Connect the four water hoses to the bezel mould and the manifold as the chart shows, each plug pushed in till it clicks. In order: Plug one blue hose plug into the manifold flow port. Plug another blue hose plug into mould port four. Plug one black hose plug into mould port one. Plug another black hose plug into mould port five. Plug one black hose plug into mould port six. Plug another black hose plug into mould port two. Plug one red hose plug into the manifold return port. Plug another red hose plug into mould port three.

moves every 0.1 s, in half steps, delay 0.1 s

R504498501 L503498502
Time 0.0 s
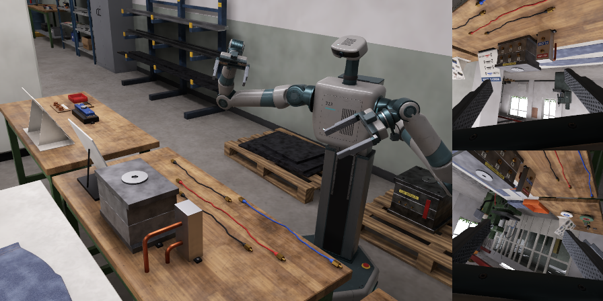C525 R500622699487542410598518494128e500671794 L589644571413549500512521403128e703675568

B503498495
B512491481
L500500500 B523482464
B533474448
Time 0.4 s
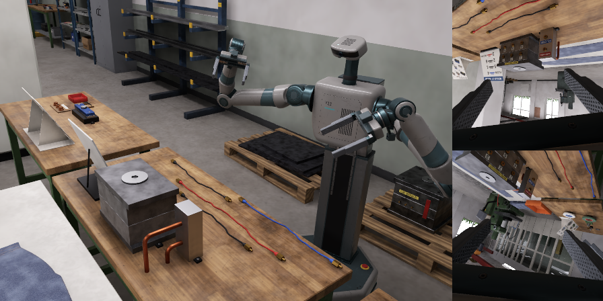C525 R498621704483542411598519491128e499671796 L583643572413548503508521403128e698675566

B540469438
B542466433
R502498505 B540467436
B534472445
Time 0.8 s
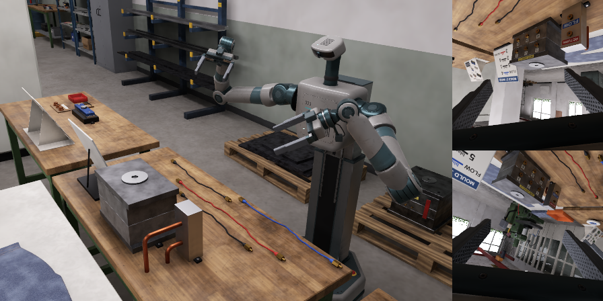C525 R472623728466542416594518472128e494671820 L529645583416549521489522403128e640675553

B526480458
B514489475
hold
hold
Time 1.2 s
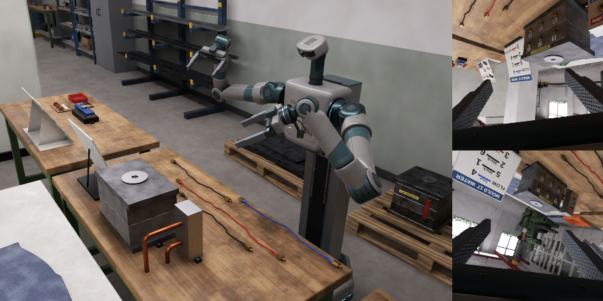C525 R465623741460542419592518464128e494671830 L510644591418550527481521404128e619675552

hold
hold
hold
hold
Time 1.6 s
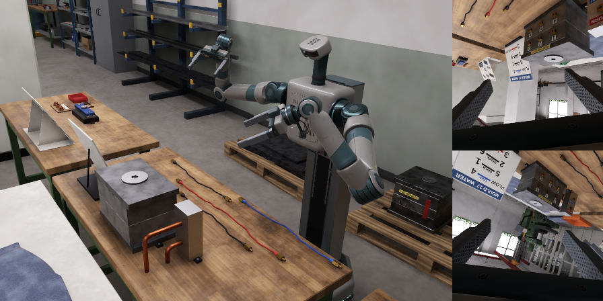C525 R467622740459542419591518464128e495671830 L511644590417549527481521404128e619675552

hold
hold
hold
hold
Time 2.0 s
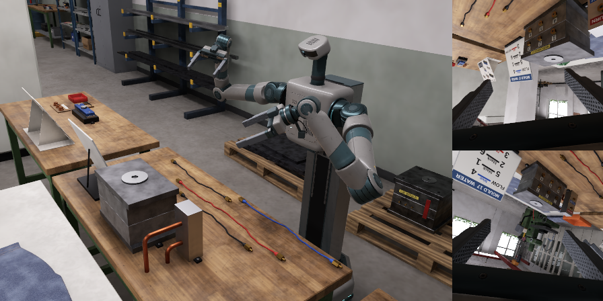C525 R466622740460542419591518464128e495671830 L511644591417549527481521404128e618675552

hold
E502500
E518500
E546500
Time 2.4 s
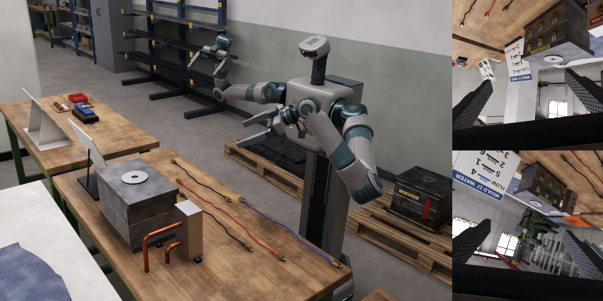C525 R466622740460542419591518464128e495671830 L511644591417549527481521404128e618675552

E573500
E585500
E573500
hold
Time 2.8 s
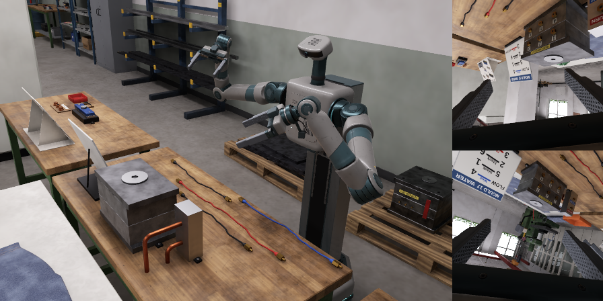C525 R466622740460542419591518464128e495671830 L511644591417549527481521404128e618675552

hold
hold
hold
hold
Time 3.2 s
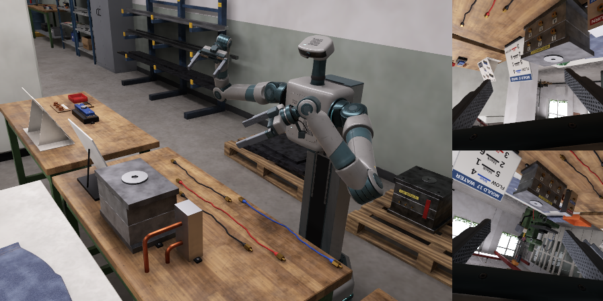C525 R466622740460542419591518464128e495671830 L511644591417549527481521404128e618675552

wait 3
R503500500
R501502498498500499500
R498506496500498497500
R495512493500498494500e495512493
R494516492498498493500e493518489
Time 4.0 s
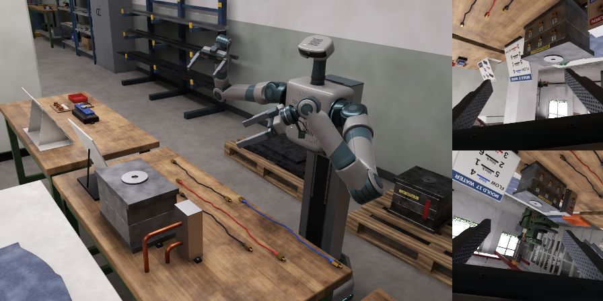C525 R466623740460542418592517464128e495671830 L511644591417549527481521404128e618675552

R492522488498496490500e490522484
R490526484496496489500e490526481
R488532480497494487500e488528480
R487536476497494485500e485532474
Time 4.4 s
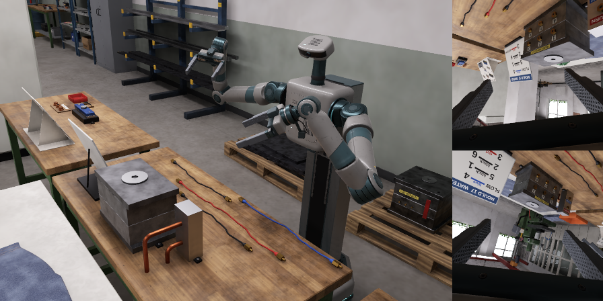C525 R464627738464543417593512466128e493675828 L511644591417549527481521404128e618675552

R486540470497492485500e483534470
R486544464497490482500e480538462
R486548457497488482500e479540459
R489550451497486479500e476542454
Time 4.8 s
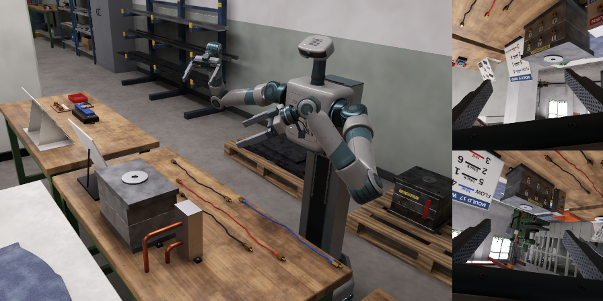C525 R461634733473545415595502470128e491680823 L511644591417549527481521404128e618675552

R491552443498486480500e473542448
R494554432500484479500e471542444
R499556423500482479500e469542435
R504556414500480479500e467542428
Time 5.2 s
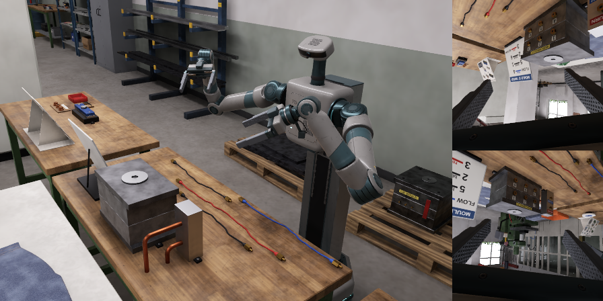C525 R459643723486547413597490479128e487687815 L511644591417549527481521404128e618675552

R510556407501478477500e465540418
R517556396502474478500e463536414
R526554388505472481500e461530407
R534552382507470482500e460526398
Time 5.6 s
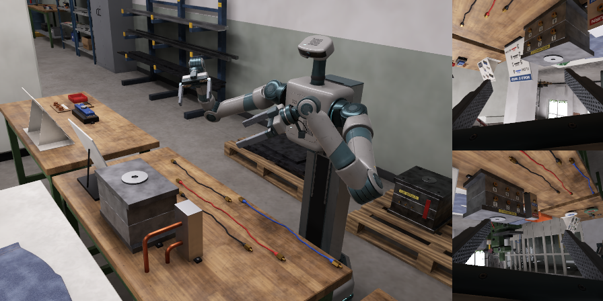C525 R460654705506548413597476494128e479695799 L511644591417549527481521404128e618675552

R545548375507470485500e459520393
R553546372509468486500e461516388
R564544368512466489500
R574540369513464490500
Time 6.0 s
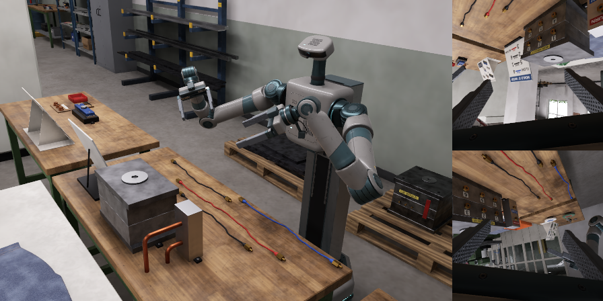C525 R466661687523551417595469508128e474697786 L511644590417549527481521404128e619675552

R584538369516464493500e465490374
R591538373518462497500e468482374
R599538376520462501500e472474372
R603538383522462502500e476468370
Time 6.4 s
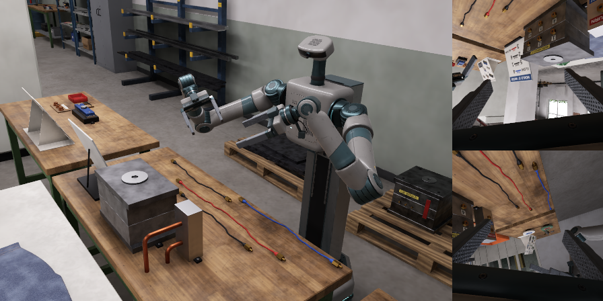C525 R480668665542557430590464524128e468696766 L511644590417549527481521404128e618675552

R610538391523464507500e480460371
R612540401525464511500e483452374
R612542411527466515500e488442375
R608544421527466518500e494440380
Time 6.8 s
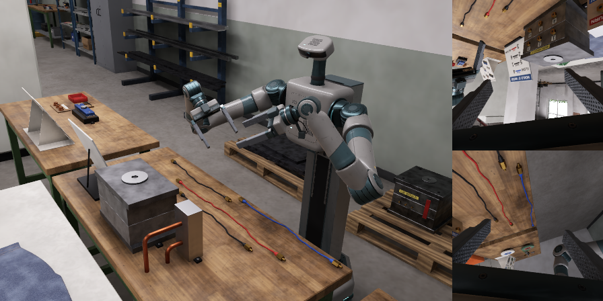C525 R497675647553567449585462538128e465690745 L511644590417549527481521404128e619675552

R602546432527468520500e498434384
R597550443528470523500e504430386
R590554452528472526500e508428394
R581556463528474529500e514426397
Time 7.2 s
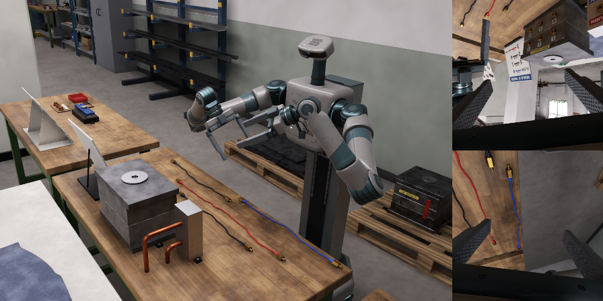C525 R516684635551582473580465548128e464676721 L511644590417549527481521404128e619675552

R568556471528476532500e517426405
R556556480527478533500e522426409
R543554486526480535500e525422414
R532554493526482535500e529422419
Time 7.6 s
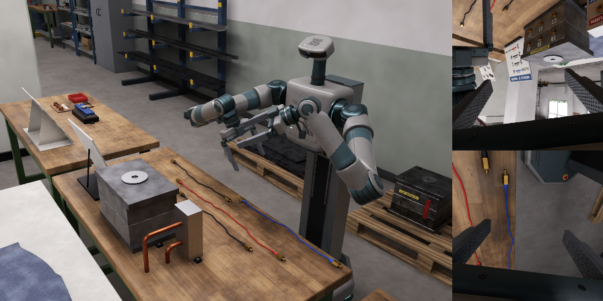C525 R525693630540591491579471553128e466667709 L511644590417549527481521404128e619675552

R521550497524484536500e531426426
R510548501522486536500e531430435
R500542503520488535500e533434439
R492538506519490534500e534438445
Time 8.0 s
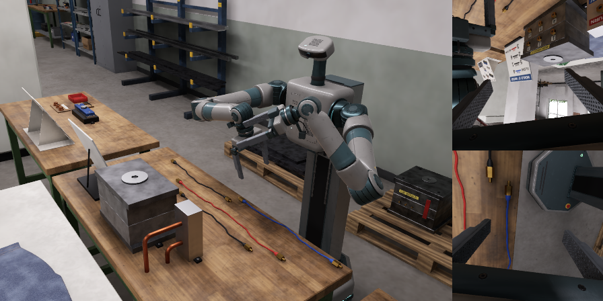C525 R528702629520598508579479557128e471655696 L511644590417549527481521404128e619675552

R485534508519490534500e533442452
R482528509517492533500e533446455
R477524509514494530500e531448463
R475518508512496529500e529450469
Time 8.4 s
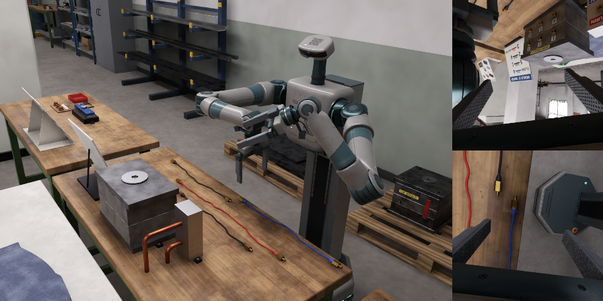C525 R526708630501598519579487560128e476645688 L511644590417549527481521404128e619675552

R474516509511496525500e527462471
R475510508509496523500e527468471
R478506508509496521500e523474475
R479504506506498518500e521472481
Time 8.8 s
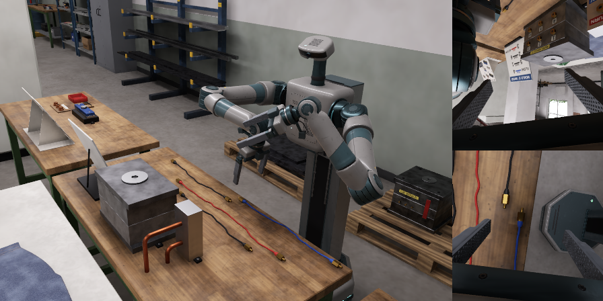C525 R521710631485596526579496561128e482636682 L511644590417549527481521404128e618675552

R482502506506498515500e517478486
R485502506e512486489
R491500505502500507500
hold
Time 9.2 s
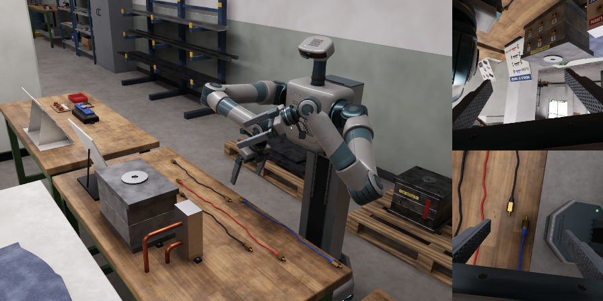C525 R519711631479594528579499562128e484633681 L511644590417549527481521404128e618675552

hold
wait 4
R500496506
hold
hold
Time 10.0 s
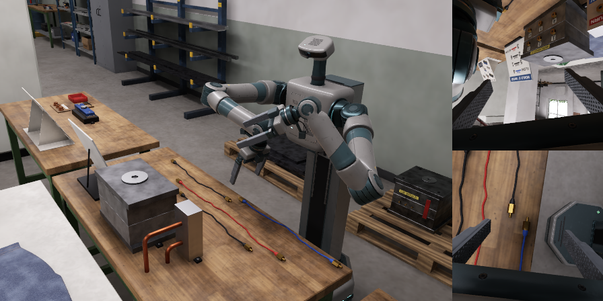C525 R519711632478593528579500561128e484633680 L511644590417549527481521404128e619675552

hold
R502518504500500500460 L523520488494506492483
R502540504500500500460 L547544472487510484460
R502564504500500500460 L577574449476518472460
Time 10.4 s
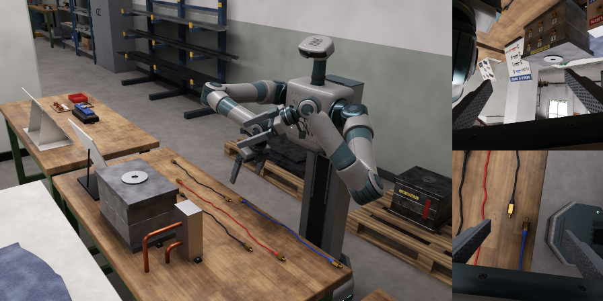C525 R518711632478593528579500561114e484633680 L512645590418550528480521404126e619675552

R503576503500498500460 L595594436470524464460
R500576503500498500460 L607606428464530456467
R500566503500500500483 L613612425461532454482
R499542504500500500500 L614612423461532454500
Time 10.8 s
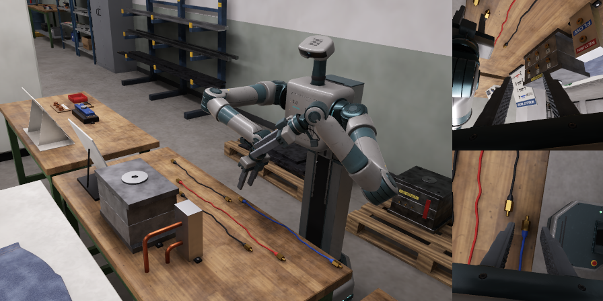C525 R519724632478593529579500562038e484642679 L528661578434570527470509405040e633672550

R499520504 L615614422460532451500e559474495
L617614420460532451500e561468496
L617612420460532451500e565458497
L615612422462532452500e558462499
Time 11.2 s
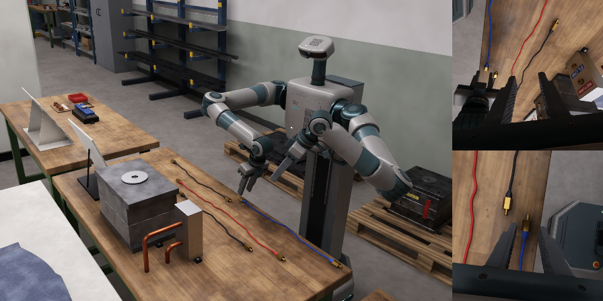C525 R519728632478593529579500562038e484644679 L546680565460590519454498411039e644667549

L615612422462530452500e557462501
L615612422461530454500e551480504
L615612422461530454500e542494506
L614612423461530454500
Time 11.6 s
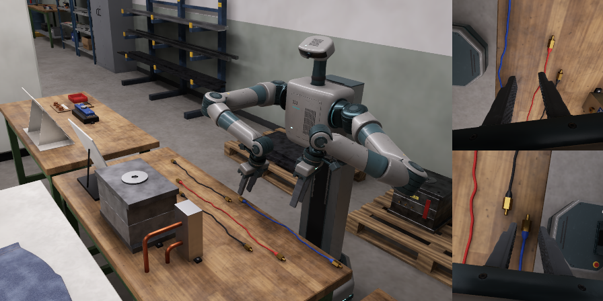C525 R519728632478593529579500562038e484644679 L563697553484599505440494420039e652663550

L613610425461530454500
L609604427462530455500
L602598432464528459500
L587582443472522468500
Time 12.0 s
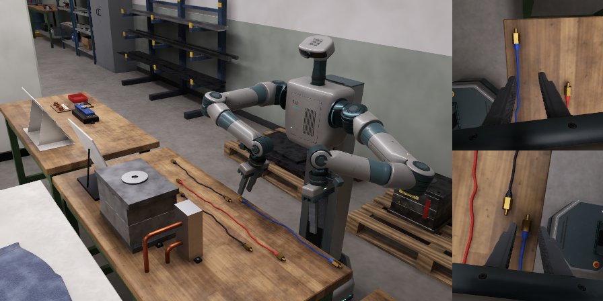C525 R519728632478593529579500562038e484644679 L581716540508598485426496433039e659664551

L570564454480516478500
L544538472488508487500
L522518487
hold
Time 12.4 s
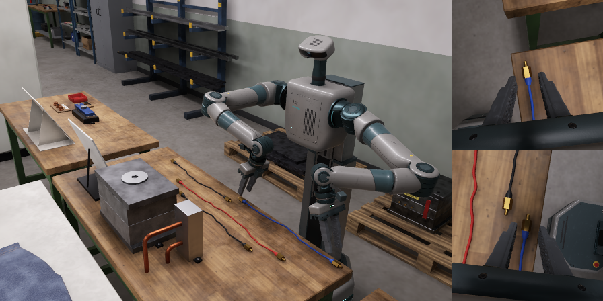C525 R519728632478593529579500562038e484644679 L594728531521593470419500442039e665666553

hold
L500498503
hold
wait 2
L500494506
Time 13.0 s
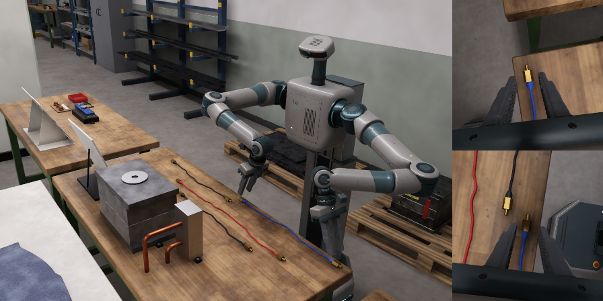C525 R519728632478593529579500562038e484644679 L594729531522593469418500442039e665666553

hold
hold
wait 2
R498518506500502500500 L504516498500498500500
R494538510500506500500 L506536492500496500500
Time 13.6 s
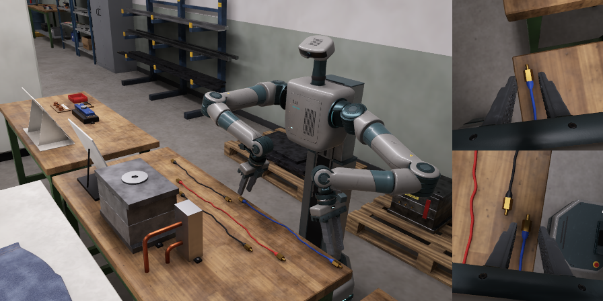C525 R519728632478593529579500562038e484644679 L594728531522593469418500442039e665666553

R493556512500508500500 L508552491
R494556510 L505554494500496500500
R496546507 L503544497500496500500
R499532504497502500500 L502532501
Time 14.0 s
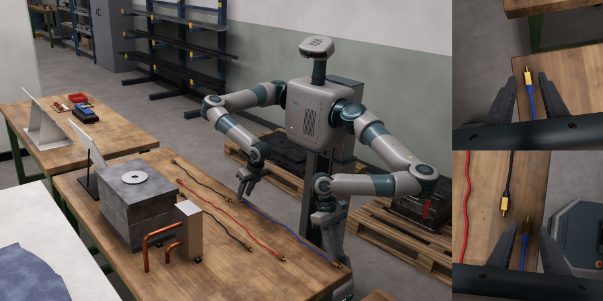C525 R518736633479593530581499559038e483648679 L595735529522593470420500441039e665668553

R500518503 L502518501
R500510503 L500510503
R500504503500500500500
hold
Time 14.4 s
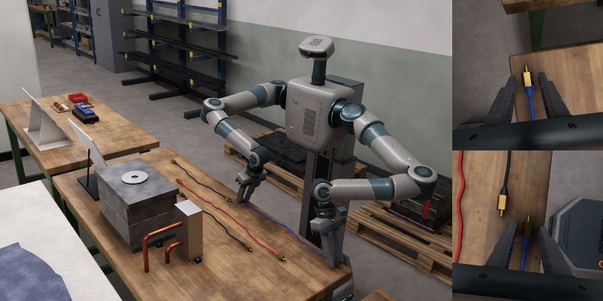C525 R517740634479593529581500558038e483651679 L595740529523593470420500439039e665670554

hold
R500498503500500500462 L500496503500500500461
hold
L500496503
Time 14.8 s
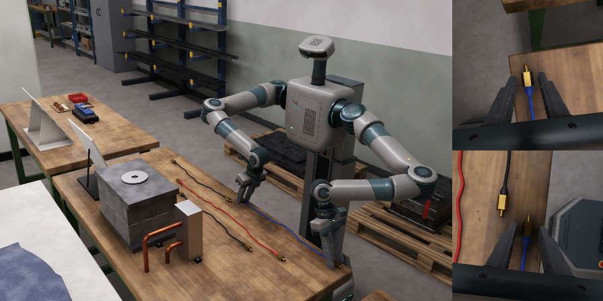C525 R517741634479593529581500558024e483652679 L595740529523593470420500439024e665670554

hold
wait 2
R501470493500492500500 L490468512500506500500
R497442482500482500500 L471440522500514500500
R480428465500464500500 L431428539500532500500
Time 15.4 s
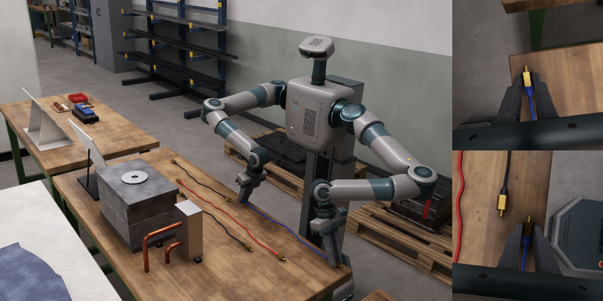C525 R517740633479593529581500559019e483651679 L595740529523593470420500440019e665670554

R458438457500448500500 L392436550500550500500
R436460449500436500500 L359460556498562499500
R422476447500432500500 L340476556498568499500
R416488448499430502500 L332490554500572500500
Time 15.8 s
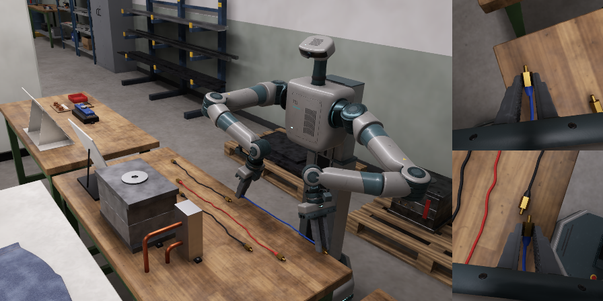C525 R510730625472593522560499580019e484643679 L577729537513593465406500465019e650672551

R413492448499428502500 L329492555500574500500
R412494449499428502500 L329494555500574503500
R409494450499428502500 L329494555500574503500
R406496450499430502500 L328494552500574503500
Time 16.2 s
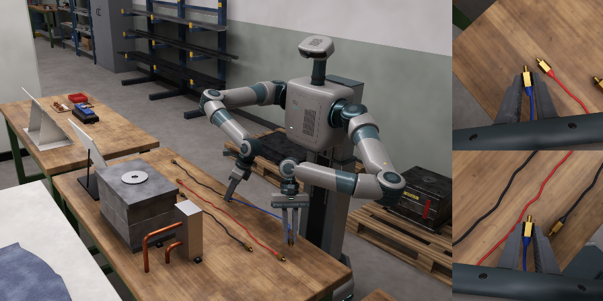C525 R496729616465593509523499597019e480641683 L549728546499593463400501505019e630675551

R406496450500428500500 L325494549499574502500
R405496451500428500500 L327494548499574502500
R403494450500428500500 L326494545499574502500
R401494450499430502500 L326494542500574503500
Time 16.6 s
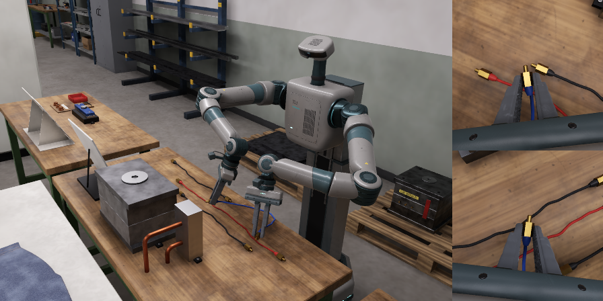C525 R482728609465593497488499599019e477641687 L524728552486593466409501541019e615675553

R402494449499430502500 L330494537500570503500
R403494450497440500500 L346494525500558503500
R409496450497452500500 L367494509500542503500
R424496457497470500500 L404494493500526503500
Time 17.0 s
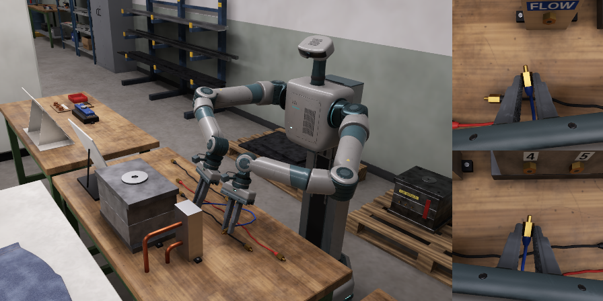C525 R466728600469594484451499587019e473642693 L497728558474593475432501573019e597673558

R446496465499484502500 L436496483
R473496480 L469498484
R489496491
hold
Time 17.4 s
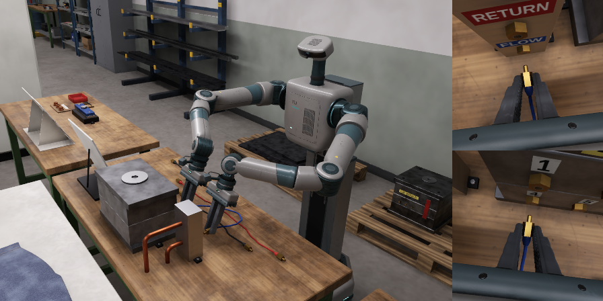C525 R455728594471593479440500580019e474645691 L483728557471593478440500580019e588671561

hold
hold
R496498499 L493498499
R490498497 L488498495
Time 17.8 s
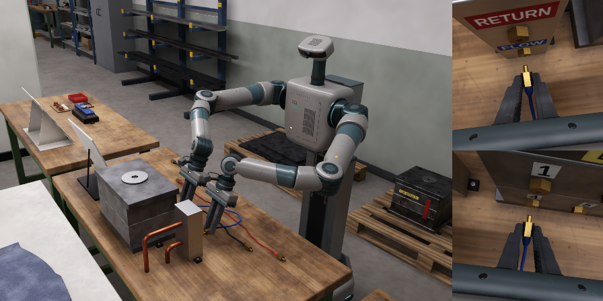C525 R455728593471593479440500580019e474645691 L483727556470593478440500580019e587671561

R485496493 L482496493
R485496493 L482496490
R486496491 L484496491
R488498493 L486498491
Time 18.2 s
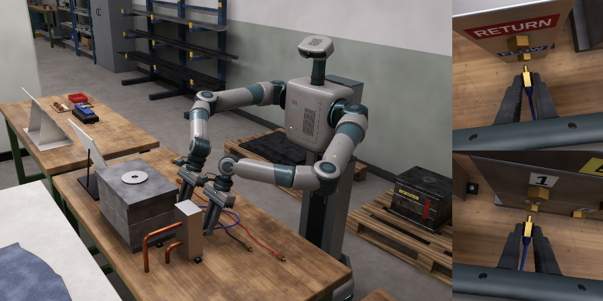C525 R453728592471593479440499580019e475646690 L480727555470593478440500580019e585671563

R488498493 L488498493
R487498494 L488498493
hold
hold
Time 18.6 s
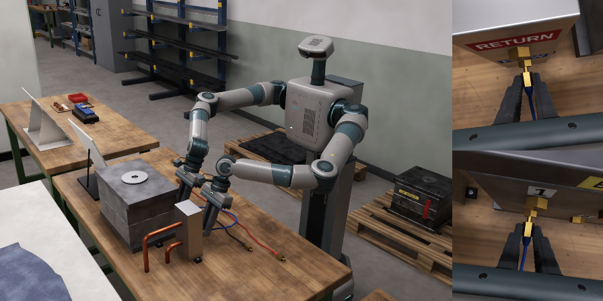C525 R451728591471594479440499580019e476647688 L478727553471593478440500580019e583671564

hold
hold
hold
hold
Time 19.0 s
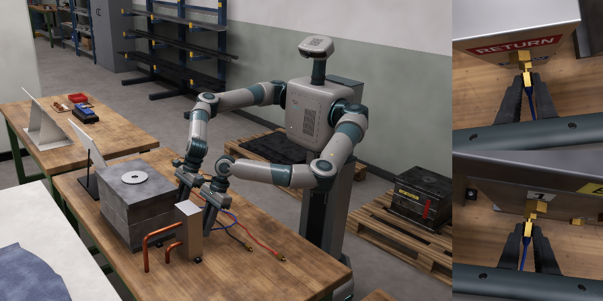C525 R450728590471594479440499580019e477647688 L478727553471593478440500580019e582670564

R493496496 L493498496
R488496493 L486498491
R483496489 L483498489
R482498487 L482498487497500503500
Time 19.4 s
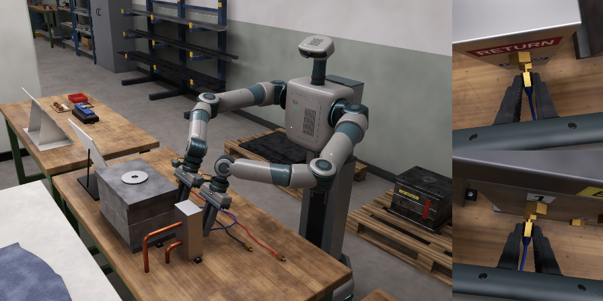C525 R450728590472594480440499580019e478648686 L477727553472594479440500580019e581670565

R480498486 L482498487
R480498486 L480498486
R480498486 L482498487
hold
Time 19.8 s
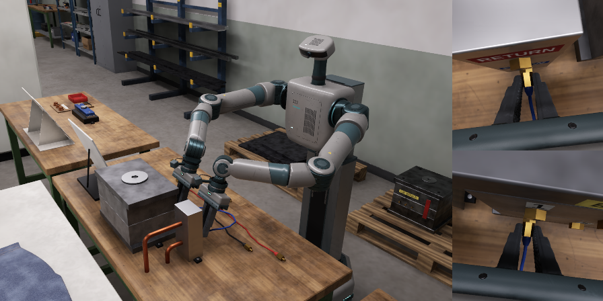C525 R449728589472594480440499580019e479649685 L476727552472594479440500580019e580670565

hold
hold
R498498499 L496498499
R506498505 L506498505
R508498506 L508498506
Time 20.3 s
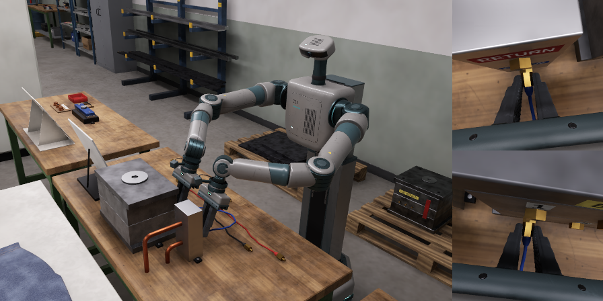C525 R449728589472594480440499580019e479649685 L476727552472593479440500580019e580670565

hold
hold
hold
L505496507
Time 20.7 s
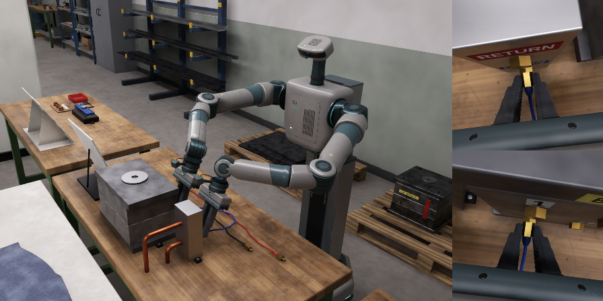C525 R449728589471593479440499580019e476647687 L476728552470593477440500580019e582670564

hold
R503496505500500500500 L503496503500500500500 B500500500
hold
hold
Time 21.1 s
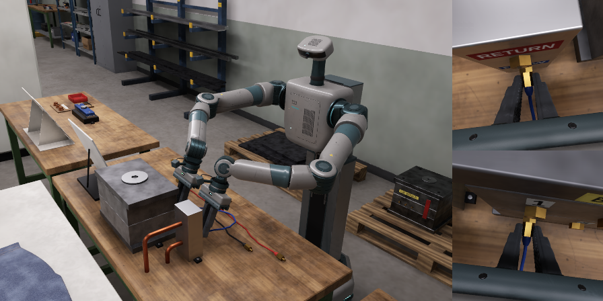C525 R449728589471593479440500580019e476647688 L476728552469592477440500580019e583670564

hold
R505496504500500500519 L503496503500500500519
hold
hold
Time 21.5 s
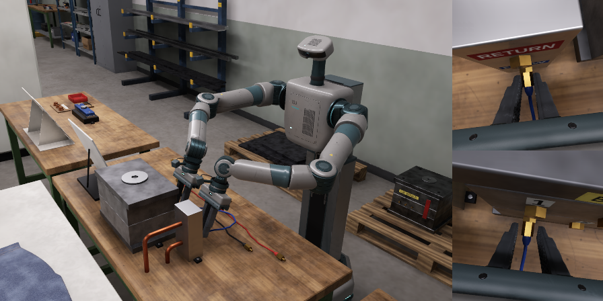C525 R449728589471593479440500580038e476647688 L477728552469593478440500580036e583670564

R500498503
R505490507 L506490508
R519466518500502500500 L521466518500498497500
R533440533500510500500 L535442527498490499500
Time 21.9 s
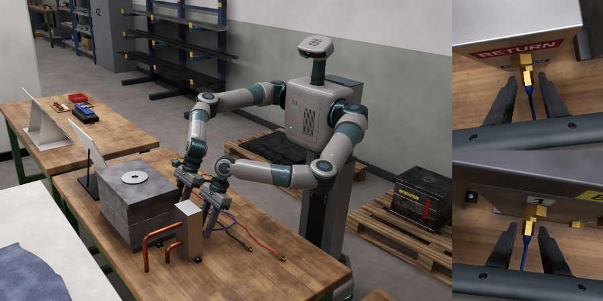C525 R450727589471593479440500580038e476647688 L477727552470593478440500580038e583670564

R541426548500530500500 L545430530498468499500
R537432562500550500500 L549438528499450502500
R526454572500566500500 L554456522500436500500
R513478581500572500500 L558474515498430499500
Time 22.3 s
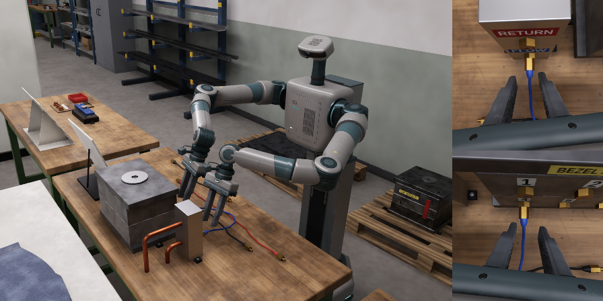C525 R456717597467593484455500589038e474639692 L484717557474592472427500568038e585666561

R500494587502572501500 L562486507498428499500
R492500590502572501500 L564496502498428499500
R488502592502572501500 L565500494497430500500
R487504591502572501500 L564504489497430500500e498486499
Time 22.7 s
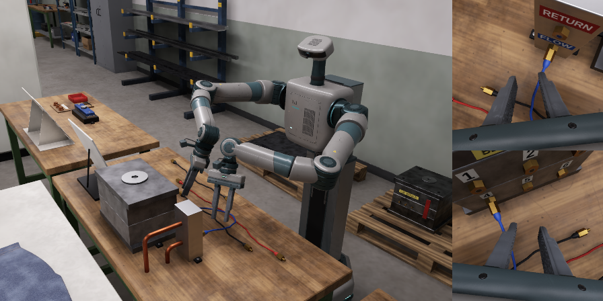C525 R456715610463593498494500600038e473635694 L494715557487592464406500534038e585666562

R484508588502572501500 L564510486497430500500e498470496
R482512587502572501500 L563514485498428499500e500456494
R483520585500572500500 L561522486498428499500e494460498
R485526584499572502500 L557526488498428499500e492464501
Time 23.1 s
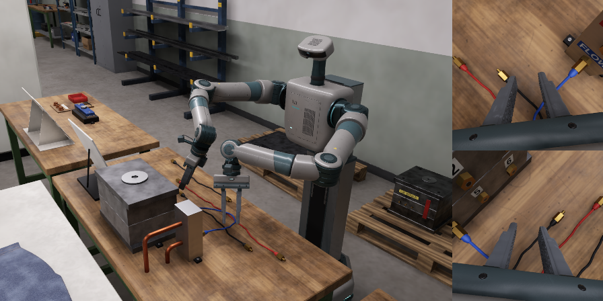C525 R453717624465593514534499594038e471635698 L504717555502592460400500495038e585662561

R487534581500572503500 L556534489498430499500e490470502
R488542576502568501500 L553538493498432499500e489476504
R492548572502560501500 L550544493497440500500e493486502
R494546560500546500500 L545542496499452502500
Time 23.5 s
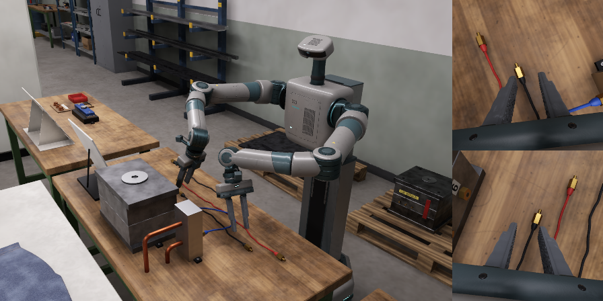C525 R451723637472592526568500573038e468638702 L513723553518591463410500457038e585657560

R496530539500528500500 L530528499499470502500
R499512520
hold
hold
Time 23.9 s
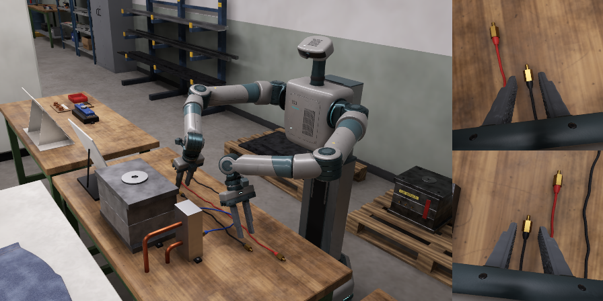C525 R450728643477592531579500561038e466642705 L518728552524591466419499442038e585657560

L502498501
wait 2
R498518506 L504518495
R494540510 L508536491
R493556512 L509554489500498500500
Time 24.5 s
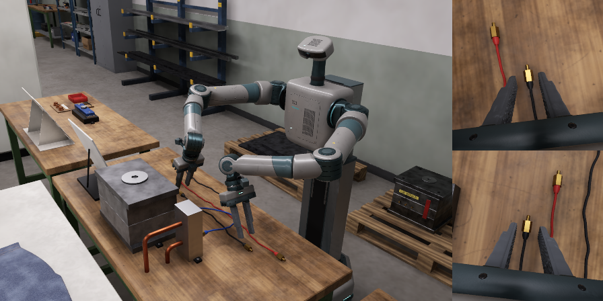C525 R450729643477592531579500561038e466644705 L518729552524591466419500442038e586658560

R495558509 L506556492
R499548507 L504546498
R502534504 L503532500500500500500
R502520504499500502500 L502518501
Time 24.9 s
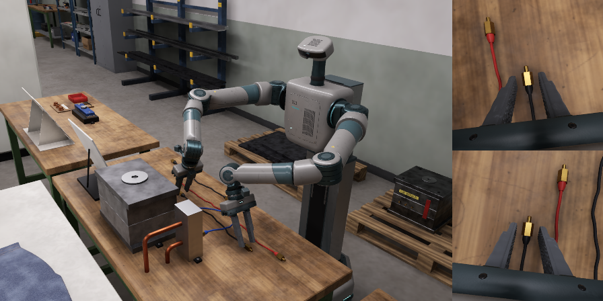C525 R449738645477592531579499561038e466648705 L519737550524591467419500441038e586661560

R502510501 L502508501
R502504501 L500502503
hold
hold
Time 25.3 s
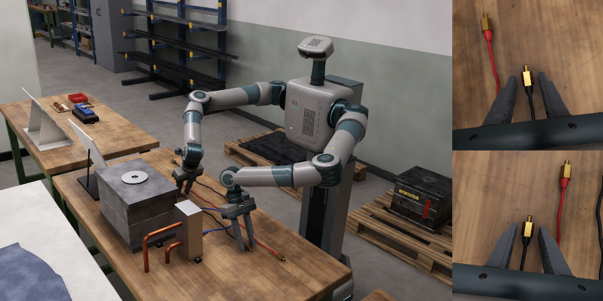C525 R449741645476592531579500561038e466650705 L519740550524591467419500441038e586663560

R500498503500500500462 L502498501500500500462
hold
hold
hold
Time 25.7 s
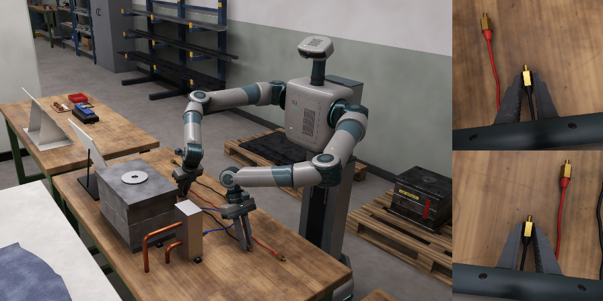C525 R449741645476592531579500561020e466650705 L519740550524591467419500441019e586663560

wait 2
R507474495500492500500 L500474506500504500500
R512450486500482500500 L498448512500512500500
R515438476500464500500 L496424517500528500500
R517446470500448500500 L494416523500542500500
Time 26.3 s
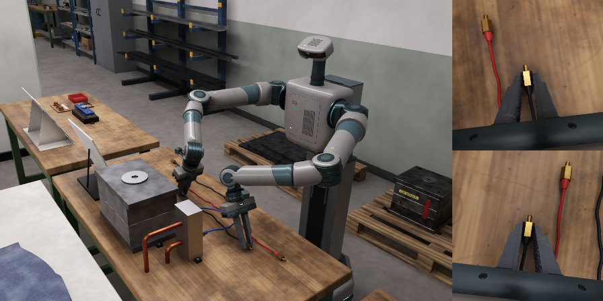C525 R449738644475592530577500564019e466648705 L518737550523591466418500443019e586661560

R514460465500438500500e504464495 L488418529500554500500
R509472461500434500500e503474497 L479424534500558500500
R505480460500432500500e501480498 L469436540500560500500
R503486459500432500500 L461446543501560498500
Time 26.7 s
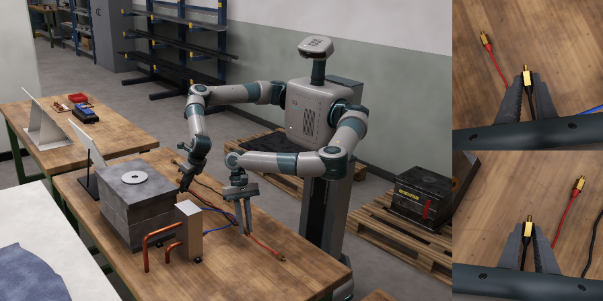C525 R451731638467592521554500584019e466642705 L517724555513591461406500467019e589654558

R501490459500432500500 L453456547501560498500
R499492457500432500500 L449464548500560500500
R496494458500432500500 L446470549500560500500
R495494456498432499500 L447474547500562500500
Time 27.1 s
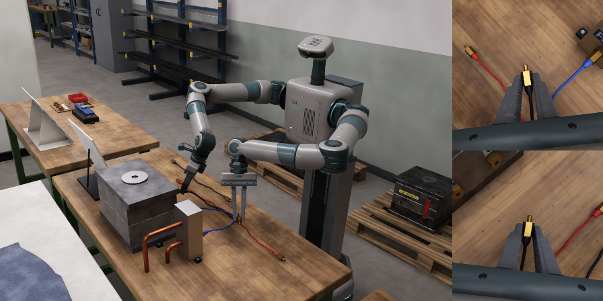C525 R451729631462592507518499598019e466639706 L509717561500591459400500500019e589648558

R492496457498432499500 L446474546500562500500
R489494457497432500500 L444474545502562501500
R489496457499432502500 L444474545502560501500
R485496456499434502500 L444476542502560501500
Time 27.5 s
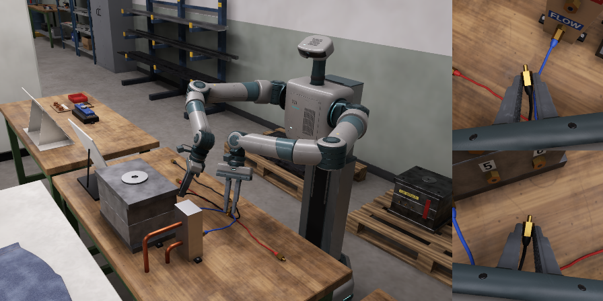C525 R450729623462592492479500598019e465639709 L500713569486591462406500535019e587646559

R477496449500440500500 L444476542499560502500
R470494446500450500500 L444476539499560502500
R467494449500466500500 L445476537499556502500
R468496460 L449476533502548501500
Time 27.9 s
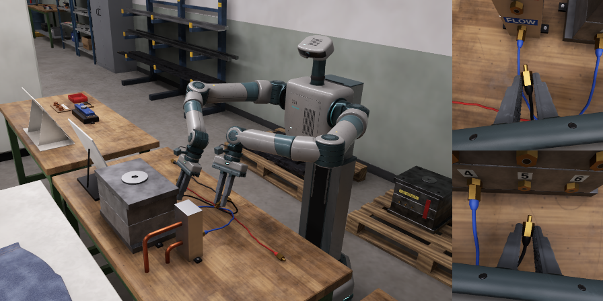C525 R446728615467592480447500585019e464641711 L491709575474591469423500564019e585644560

R477498478 L467482524502532501500
L483488514
hold
R502496501
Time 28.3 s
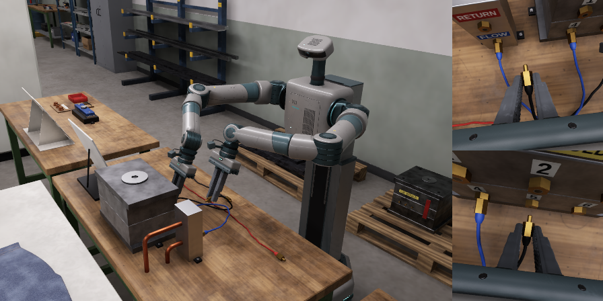C525 R442728610469592477440500580019e465642708 L484706579468591475439500579019e584643561

hold
hold
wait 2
L502500501
hold
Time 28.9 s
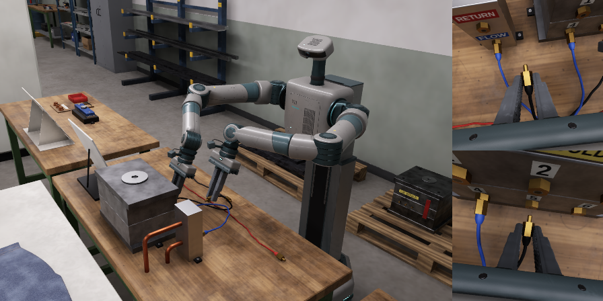C525 R442728610469592477440500580019e465642708 L484706579467591476439500580019e584643561

hold
R497498497
R492498494
R491498492
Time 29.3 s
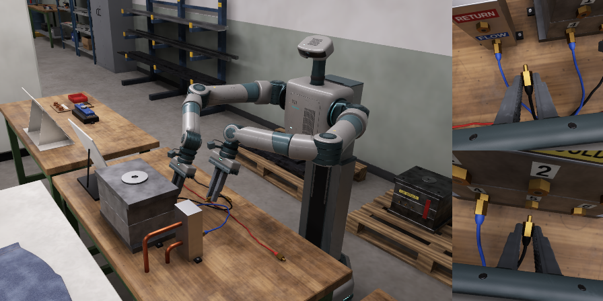C525 R441728610469592477440500580019e465642708 L484707579467591476439500580019e584643561

R489496491
R491496492
R488496493
R488498493
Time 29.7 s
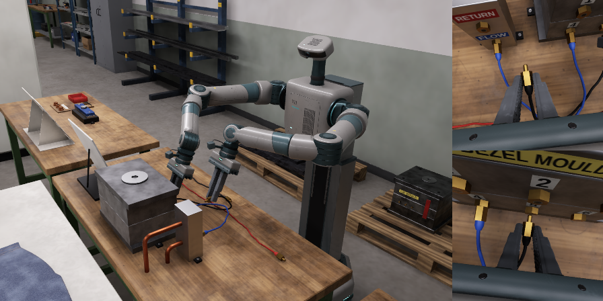C525 R439728608469592477440500580019e466643706 L484707579467591476439500580019e584643561

R488498493
R488498490
R486498488
R486498488
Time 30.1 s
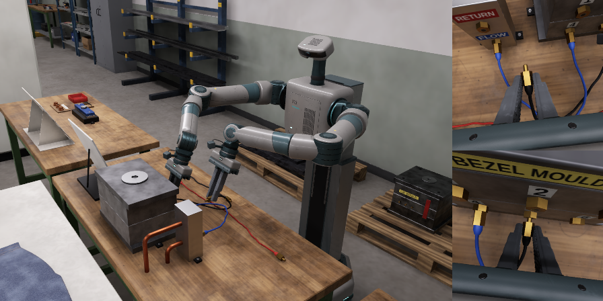C525 R438728607469593478440499580019e467644705 L484706580467591476439500580019e584643561

R486498488
R485498487
R483498486
hold
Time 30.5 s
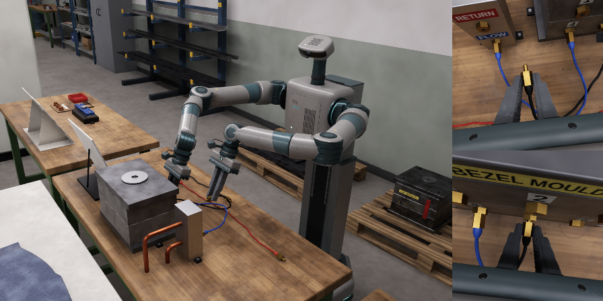C525 R437728606470593479441499580019e467644703 L484706580467591475439500580019e584643561

hold
hold
R500498497
R507498504
hold
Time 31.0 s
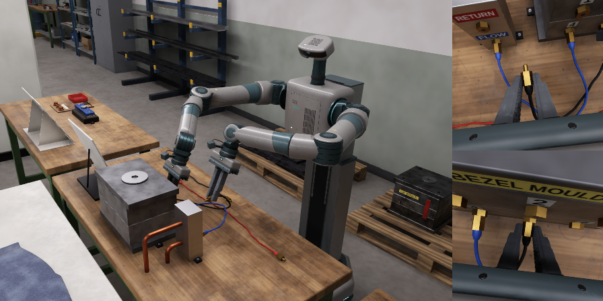C525 R436728606470593478441499580019e468645702 L484707580467591476439500580019e583643561

R509498505
hold
hold
hold
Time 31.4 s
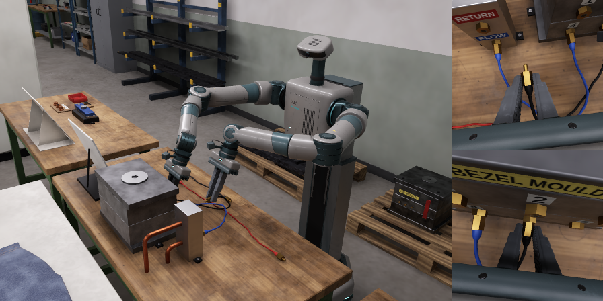C525 R436728606468592477441499580019e467644704 L484707579467591476439500580019e584643561

hold
R503496503500500500500
hold
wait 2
R503498503
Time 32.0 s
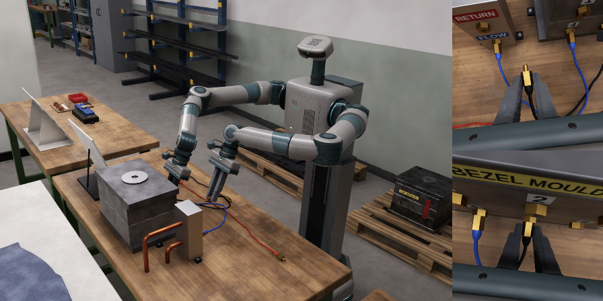C525 R436728606468592477441499580019e467644704 L484707579467591476439500580019e584643561

hold
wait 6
R502498501500500500519
hold
hold
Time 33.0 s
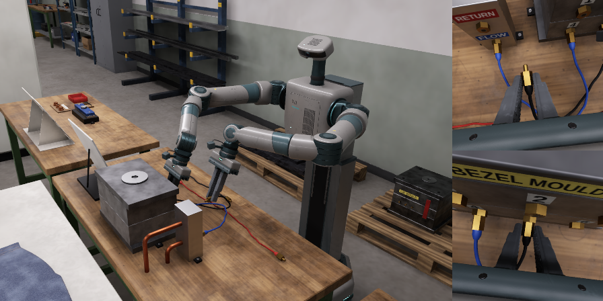C525 R436728606468592477441499580037e467644704 L484707579467591476439500580019e584643561

hold
hold
hold
R518470515
R535442532500502500500 L498498506
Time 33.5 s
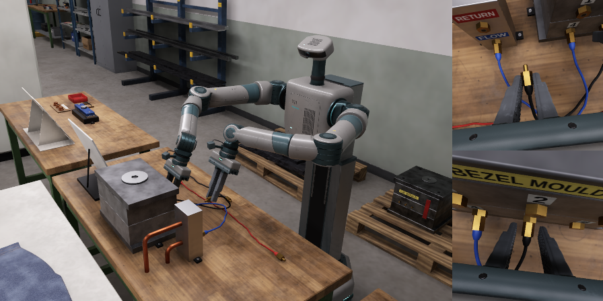C525 R436728606468592477441499580038e467644704 L484707579467591476439500580019e584643561

R550422568498510499500 L478498520
R553426602498522499500 L451498543
R546452638498532499500 L416500565498502499500
R540478661499536502500 L393502580
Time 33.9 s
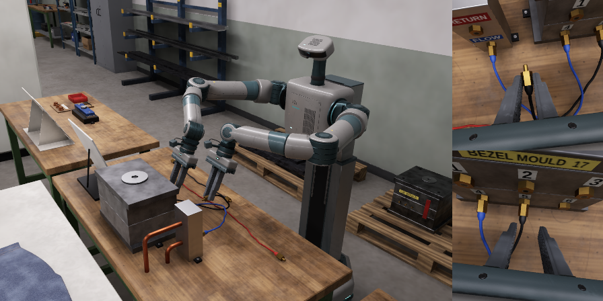C525 R444717617467592479446500584038e464636713 L480707583468591476439499580019e580643563

R535498673499538502500 L384502575
R534504675500540500500 L389502558
R535508673500540500500e483492614 L410498526
R534510665500536500500e489496606 L436498501499500504500
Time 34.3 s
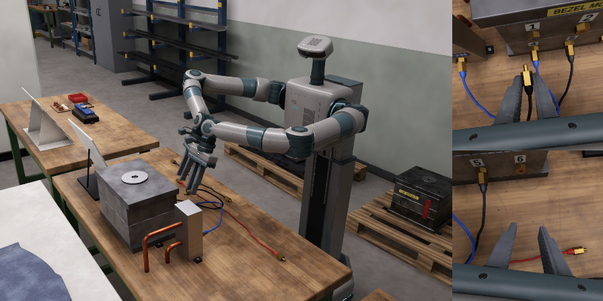C525 R450717647461591486468501595038e458631737 L459708595469592476440501580019e560644579

R531514641500530500500 L466496487
R525514613501522498500 L486498488
R518510572501514498500
hold
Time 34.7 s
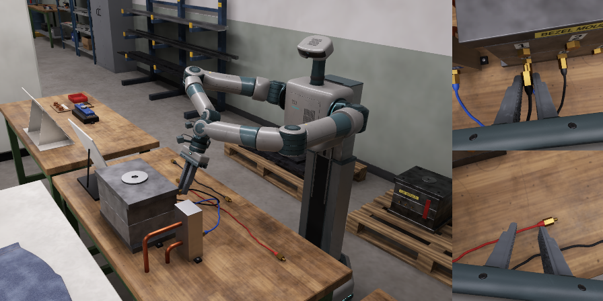C525 R454719666460591490480502598038e458631749 L455707593467591475440500580019e557644581

R504502514
hold
hold
hold
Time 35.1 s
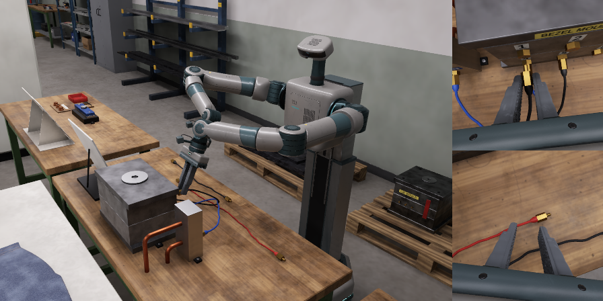C525 R454719669460591492482501598038e458632752 L454708593467591475440500580019e557645581

hold
hold
R505496497 L504496498
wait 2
L506496500
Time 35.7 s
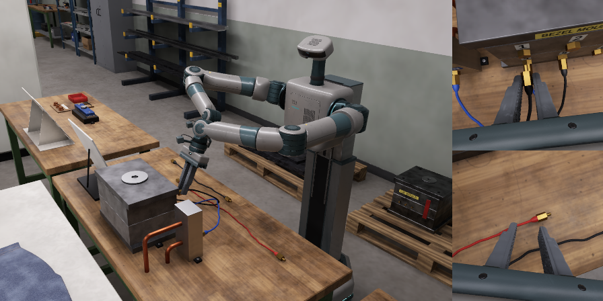C525 R454719669460591492482501598038e458632752 L454708593467591475440500580019e557645581

R503498500
hold
hold
L497498497
L491498495
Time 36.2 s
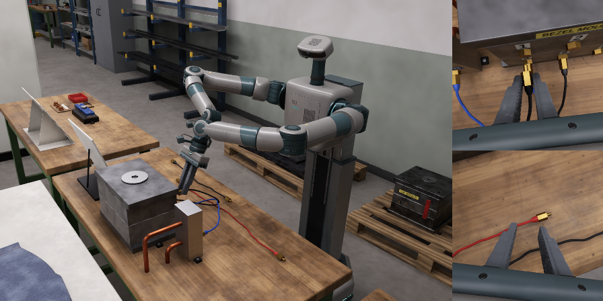C525 R454719669460591492482501598038e457632752 L455707593467591475440500580019e557644581

L488498493
L486498491
L488498490
L489498488
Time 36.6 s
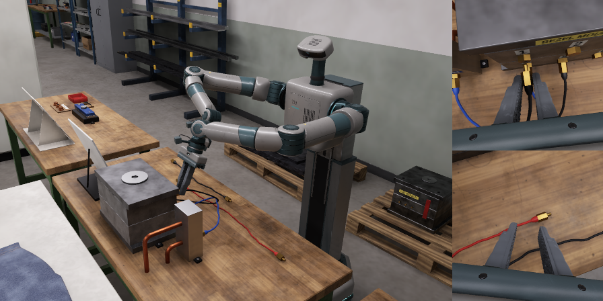C525 R454719669460591492482501598038e457632752 L452707592467591475440500580019e556645582

L491498489
L491496489
L489498488
L488498487
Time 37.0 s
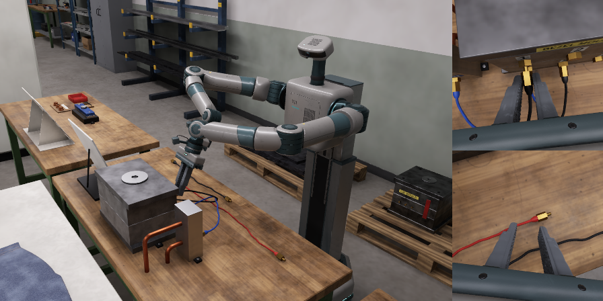C525 R455719669460591492482501598038e457632752 L451707590468592476440500580019e555645584

L488498487
L486498486
L486498486
L484498484
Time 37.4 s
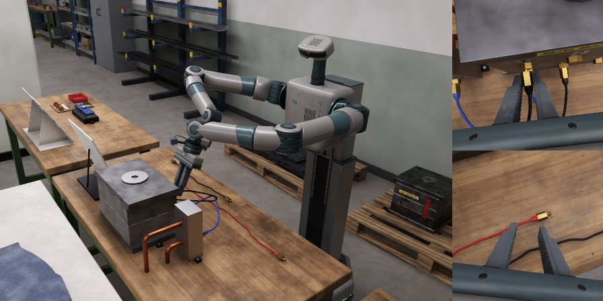C525 R455719669460591492482501598038e458632752 L450707590469592476440500580019e554645585

hold
L491498489
hold
hold
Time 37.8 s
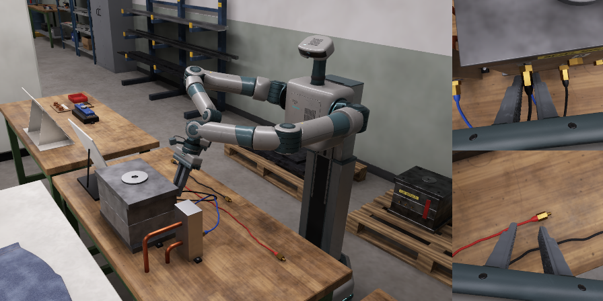C525 R455719669460591492482501598038e458632752 L449707589469592476440500580019e553645586

hold
L500498497
L509498502
hold
L509498505
hold
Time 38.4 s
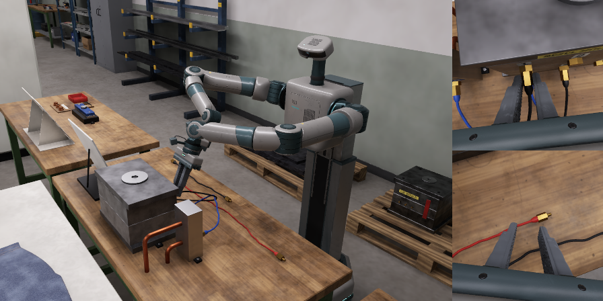C525 R454719669460591492482501598038e457632752 L449707589467591475440500580019e554645585

L507498504
hold
hold
L504496501500500500500
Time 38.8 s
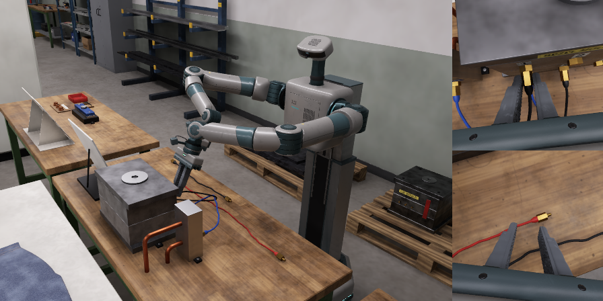C525 R454719669460591492482501598038e457631752 L449707589467591475440500580019e554645584

hold
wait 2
L506496502500500500519
hold
L506496500
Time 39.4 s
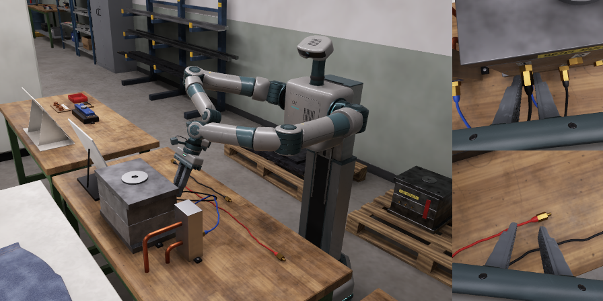C525 R454719669460591492482501598038e458631752 L449707589467591475440500580038e555645584

hold
R499498507502504501500 L509490502
R492498525500512500500 L524466515501498498500
R487498547500522500500 L545440533501488498500
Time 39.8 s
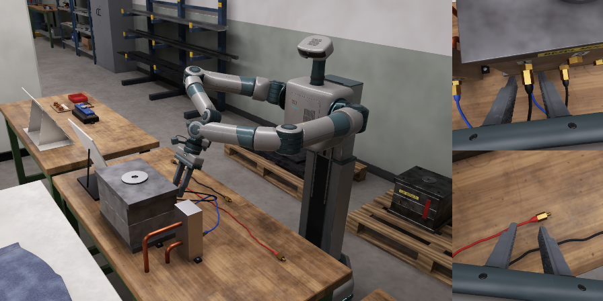C525 R454719669460591492483501599038e458632752 L450707589467591475440500580038e555645584

R477496567500534500500 L566426553501468498500
R473496582500542500500 L580432570503450500500
R468498588501548498500 L591458582503436500500
R465500591500550497500 L596482588504430498500
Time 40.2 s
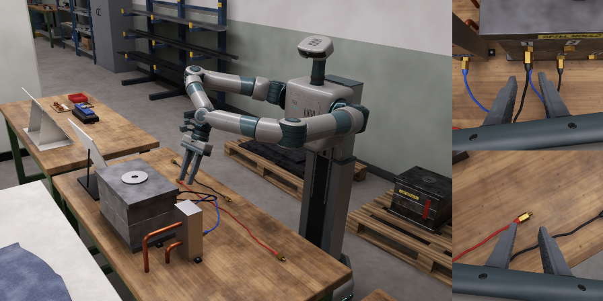C525 R450719680459591500502501600038e458632758 L460696598472591470427499568038e557638583

R465500591500550497500e507502548 L597498592504426498500
R465498591500550500500e507502550 L597504592504426498500e469490537
R467496589500550500500 L599506594503426497500e472466542
R467496589500550500500 L599514591503426497500e475450545
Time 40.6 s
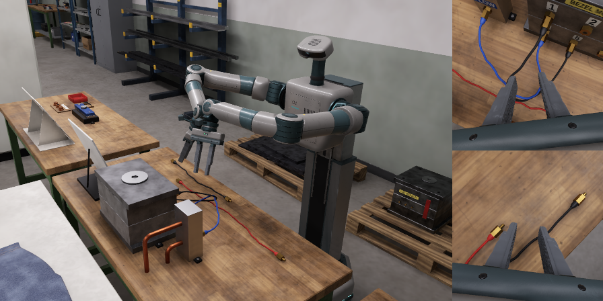C525 R444719695462592511530501595038e459633767 L475696613485592464406498534038e554635586

R467500589501550498500 L596530588503426497500e473448551
R468506591501550498500 L589554580504424498500e471476546
R467512589501550498500 L577578570504424498500
R468522585501550498500 L565598557504424498500
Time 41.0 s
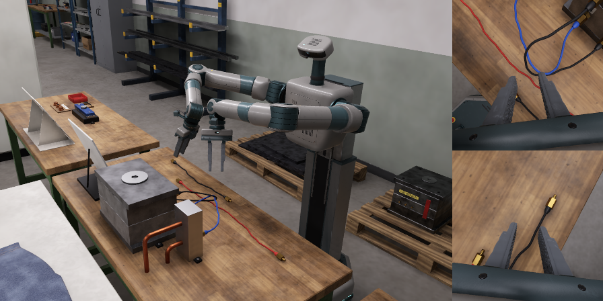C525 R438720710467592521556501583038e460634777 L489701627501592462400498493038e550627593

R469528581501548498500 L552612547504426498500
R474534572500542500500 L544614537504432498500
R480534559500532500500 L537604531503444500500
R485528545500520500500 L529584524503460500500
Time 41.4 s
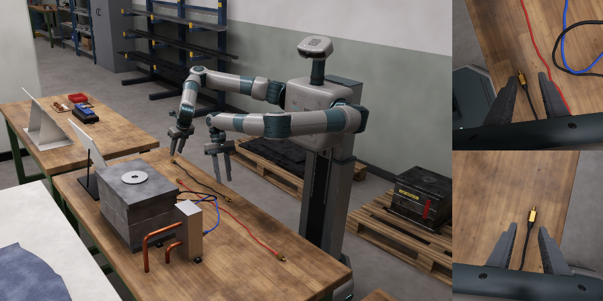C525 R432726724476593529577500564038e462639785 L498722635518593468413500450038e545640597

R494516526500510500500 L518550515502476501500
hold
hold
L503500500500500500500
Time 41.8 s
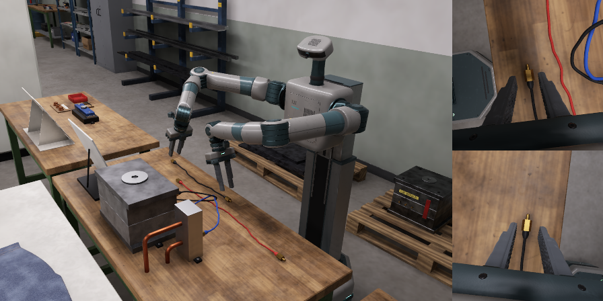C525 R431728727477593530580500560038e463640787 L500728637521593471419500441038e544645598

hold
hold
L503498500
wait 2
R501496498 L501498498
hold
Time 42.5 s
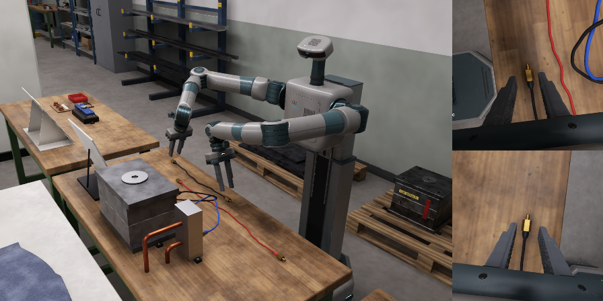C525 R431728727477593530580500561038e463640787 L500728637521593471419500441038e544645598

hold
hold
R499518504 L505518494
R495538509e496510492 L509538489500498500500
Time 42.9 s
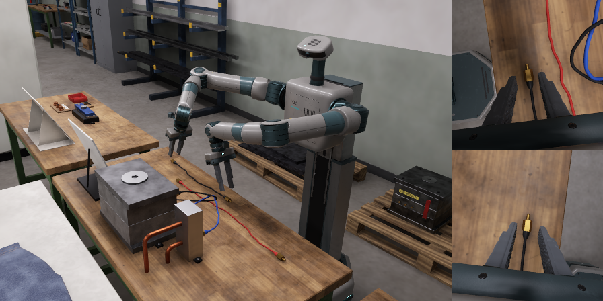C525 R431728727477593530580500561038e463640787 L500729637521593471419500441038e544645598

R494556510 L510554488
R494558508 L508556491500496500500
R498548506 L504546495
R500534503 L503532497
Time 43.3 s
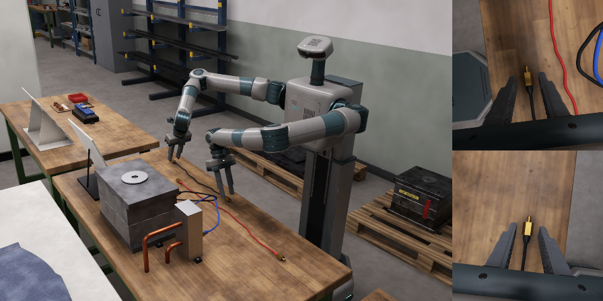C525 R429738729477593530580500560038e462643786 L501738635522593471420500440038e545651597

R502518501 L503518500
R503510500 L504510501
hold
hold
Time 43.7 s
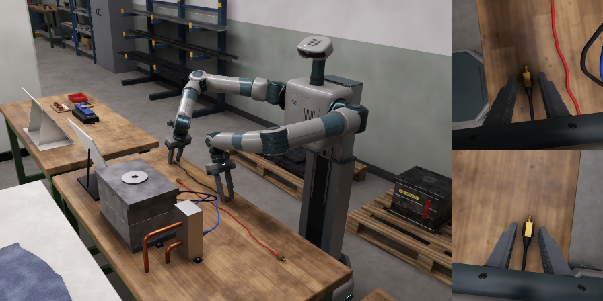C525 R429741729477593530580500561038e462645785 L501740635522593471420500440038e545652597

hold
R503496500500498500462 L503498500502500501462
hold
hold
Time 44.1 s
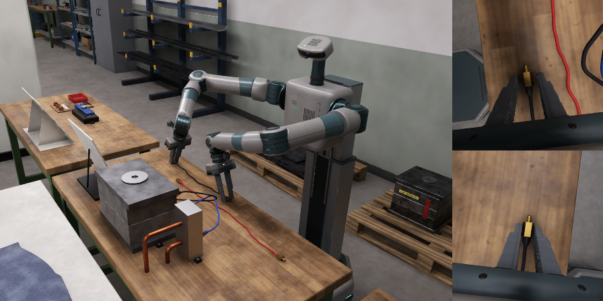C525 R429741729477593530579500561020e462645785 L501740635522593471420500440020e545652597

L503498500500500500500
hold
hold
R510470488500496500500 L500472503500506500500
R516442472500488500500 L500444506500512500500
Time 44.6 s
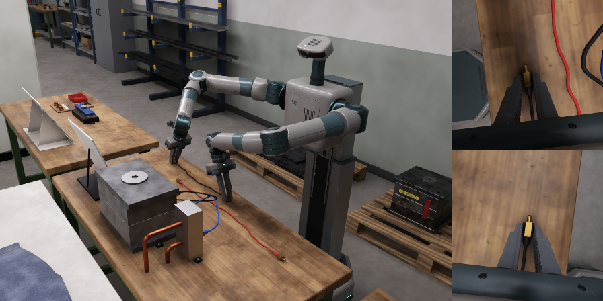C525 R429741729477593530579500561019e462645785 L501740635522593471420500440019e545652597

R521428431502468501500 L498414509500528500500
R525436396502450501500 L501400508500544500500
R522456365502436501500e478472414 L497394503500556500500
R520476349500432500500 L495394493500562500500
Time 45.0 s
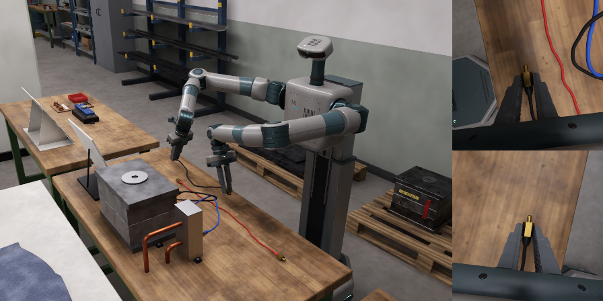C525 R432732720473592527570500572019e461641782 L500729636518593469413500451019e545645597

R516488344500430500500 L491396482500562500500
R513494344500428500500 L486398473500564500500
R512494346500428500500 L480406462500564500500
R511494344497428500500e492498407 L470416451498564499500
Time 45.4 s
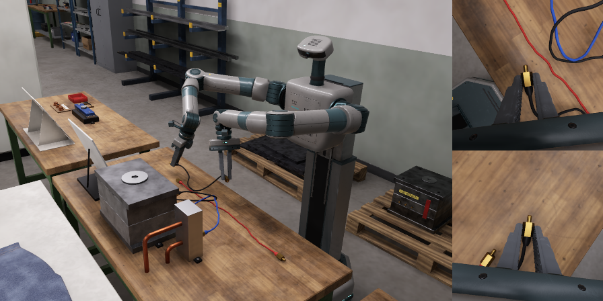C525 R434729695465592515537499593019e458638766 L498713634505593465401500484019e548633594

R511494344497428500500e496496405 L461430441498562499500
R508494345497428500500 L450446435500562500500
R505494345500428500500 L441464430500562500500
R502494345500428500500 L437478426500564500500
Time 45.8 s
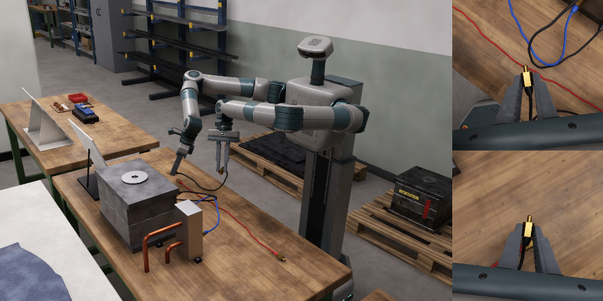C525 R435729670462593499497499600019e457637751 L492701626493593465402501520019e555625588

R499494345499428502500 L432488425499564502500
R495494347497432500500 L431494424500564503500
R486494361497442500500 L431496424500564503500
R477494381497458500500 L431496426500562503500
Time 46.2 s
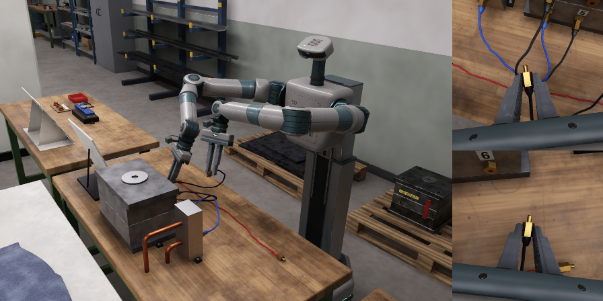C525 R435728642467593484454499589019e458639732 L479698612480594471418501557019e561627580

R470494415499474502500 L440498434499552502500
R470496446 L450498448499540502500
R476496472 L469498466499524502500
hold
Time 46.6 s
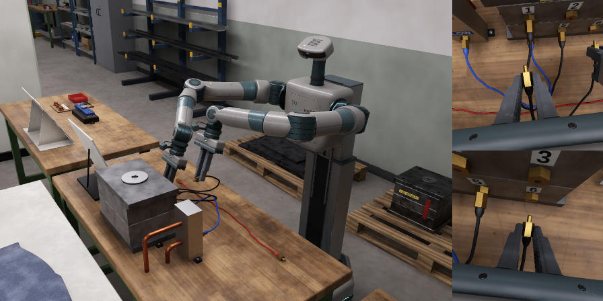C525 R430728627470593478441499580019e460641724 L469698601473594478437500578019e564630577

hold
hold
hold
hold
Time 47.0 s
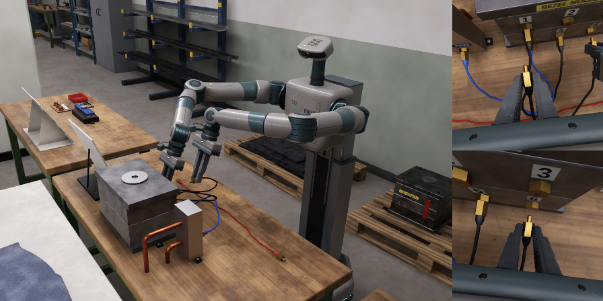C525 R429728627469593478440499580019e460642723 L468698600472593478440500580019e564630577

hold
hold
R502498504 L502498504
hold
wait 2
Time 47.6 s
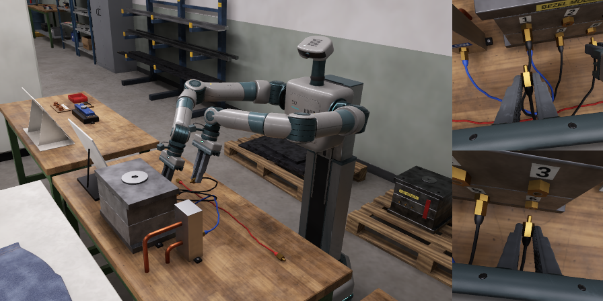C525 R429728627469593478441499580019e460642724 L468698600472593478440500580019e564630577

hold
R498498496
R496496492
R493496489
R492496491
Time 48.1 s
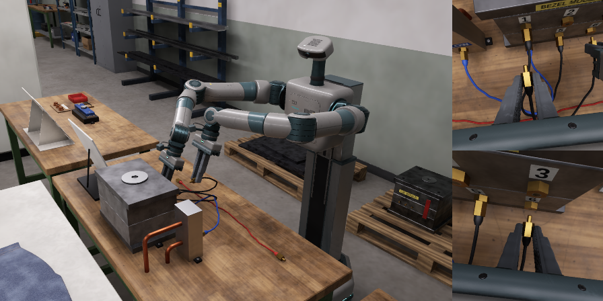C525 R428728626469593478441499580019e460642723 L468698600472593478440500580019e564630577

R491498492
R489498491
R489498491
R489496488
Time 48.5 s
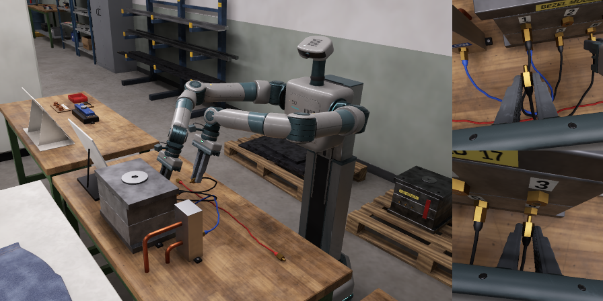C525 R426728625469593478441499580019e460643721 L468698600472593478440500580019e564630577

R489496488
R488496487
R485496487
R486496488
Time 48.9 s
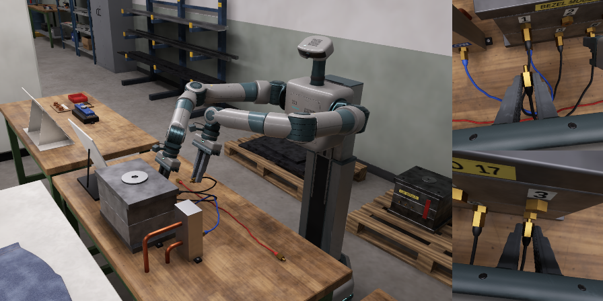C525 R425728624470593479441499581019e461643719 L468698601472593478440500580019e564630577

R485496487
R485496487
R485496487
hold
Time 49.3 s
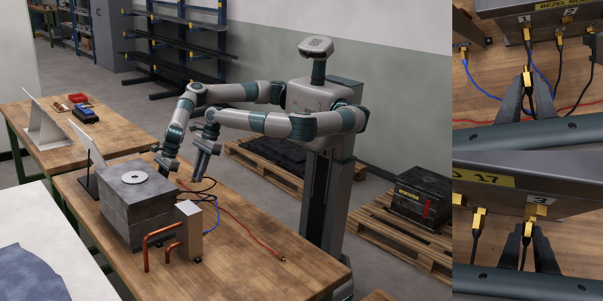C525 R424728623470593479441499580019e461644718 L468698601472593478440500580019e563630577

hold
hold
R500496497e500498500
R506496502e499490507
R507496504e498496506
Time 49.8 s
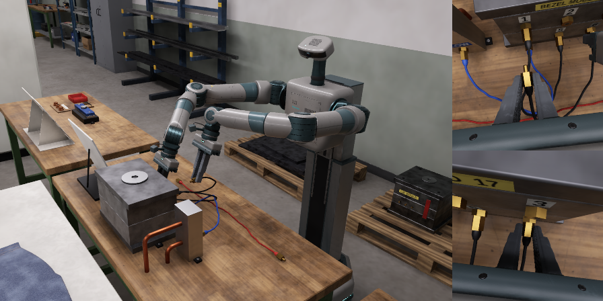C525 R424728623470593479441499580019e461644718 L468698601472593478440500580019e563630577

R509496502e500496503
Re501502498
hold
hold
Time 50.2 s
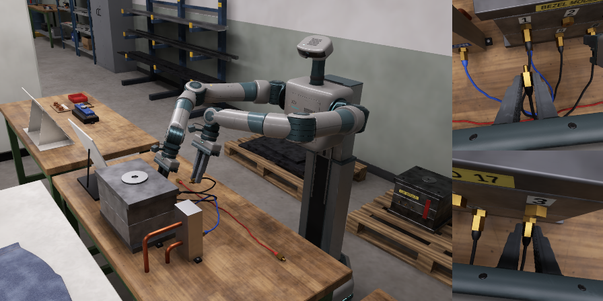C525 R424728623469592478441499580019e461642719 L468698600472593478440500580019e563630577

hold
R504496501500500500500
hold
hold
hold
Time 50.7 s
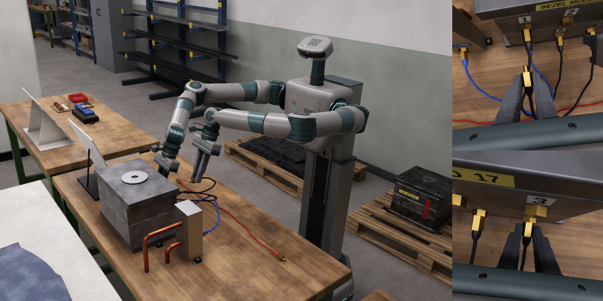C525 R424728623469592478441499580019e461642719 L468698600472593478440500580019e564630577

R504496501500500500519
hold
hold
hold
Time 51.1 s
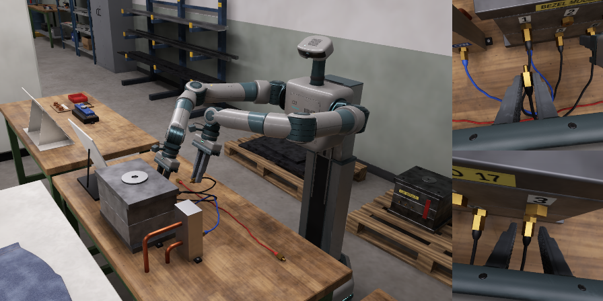C525 R424728623469592478441499580038e461642719 L468698600472593478440500580019e564630577

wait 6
R504498501
hold
hold
hold
R517472511
R532448524500504500500
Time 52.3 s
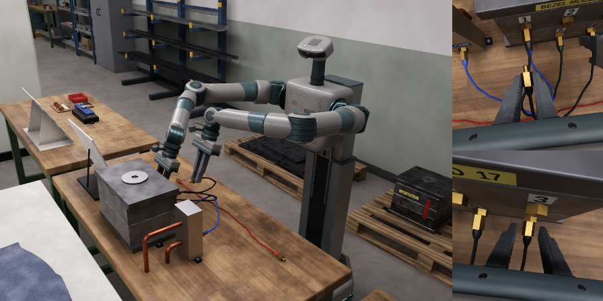C525 R424728623469592478441499580038e461642719 L468698600472593478440500580019e564630577

R550424550499518502500
R560424574499536502500 L502496504
R562448607499552502500 L486496520
R557478629499562502500 L467498540
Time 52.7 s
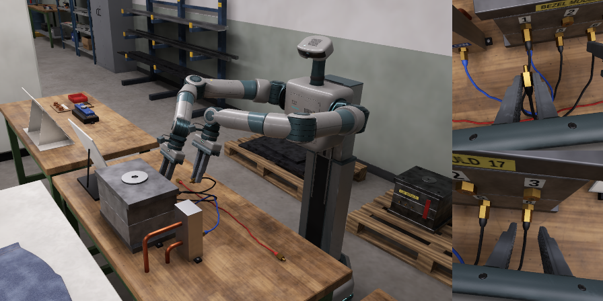C525 R430719629467592480447500585038e460635726 L468698600472593478440500580019e564630577

R548504642499564502500 L442500563
R541518641499562502500 L426506576
R536524625499552502500e493502555 L417524571
R531524599500538500500e495504543 L417542553
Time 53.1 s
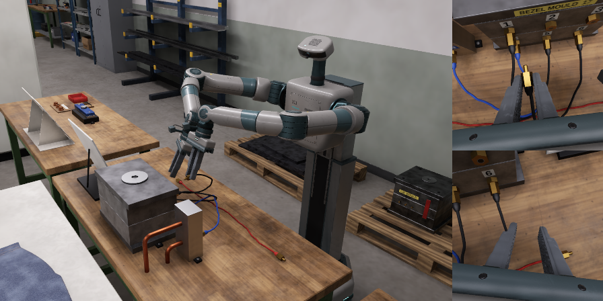C525 R438717650460591491479501598038e458631738 L460698608472594479440500580019e555631585

R523516563500522500500 L426550516
L436546486500502503500
L450530469
L462514468
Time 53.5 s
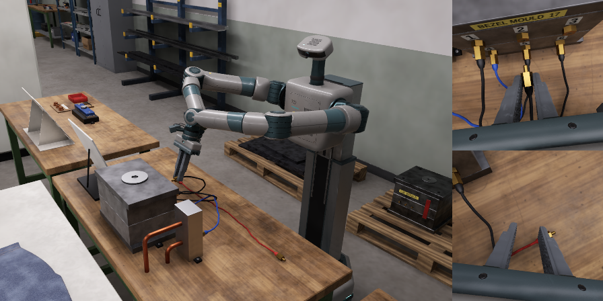C525 R442720663459591497495502600038e458631745 L447706614473594478440501580019e545637597

L477502478
hold
hold
hold
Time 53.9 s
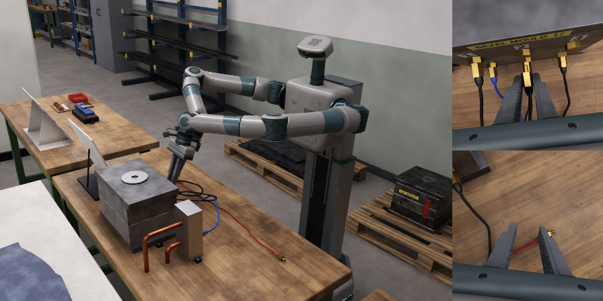C525 R442720663459591497496501600038e458631745 L441708610472594479440500580019e543640601

hold
hold
hold
L504496498
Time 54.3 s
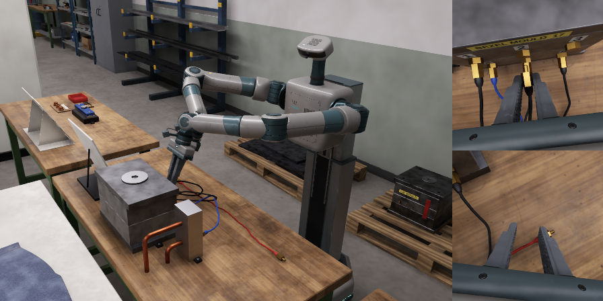C525 R442720663459591497496501600038e458631745 L441708610471593479440500580019e543640601

R504498498 L505496497
hold
hold
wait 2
L498498499
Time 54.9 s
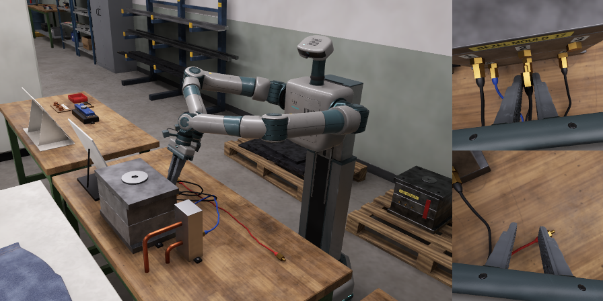C525 R442720663459591497496501600038e458631745 L442708610471593479440500580019e543639600

L494498495
L491498492
L489498491
L489496491
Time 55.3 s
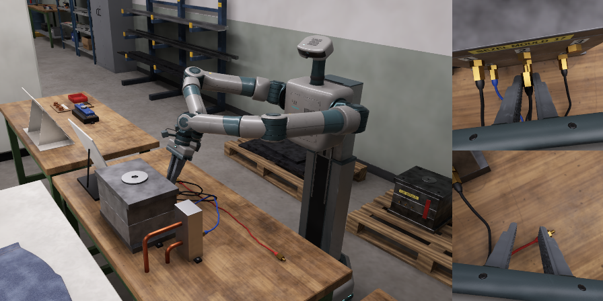C525 R442720663459591497496501600038e458631745 L440708609472594479440500580019e542640602

L489496491
L491496489
L491498489
L489498488
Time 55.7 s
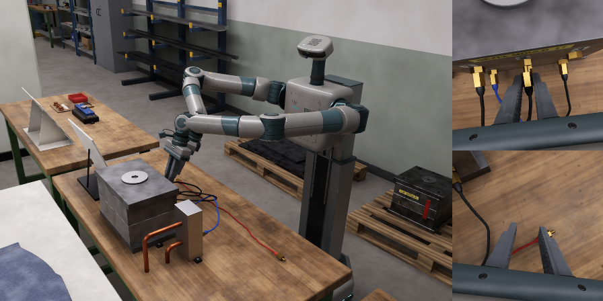C525 R442720663459591497496501600038e458631745 L438707608472594479440500580019e541640604

L488498487
L488498487
L488498487
L486498486
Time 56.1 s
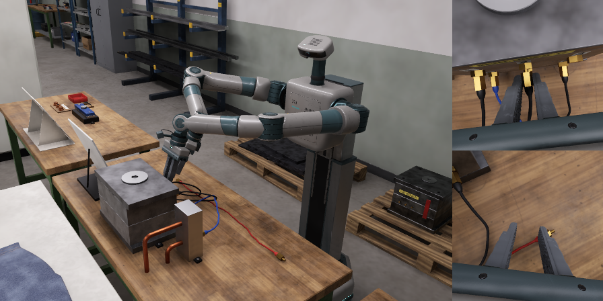C525 R443720663459591497496501600038e458631744 L437707607473594479440500580019e540641607

L486500486
L486500486
hold
hold
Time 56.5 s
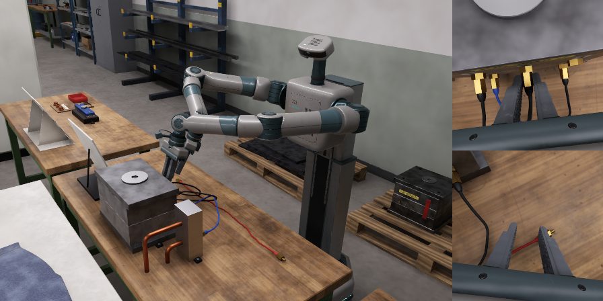C525 R443720663459591497496501600038e458631744 L436707606473594479440500580019e539642608

hold
L500498497
L509498502
L510498503
hold
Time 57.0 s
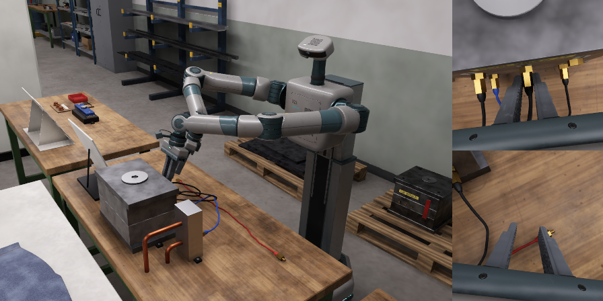C525 R442721663459591497496501600038e458631744 L436708606472594479440500580019e540641606

hold
hold
hold
hold
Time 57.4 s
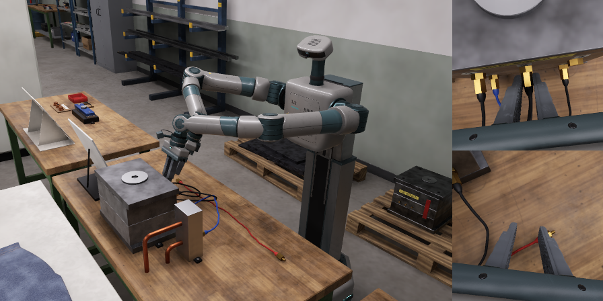C525 R442721663459591497496501600038e458631745 L436708606471593478440500580019e540641605

L506496500500500500500
hold
hold
hold
L506498500
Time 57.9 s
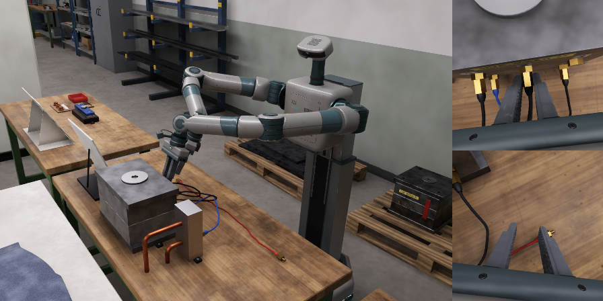C525 R442720663459591497496501600038e458631745 L436708606471593478441500580019e540641605

R503498500
hold
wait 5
L506498500500500500519
hold
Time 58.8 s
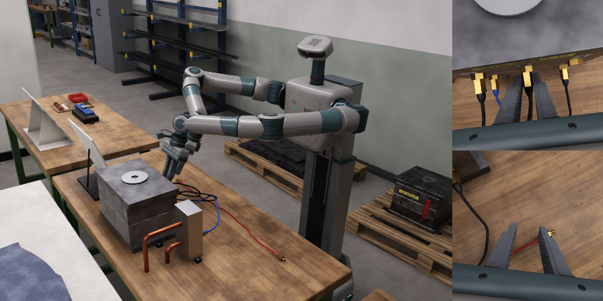C525 R442720663459591497496501600038e458631745 L436708606471593478440500580034e540641605

hold
hold
R503498500500504500500 L504494501
R503502505500520500500 L519472508501498498500
R504508511500542500500 L540444515501494498500
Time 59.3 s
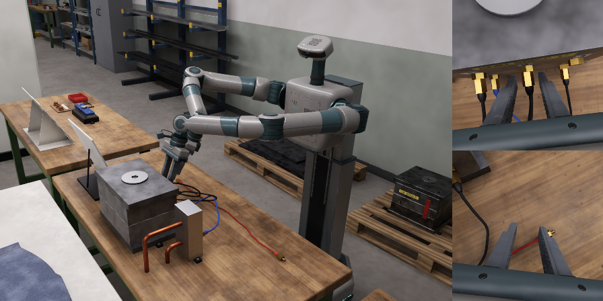C525 R442721663459591498497501600038e458631744 L436707606471593478441500580038e541641605

R506512518500558500500 L576426503500482500500
R507512519501566498500 L609426479498470499500
R509514521500568497500 L633446447498458499500
R508514522500570497500 L645470424498452499500
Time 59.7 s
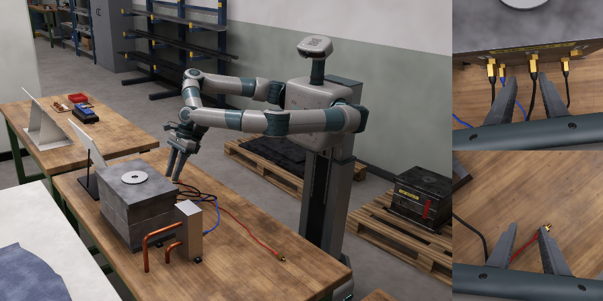C525 R443723666461592511528501596038e458633738 L448697606473593475432500574038e549631593

R508514522500570500500 L650490409500448500500
R506514524500568500500e503518466 L650500402501446498500
R507516526500560500500e502514476 L650502399501446498500
R507518529500552500500 L651502397500446497500
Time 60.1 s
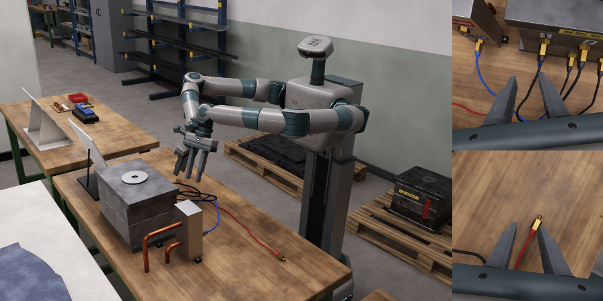C525 R443725669468592523559501581038e458636734 L468695593479593469416500555038e561628581

R507516526500534500500 L651502397498446499500
R504510517500518500500 L649504398498446499500
L649504398498446499500
L649502398500444497500
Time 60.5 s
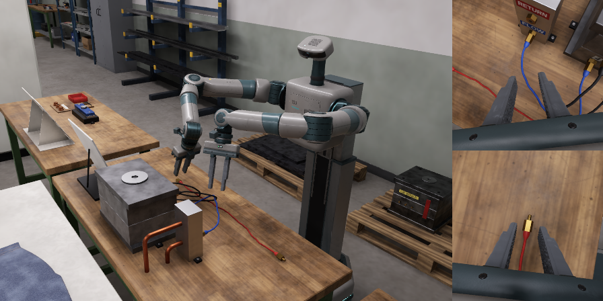C525 R444728673474592530576500565038e458637734 L492695577489593464404500528038e577626567

R503498500 L649502398500444497500
L646504398498446499500e602504453
L645512399498446499500
L642524403498446499500
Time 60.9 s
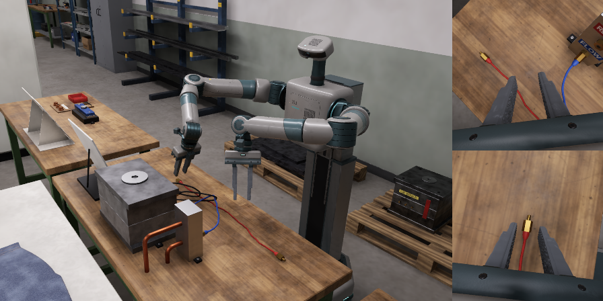C525 R444728673474592530576500564038e458637734 L516696560501593462400500497038e595627557

L630556413498446499500
L611590426498448499500
L587618443498450499500
L566630456497452497500
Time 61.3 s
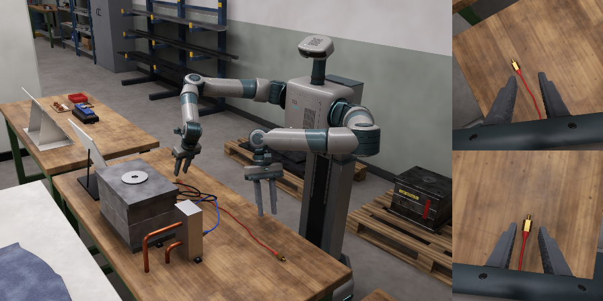C525 R444728673474592530576500565038e458637734 L537704545512592464405500468038e611632551

L547620469498462499500e500560494
L536598478498472499500
L523562488
L514530496
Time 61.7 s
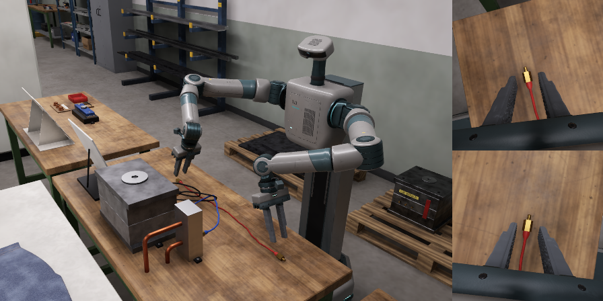C525 R444728673474592530576500565038e458637734 L547725538522592467416501445038e614643550

L506508500499498502500
hold
hold
hold
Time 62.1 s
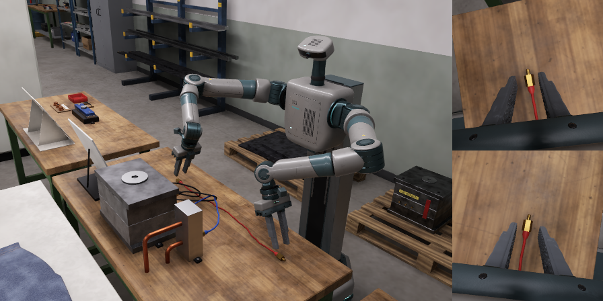C525 R444728673474592530576500565038e458637734 L548728537522592467417500444038e615644549

hold
hold
R500498506 L500498506
L499498507
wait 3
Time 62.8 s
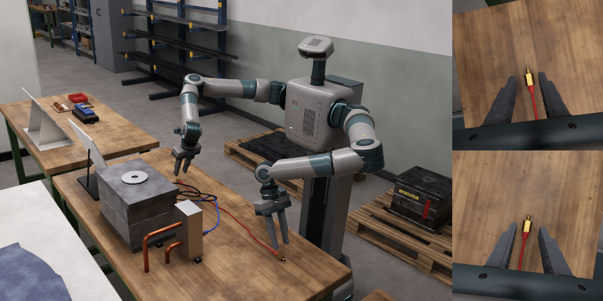C525 R444728673474592530576500565038e458637734 L547728538522592467417500444038e614644550

hold
R496520507500504500500 L500518500500498500500
R494540510500506500500 L498538499500494500500
R493558512500508500500 L498554499500492500500
R494558508498506499500 L498554499500492500500
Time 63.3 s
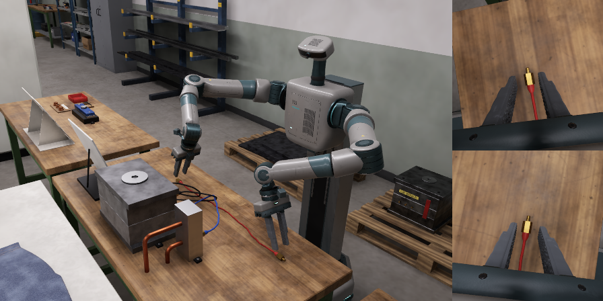C525 R443732674475592531578500563038e458641734 L547732538523592468418500442038e613646550

R496548505498504499500 L500544500
R499532504 L502530501
R502520504 L503518503
R502510501 L503510503
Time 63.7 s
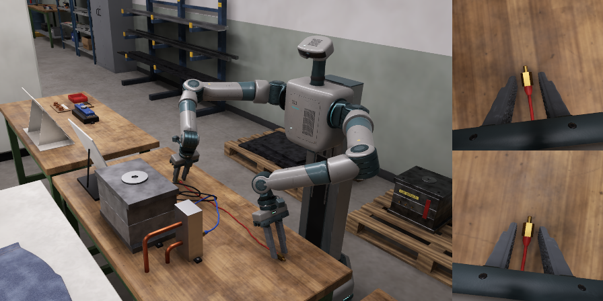C525 R442739675476592531579500561038e458644733 L547739537524592469420501440038e612649550

R502504501
hold
hold
R502498501500500500462 L500498503500500500462
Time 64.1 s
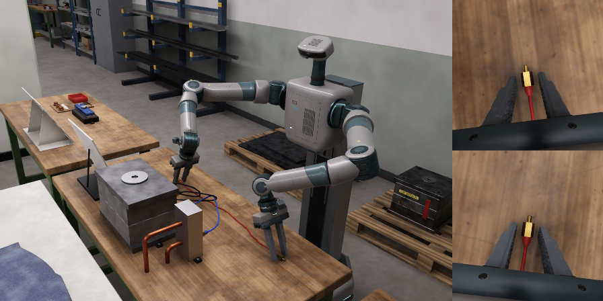C525 R442741675476592531579500561038e458645733 L547740537524592469420500440038e612650550

hold
hold
hold
hold
hold
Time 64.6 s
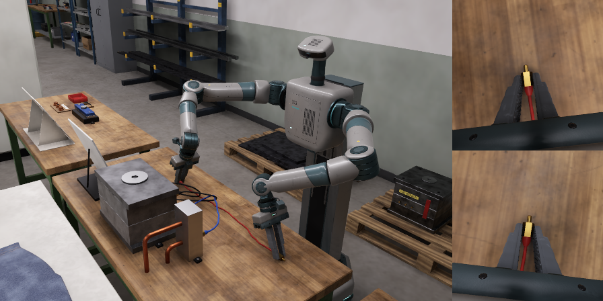C525 R442741675476592531579500561019e458645733 L547740537524592469420501440019e611650550

R506470500500494500500 L498466506499506502500
R508440496500484500500 L495436512499514502500
R513414490500466500500 L486404520500534500500
R514406486500450500500 L476394529500550500500
R510412472500438500500 L454402537498564499500e493442505
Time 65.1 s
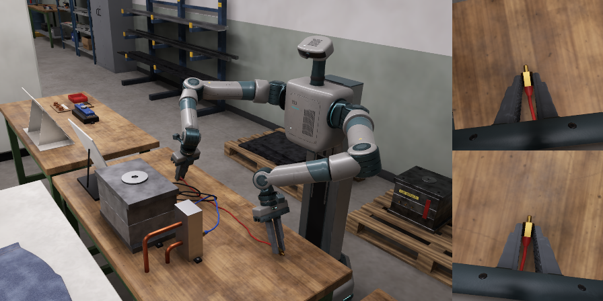C525 R443734674474592529574500567019e458641735 L546733539521592467416500446019e613646550

R503422459500432500500 L432420540498568499500e474452509
R498438443502430501500 L416444541500570497500
R493450434502430501500 L404460542501570498500
R490462429500432500500e506476484 L400470541500570500500
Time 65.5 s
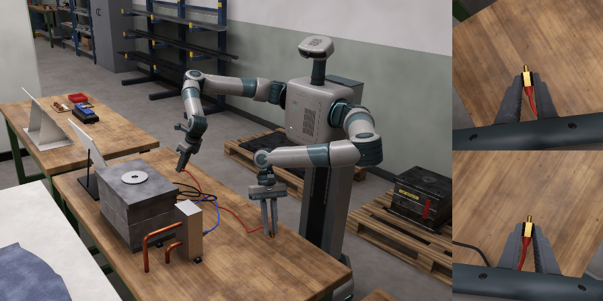C525 R444721668465592517545500589019e458633737 L537719544508592461402500480019e612638550

R486468426500432500500 L398472540502570501500
R485472425500432500500 L400474539500570500500
R482474422500430500500 L398474537500570500500
R479474422499430502500 L397474536499570502500
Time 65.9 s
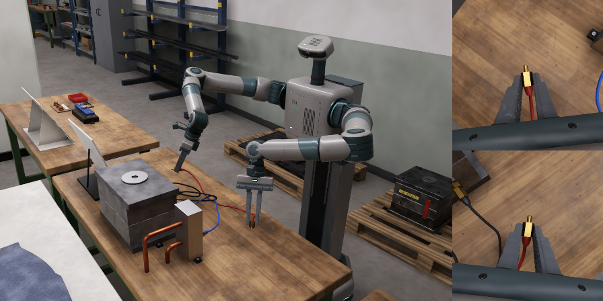C525 R442715656461592504508499600019e459629735 L520714551493592461402501520019e605635553

R478474421497430500500 L396474533500570503500
R475474424497430500500 L396474530500570503500
R472474422498432499500 L396474527500570503500
R465476424500440500500 L395476516500560500500
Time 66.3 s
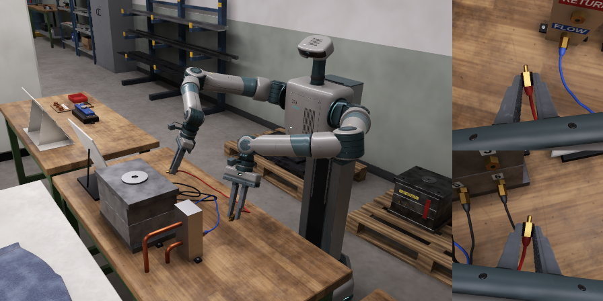C525 R438711641464592486464500593019e459629734 L501710557477592468420501561019e597635555

R459480424499452502500 L398482506500548500500
R459486437499468502500 L417486493499530502500
R463492454 L442492485
R477494475 L469496487
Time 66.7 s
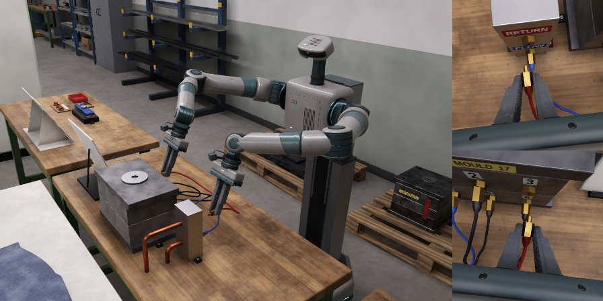C525 R431709629469593478441500581019e460631728 L485708557470592476439501579019e588636559

hold
L498496499
L502496501500500500500
hold
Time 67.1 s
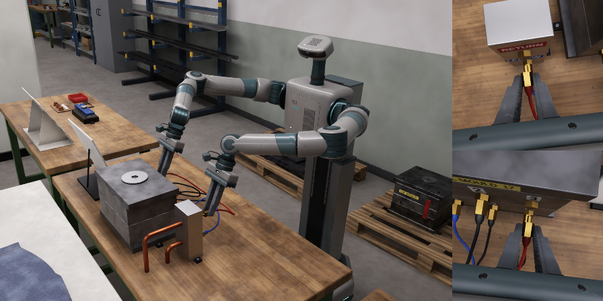C525 R429708627469592477440500580019e460632727 L482707556469592475440501580019e587636560

hold
hold
hold
hold
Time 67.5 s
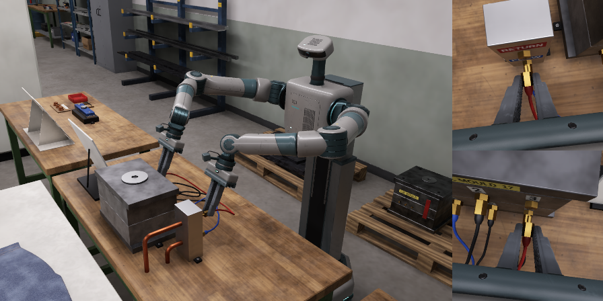C525 R429708627469592477440500580019e460632727 L482707556469592476440501580019e587636560

L504496501
hold
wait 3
R500496497 L496498499
R496496492 L493498496
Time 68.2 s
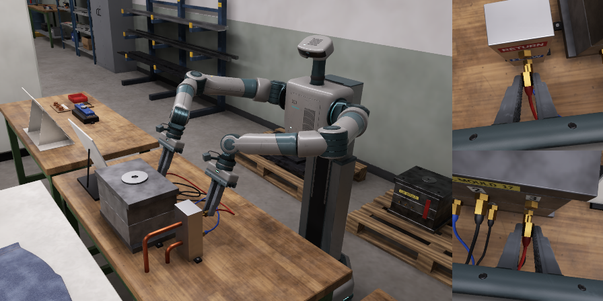C525 R429708627469592477440500580019e460632727 L482707556469592476440501580019e587636560

R493496489 L487500494
R491498489 L488498493
R491498492 L488498493
R488498493 L488496493
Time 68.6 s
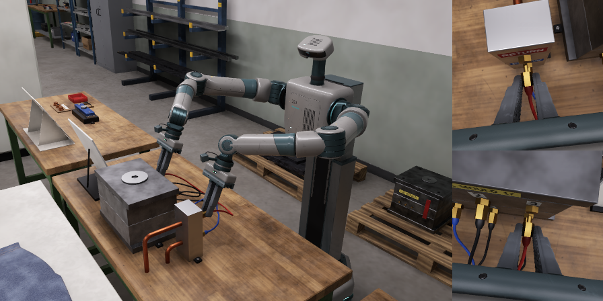C525 R427708625469592477440500580019e461632724 L480708554469592476440501580019e585636560

R488498493 L488498493
R489498491 L488498493
R486496488 L485498490
R486496486 L482498487
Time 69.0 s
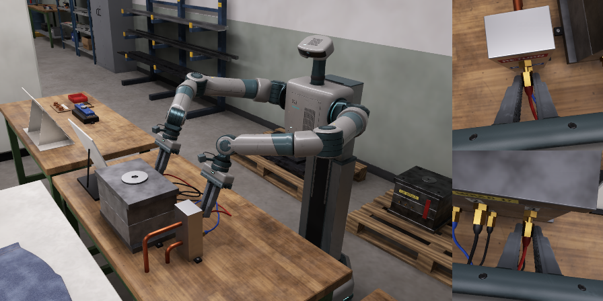C525 R425708624470593478440500580019e461633722 L478707553470592476439501580019e583637562

R483496483 L480498486
R484498484 L482498487
R484498484 L482500487
R483498483 L480500486
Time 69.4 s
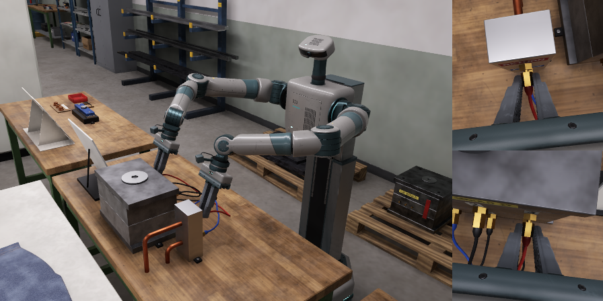C525 R424708624470593479440499580019e462634720 L477707553471593477440501580019e581637563

hold
hold
hold
R501498496 L498498499
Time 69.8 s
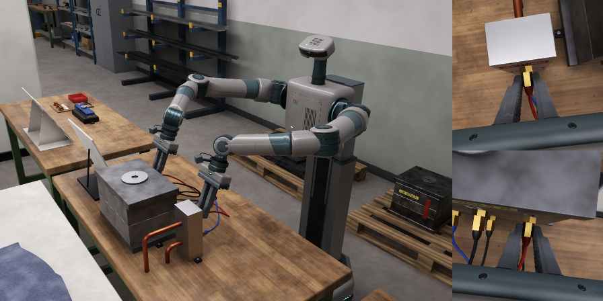C525 R423708623470593478440499580019e462634719 L476707552471593476440501580019e580638563

R509498502 L506498505
R512498505 L509498508
hold
L508498506
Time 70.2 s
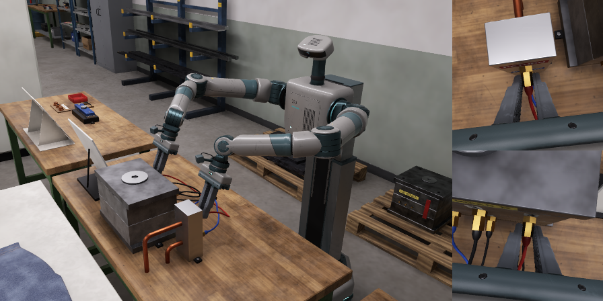C525 R423708623469592477440500580019e461633721 L476707552469592475440501580019e582637562

hold
hold
R505494504500500500500 L505494504500500500500 B500500500
hold
hold
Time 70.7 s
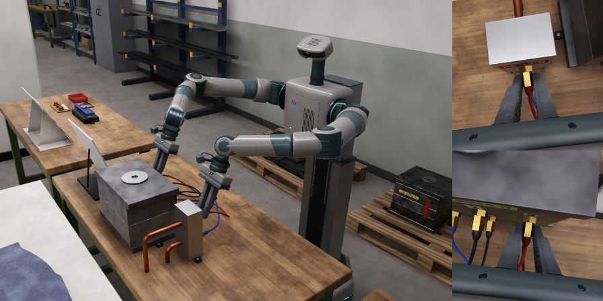C525 R423708623468592477440500580019e461633722 L476707552469592475440501580019e583637561

hold
R503496503 L503496503
hold
hold
hold
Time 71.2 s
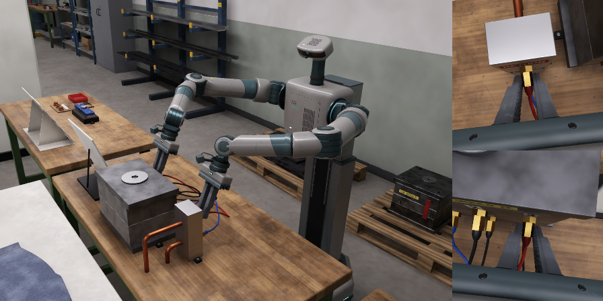C525 R423708623468592477440500580019e461633722 L476707552469592475440501580019e583637561

R503496503500500500519 L503496503500500500519
hold
hold
hold
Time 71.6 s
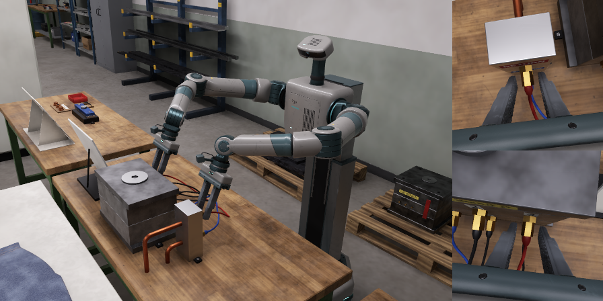C525 R424708623468592477440500580038e461633722 L477707552469592475440501580038e583637562

R505494504 L505496504
R519476511 L518476513
R535452524500500500516 L535454524500500500514
R552428544 L557430535
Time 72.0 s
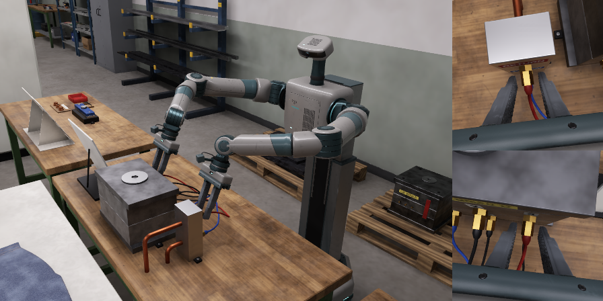C525 R424707623469592477440500580038e461632723 L477707553469592475440501580038e583636561

R560420566499500502540 L577422542499500502540
R561430593497500503540 L603432537500500503540
R555446612497500503540 L619446529500500503540
R547458621499500502534 L626458517500500503536
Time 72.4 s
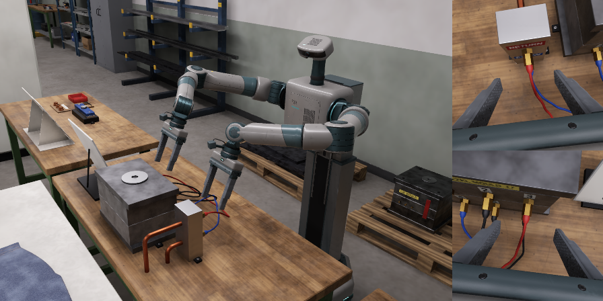C525 R433696632467591476440500580094e460625733 L488696558468591475440501580092e593630557

R538460616499500502500 L619462511
R530464601e504482598 L601464507
R523470582 L583470504500500500500
R514482551 L551480504
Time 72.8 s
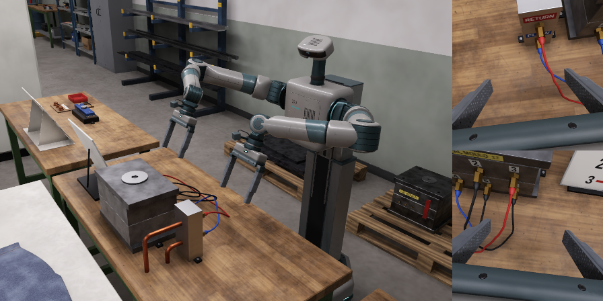C525 R439689651466590475440500580128e460621753 L507689560466590474440500580128e611627552

R507490526
hold
R500498503500500500500
hold
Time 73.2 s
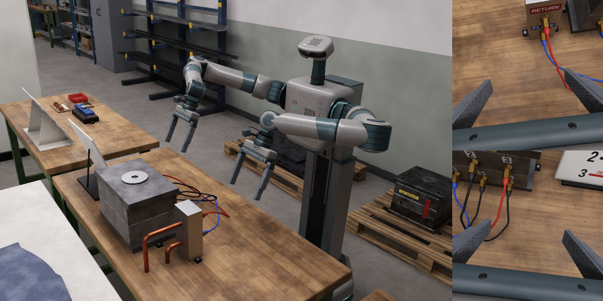C525 R441687657466591475440500580128e460620759 L513687561466590474440500580128e617626551

hold
hold
hold
hold
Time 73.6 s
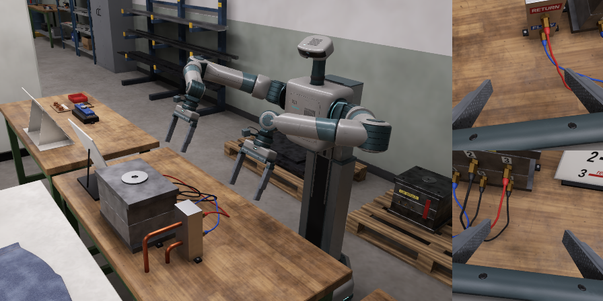C525 R441687657466591475440500580128e460620759 L513687561466591475440500580128e617626551

hold
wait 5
L503498500
hold
hold
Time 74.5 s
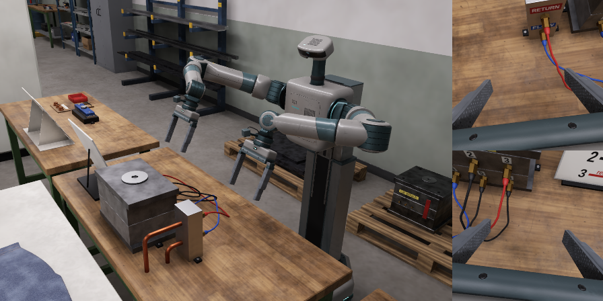C525 R441687657466591475440500580128e460620759 L513687561466591475440500580128e617626551

hold
hold
hold
hold
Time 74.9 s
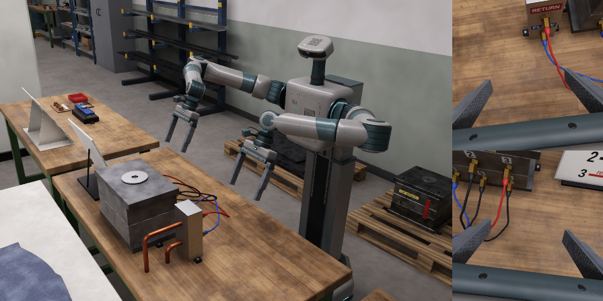C525 R441687657466591475440500580128e460620759 L513687561466591475440500580128e617626551

done
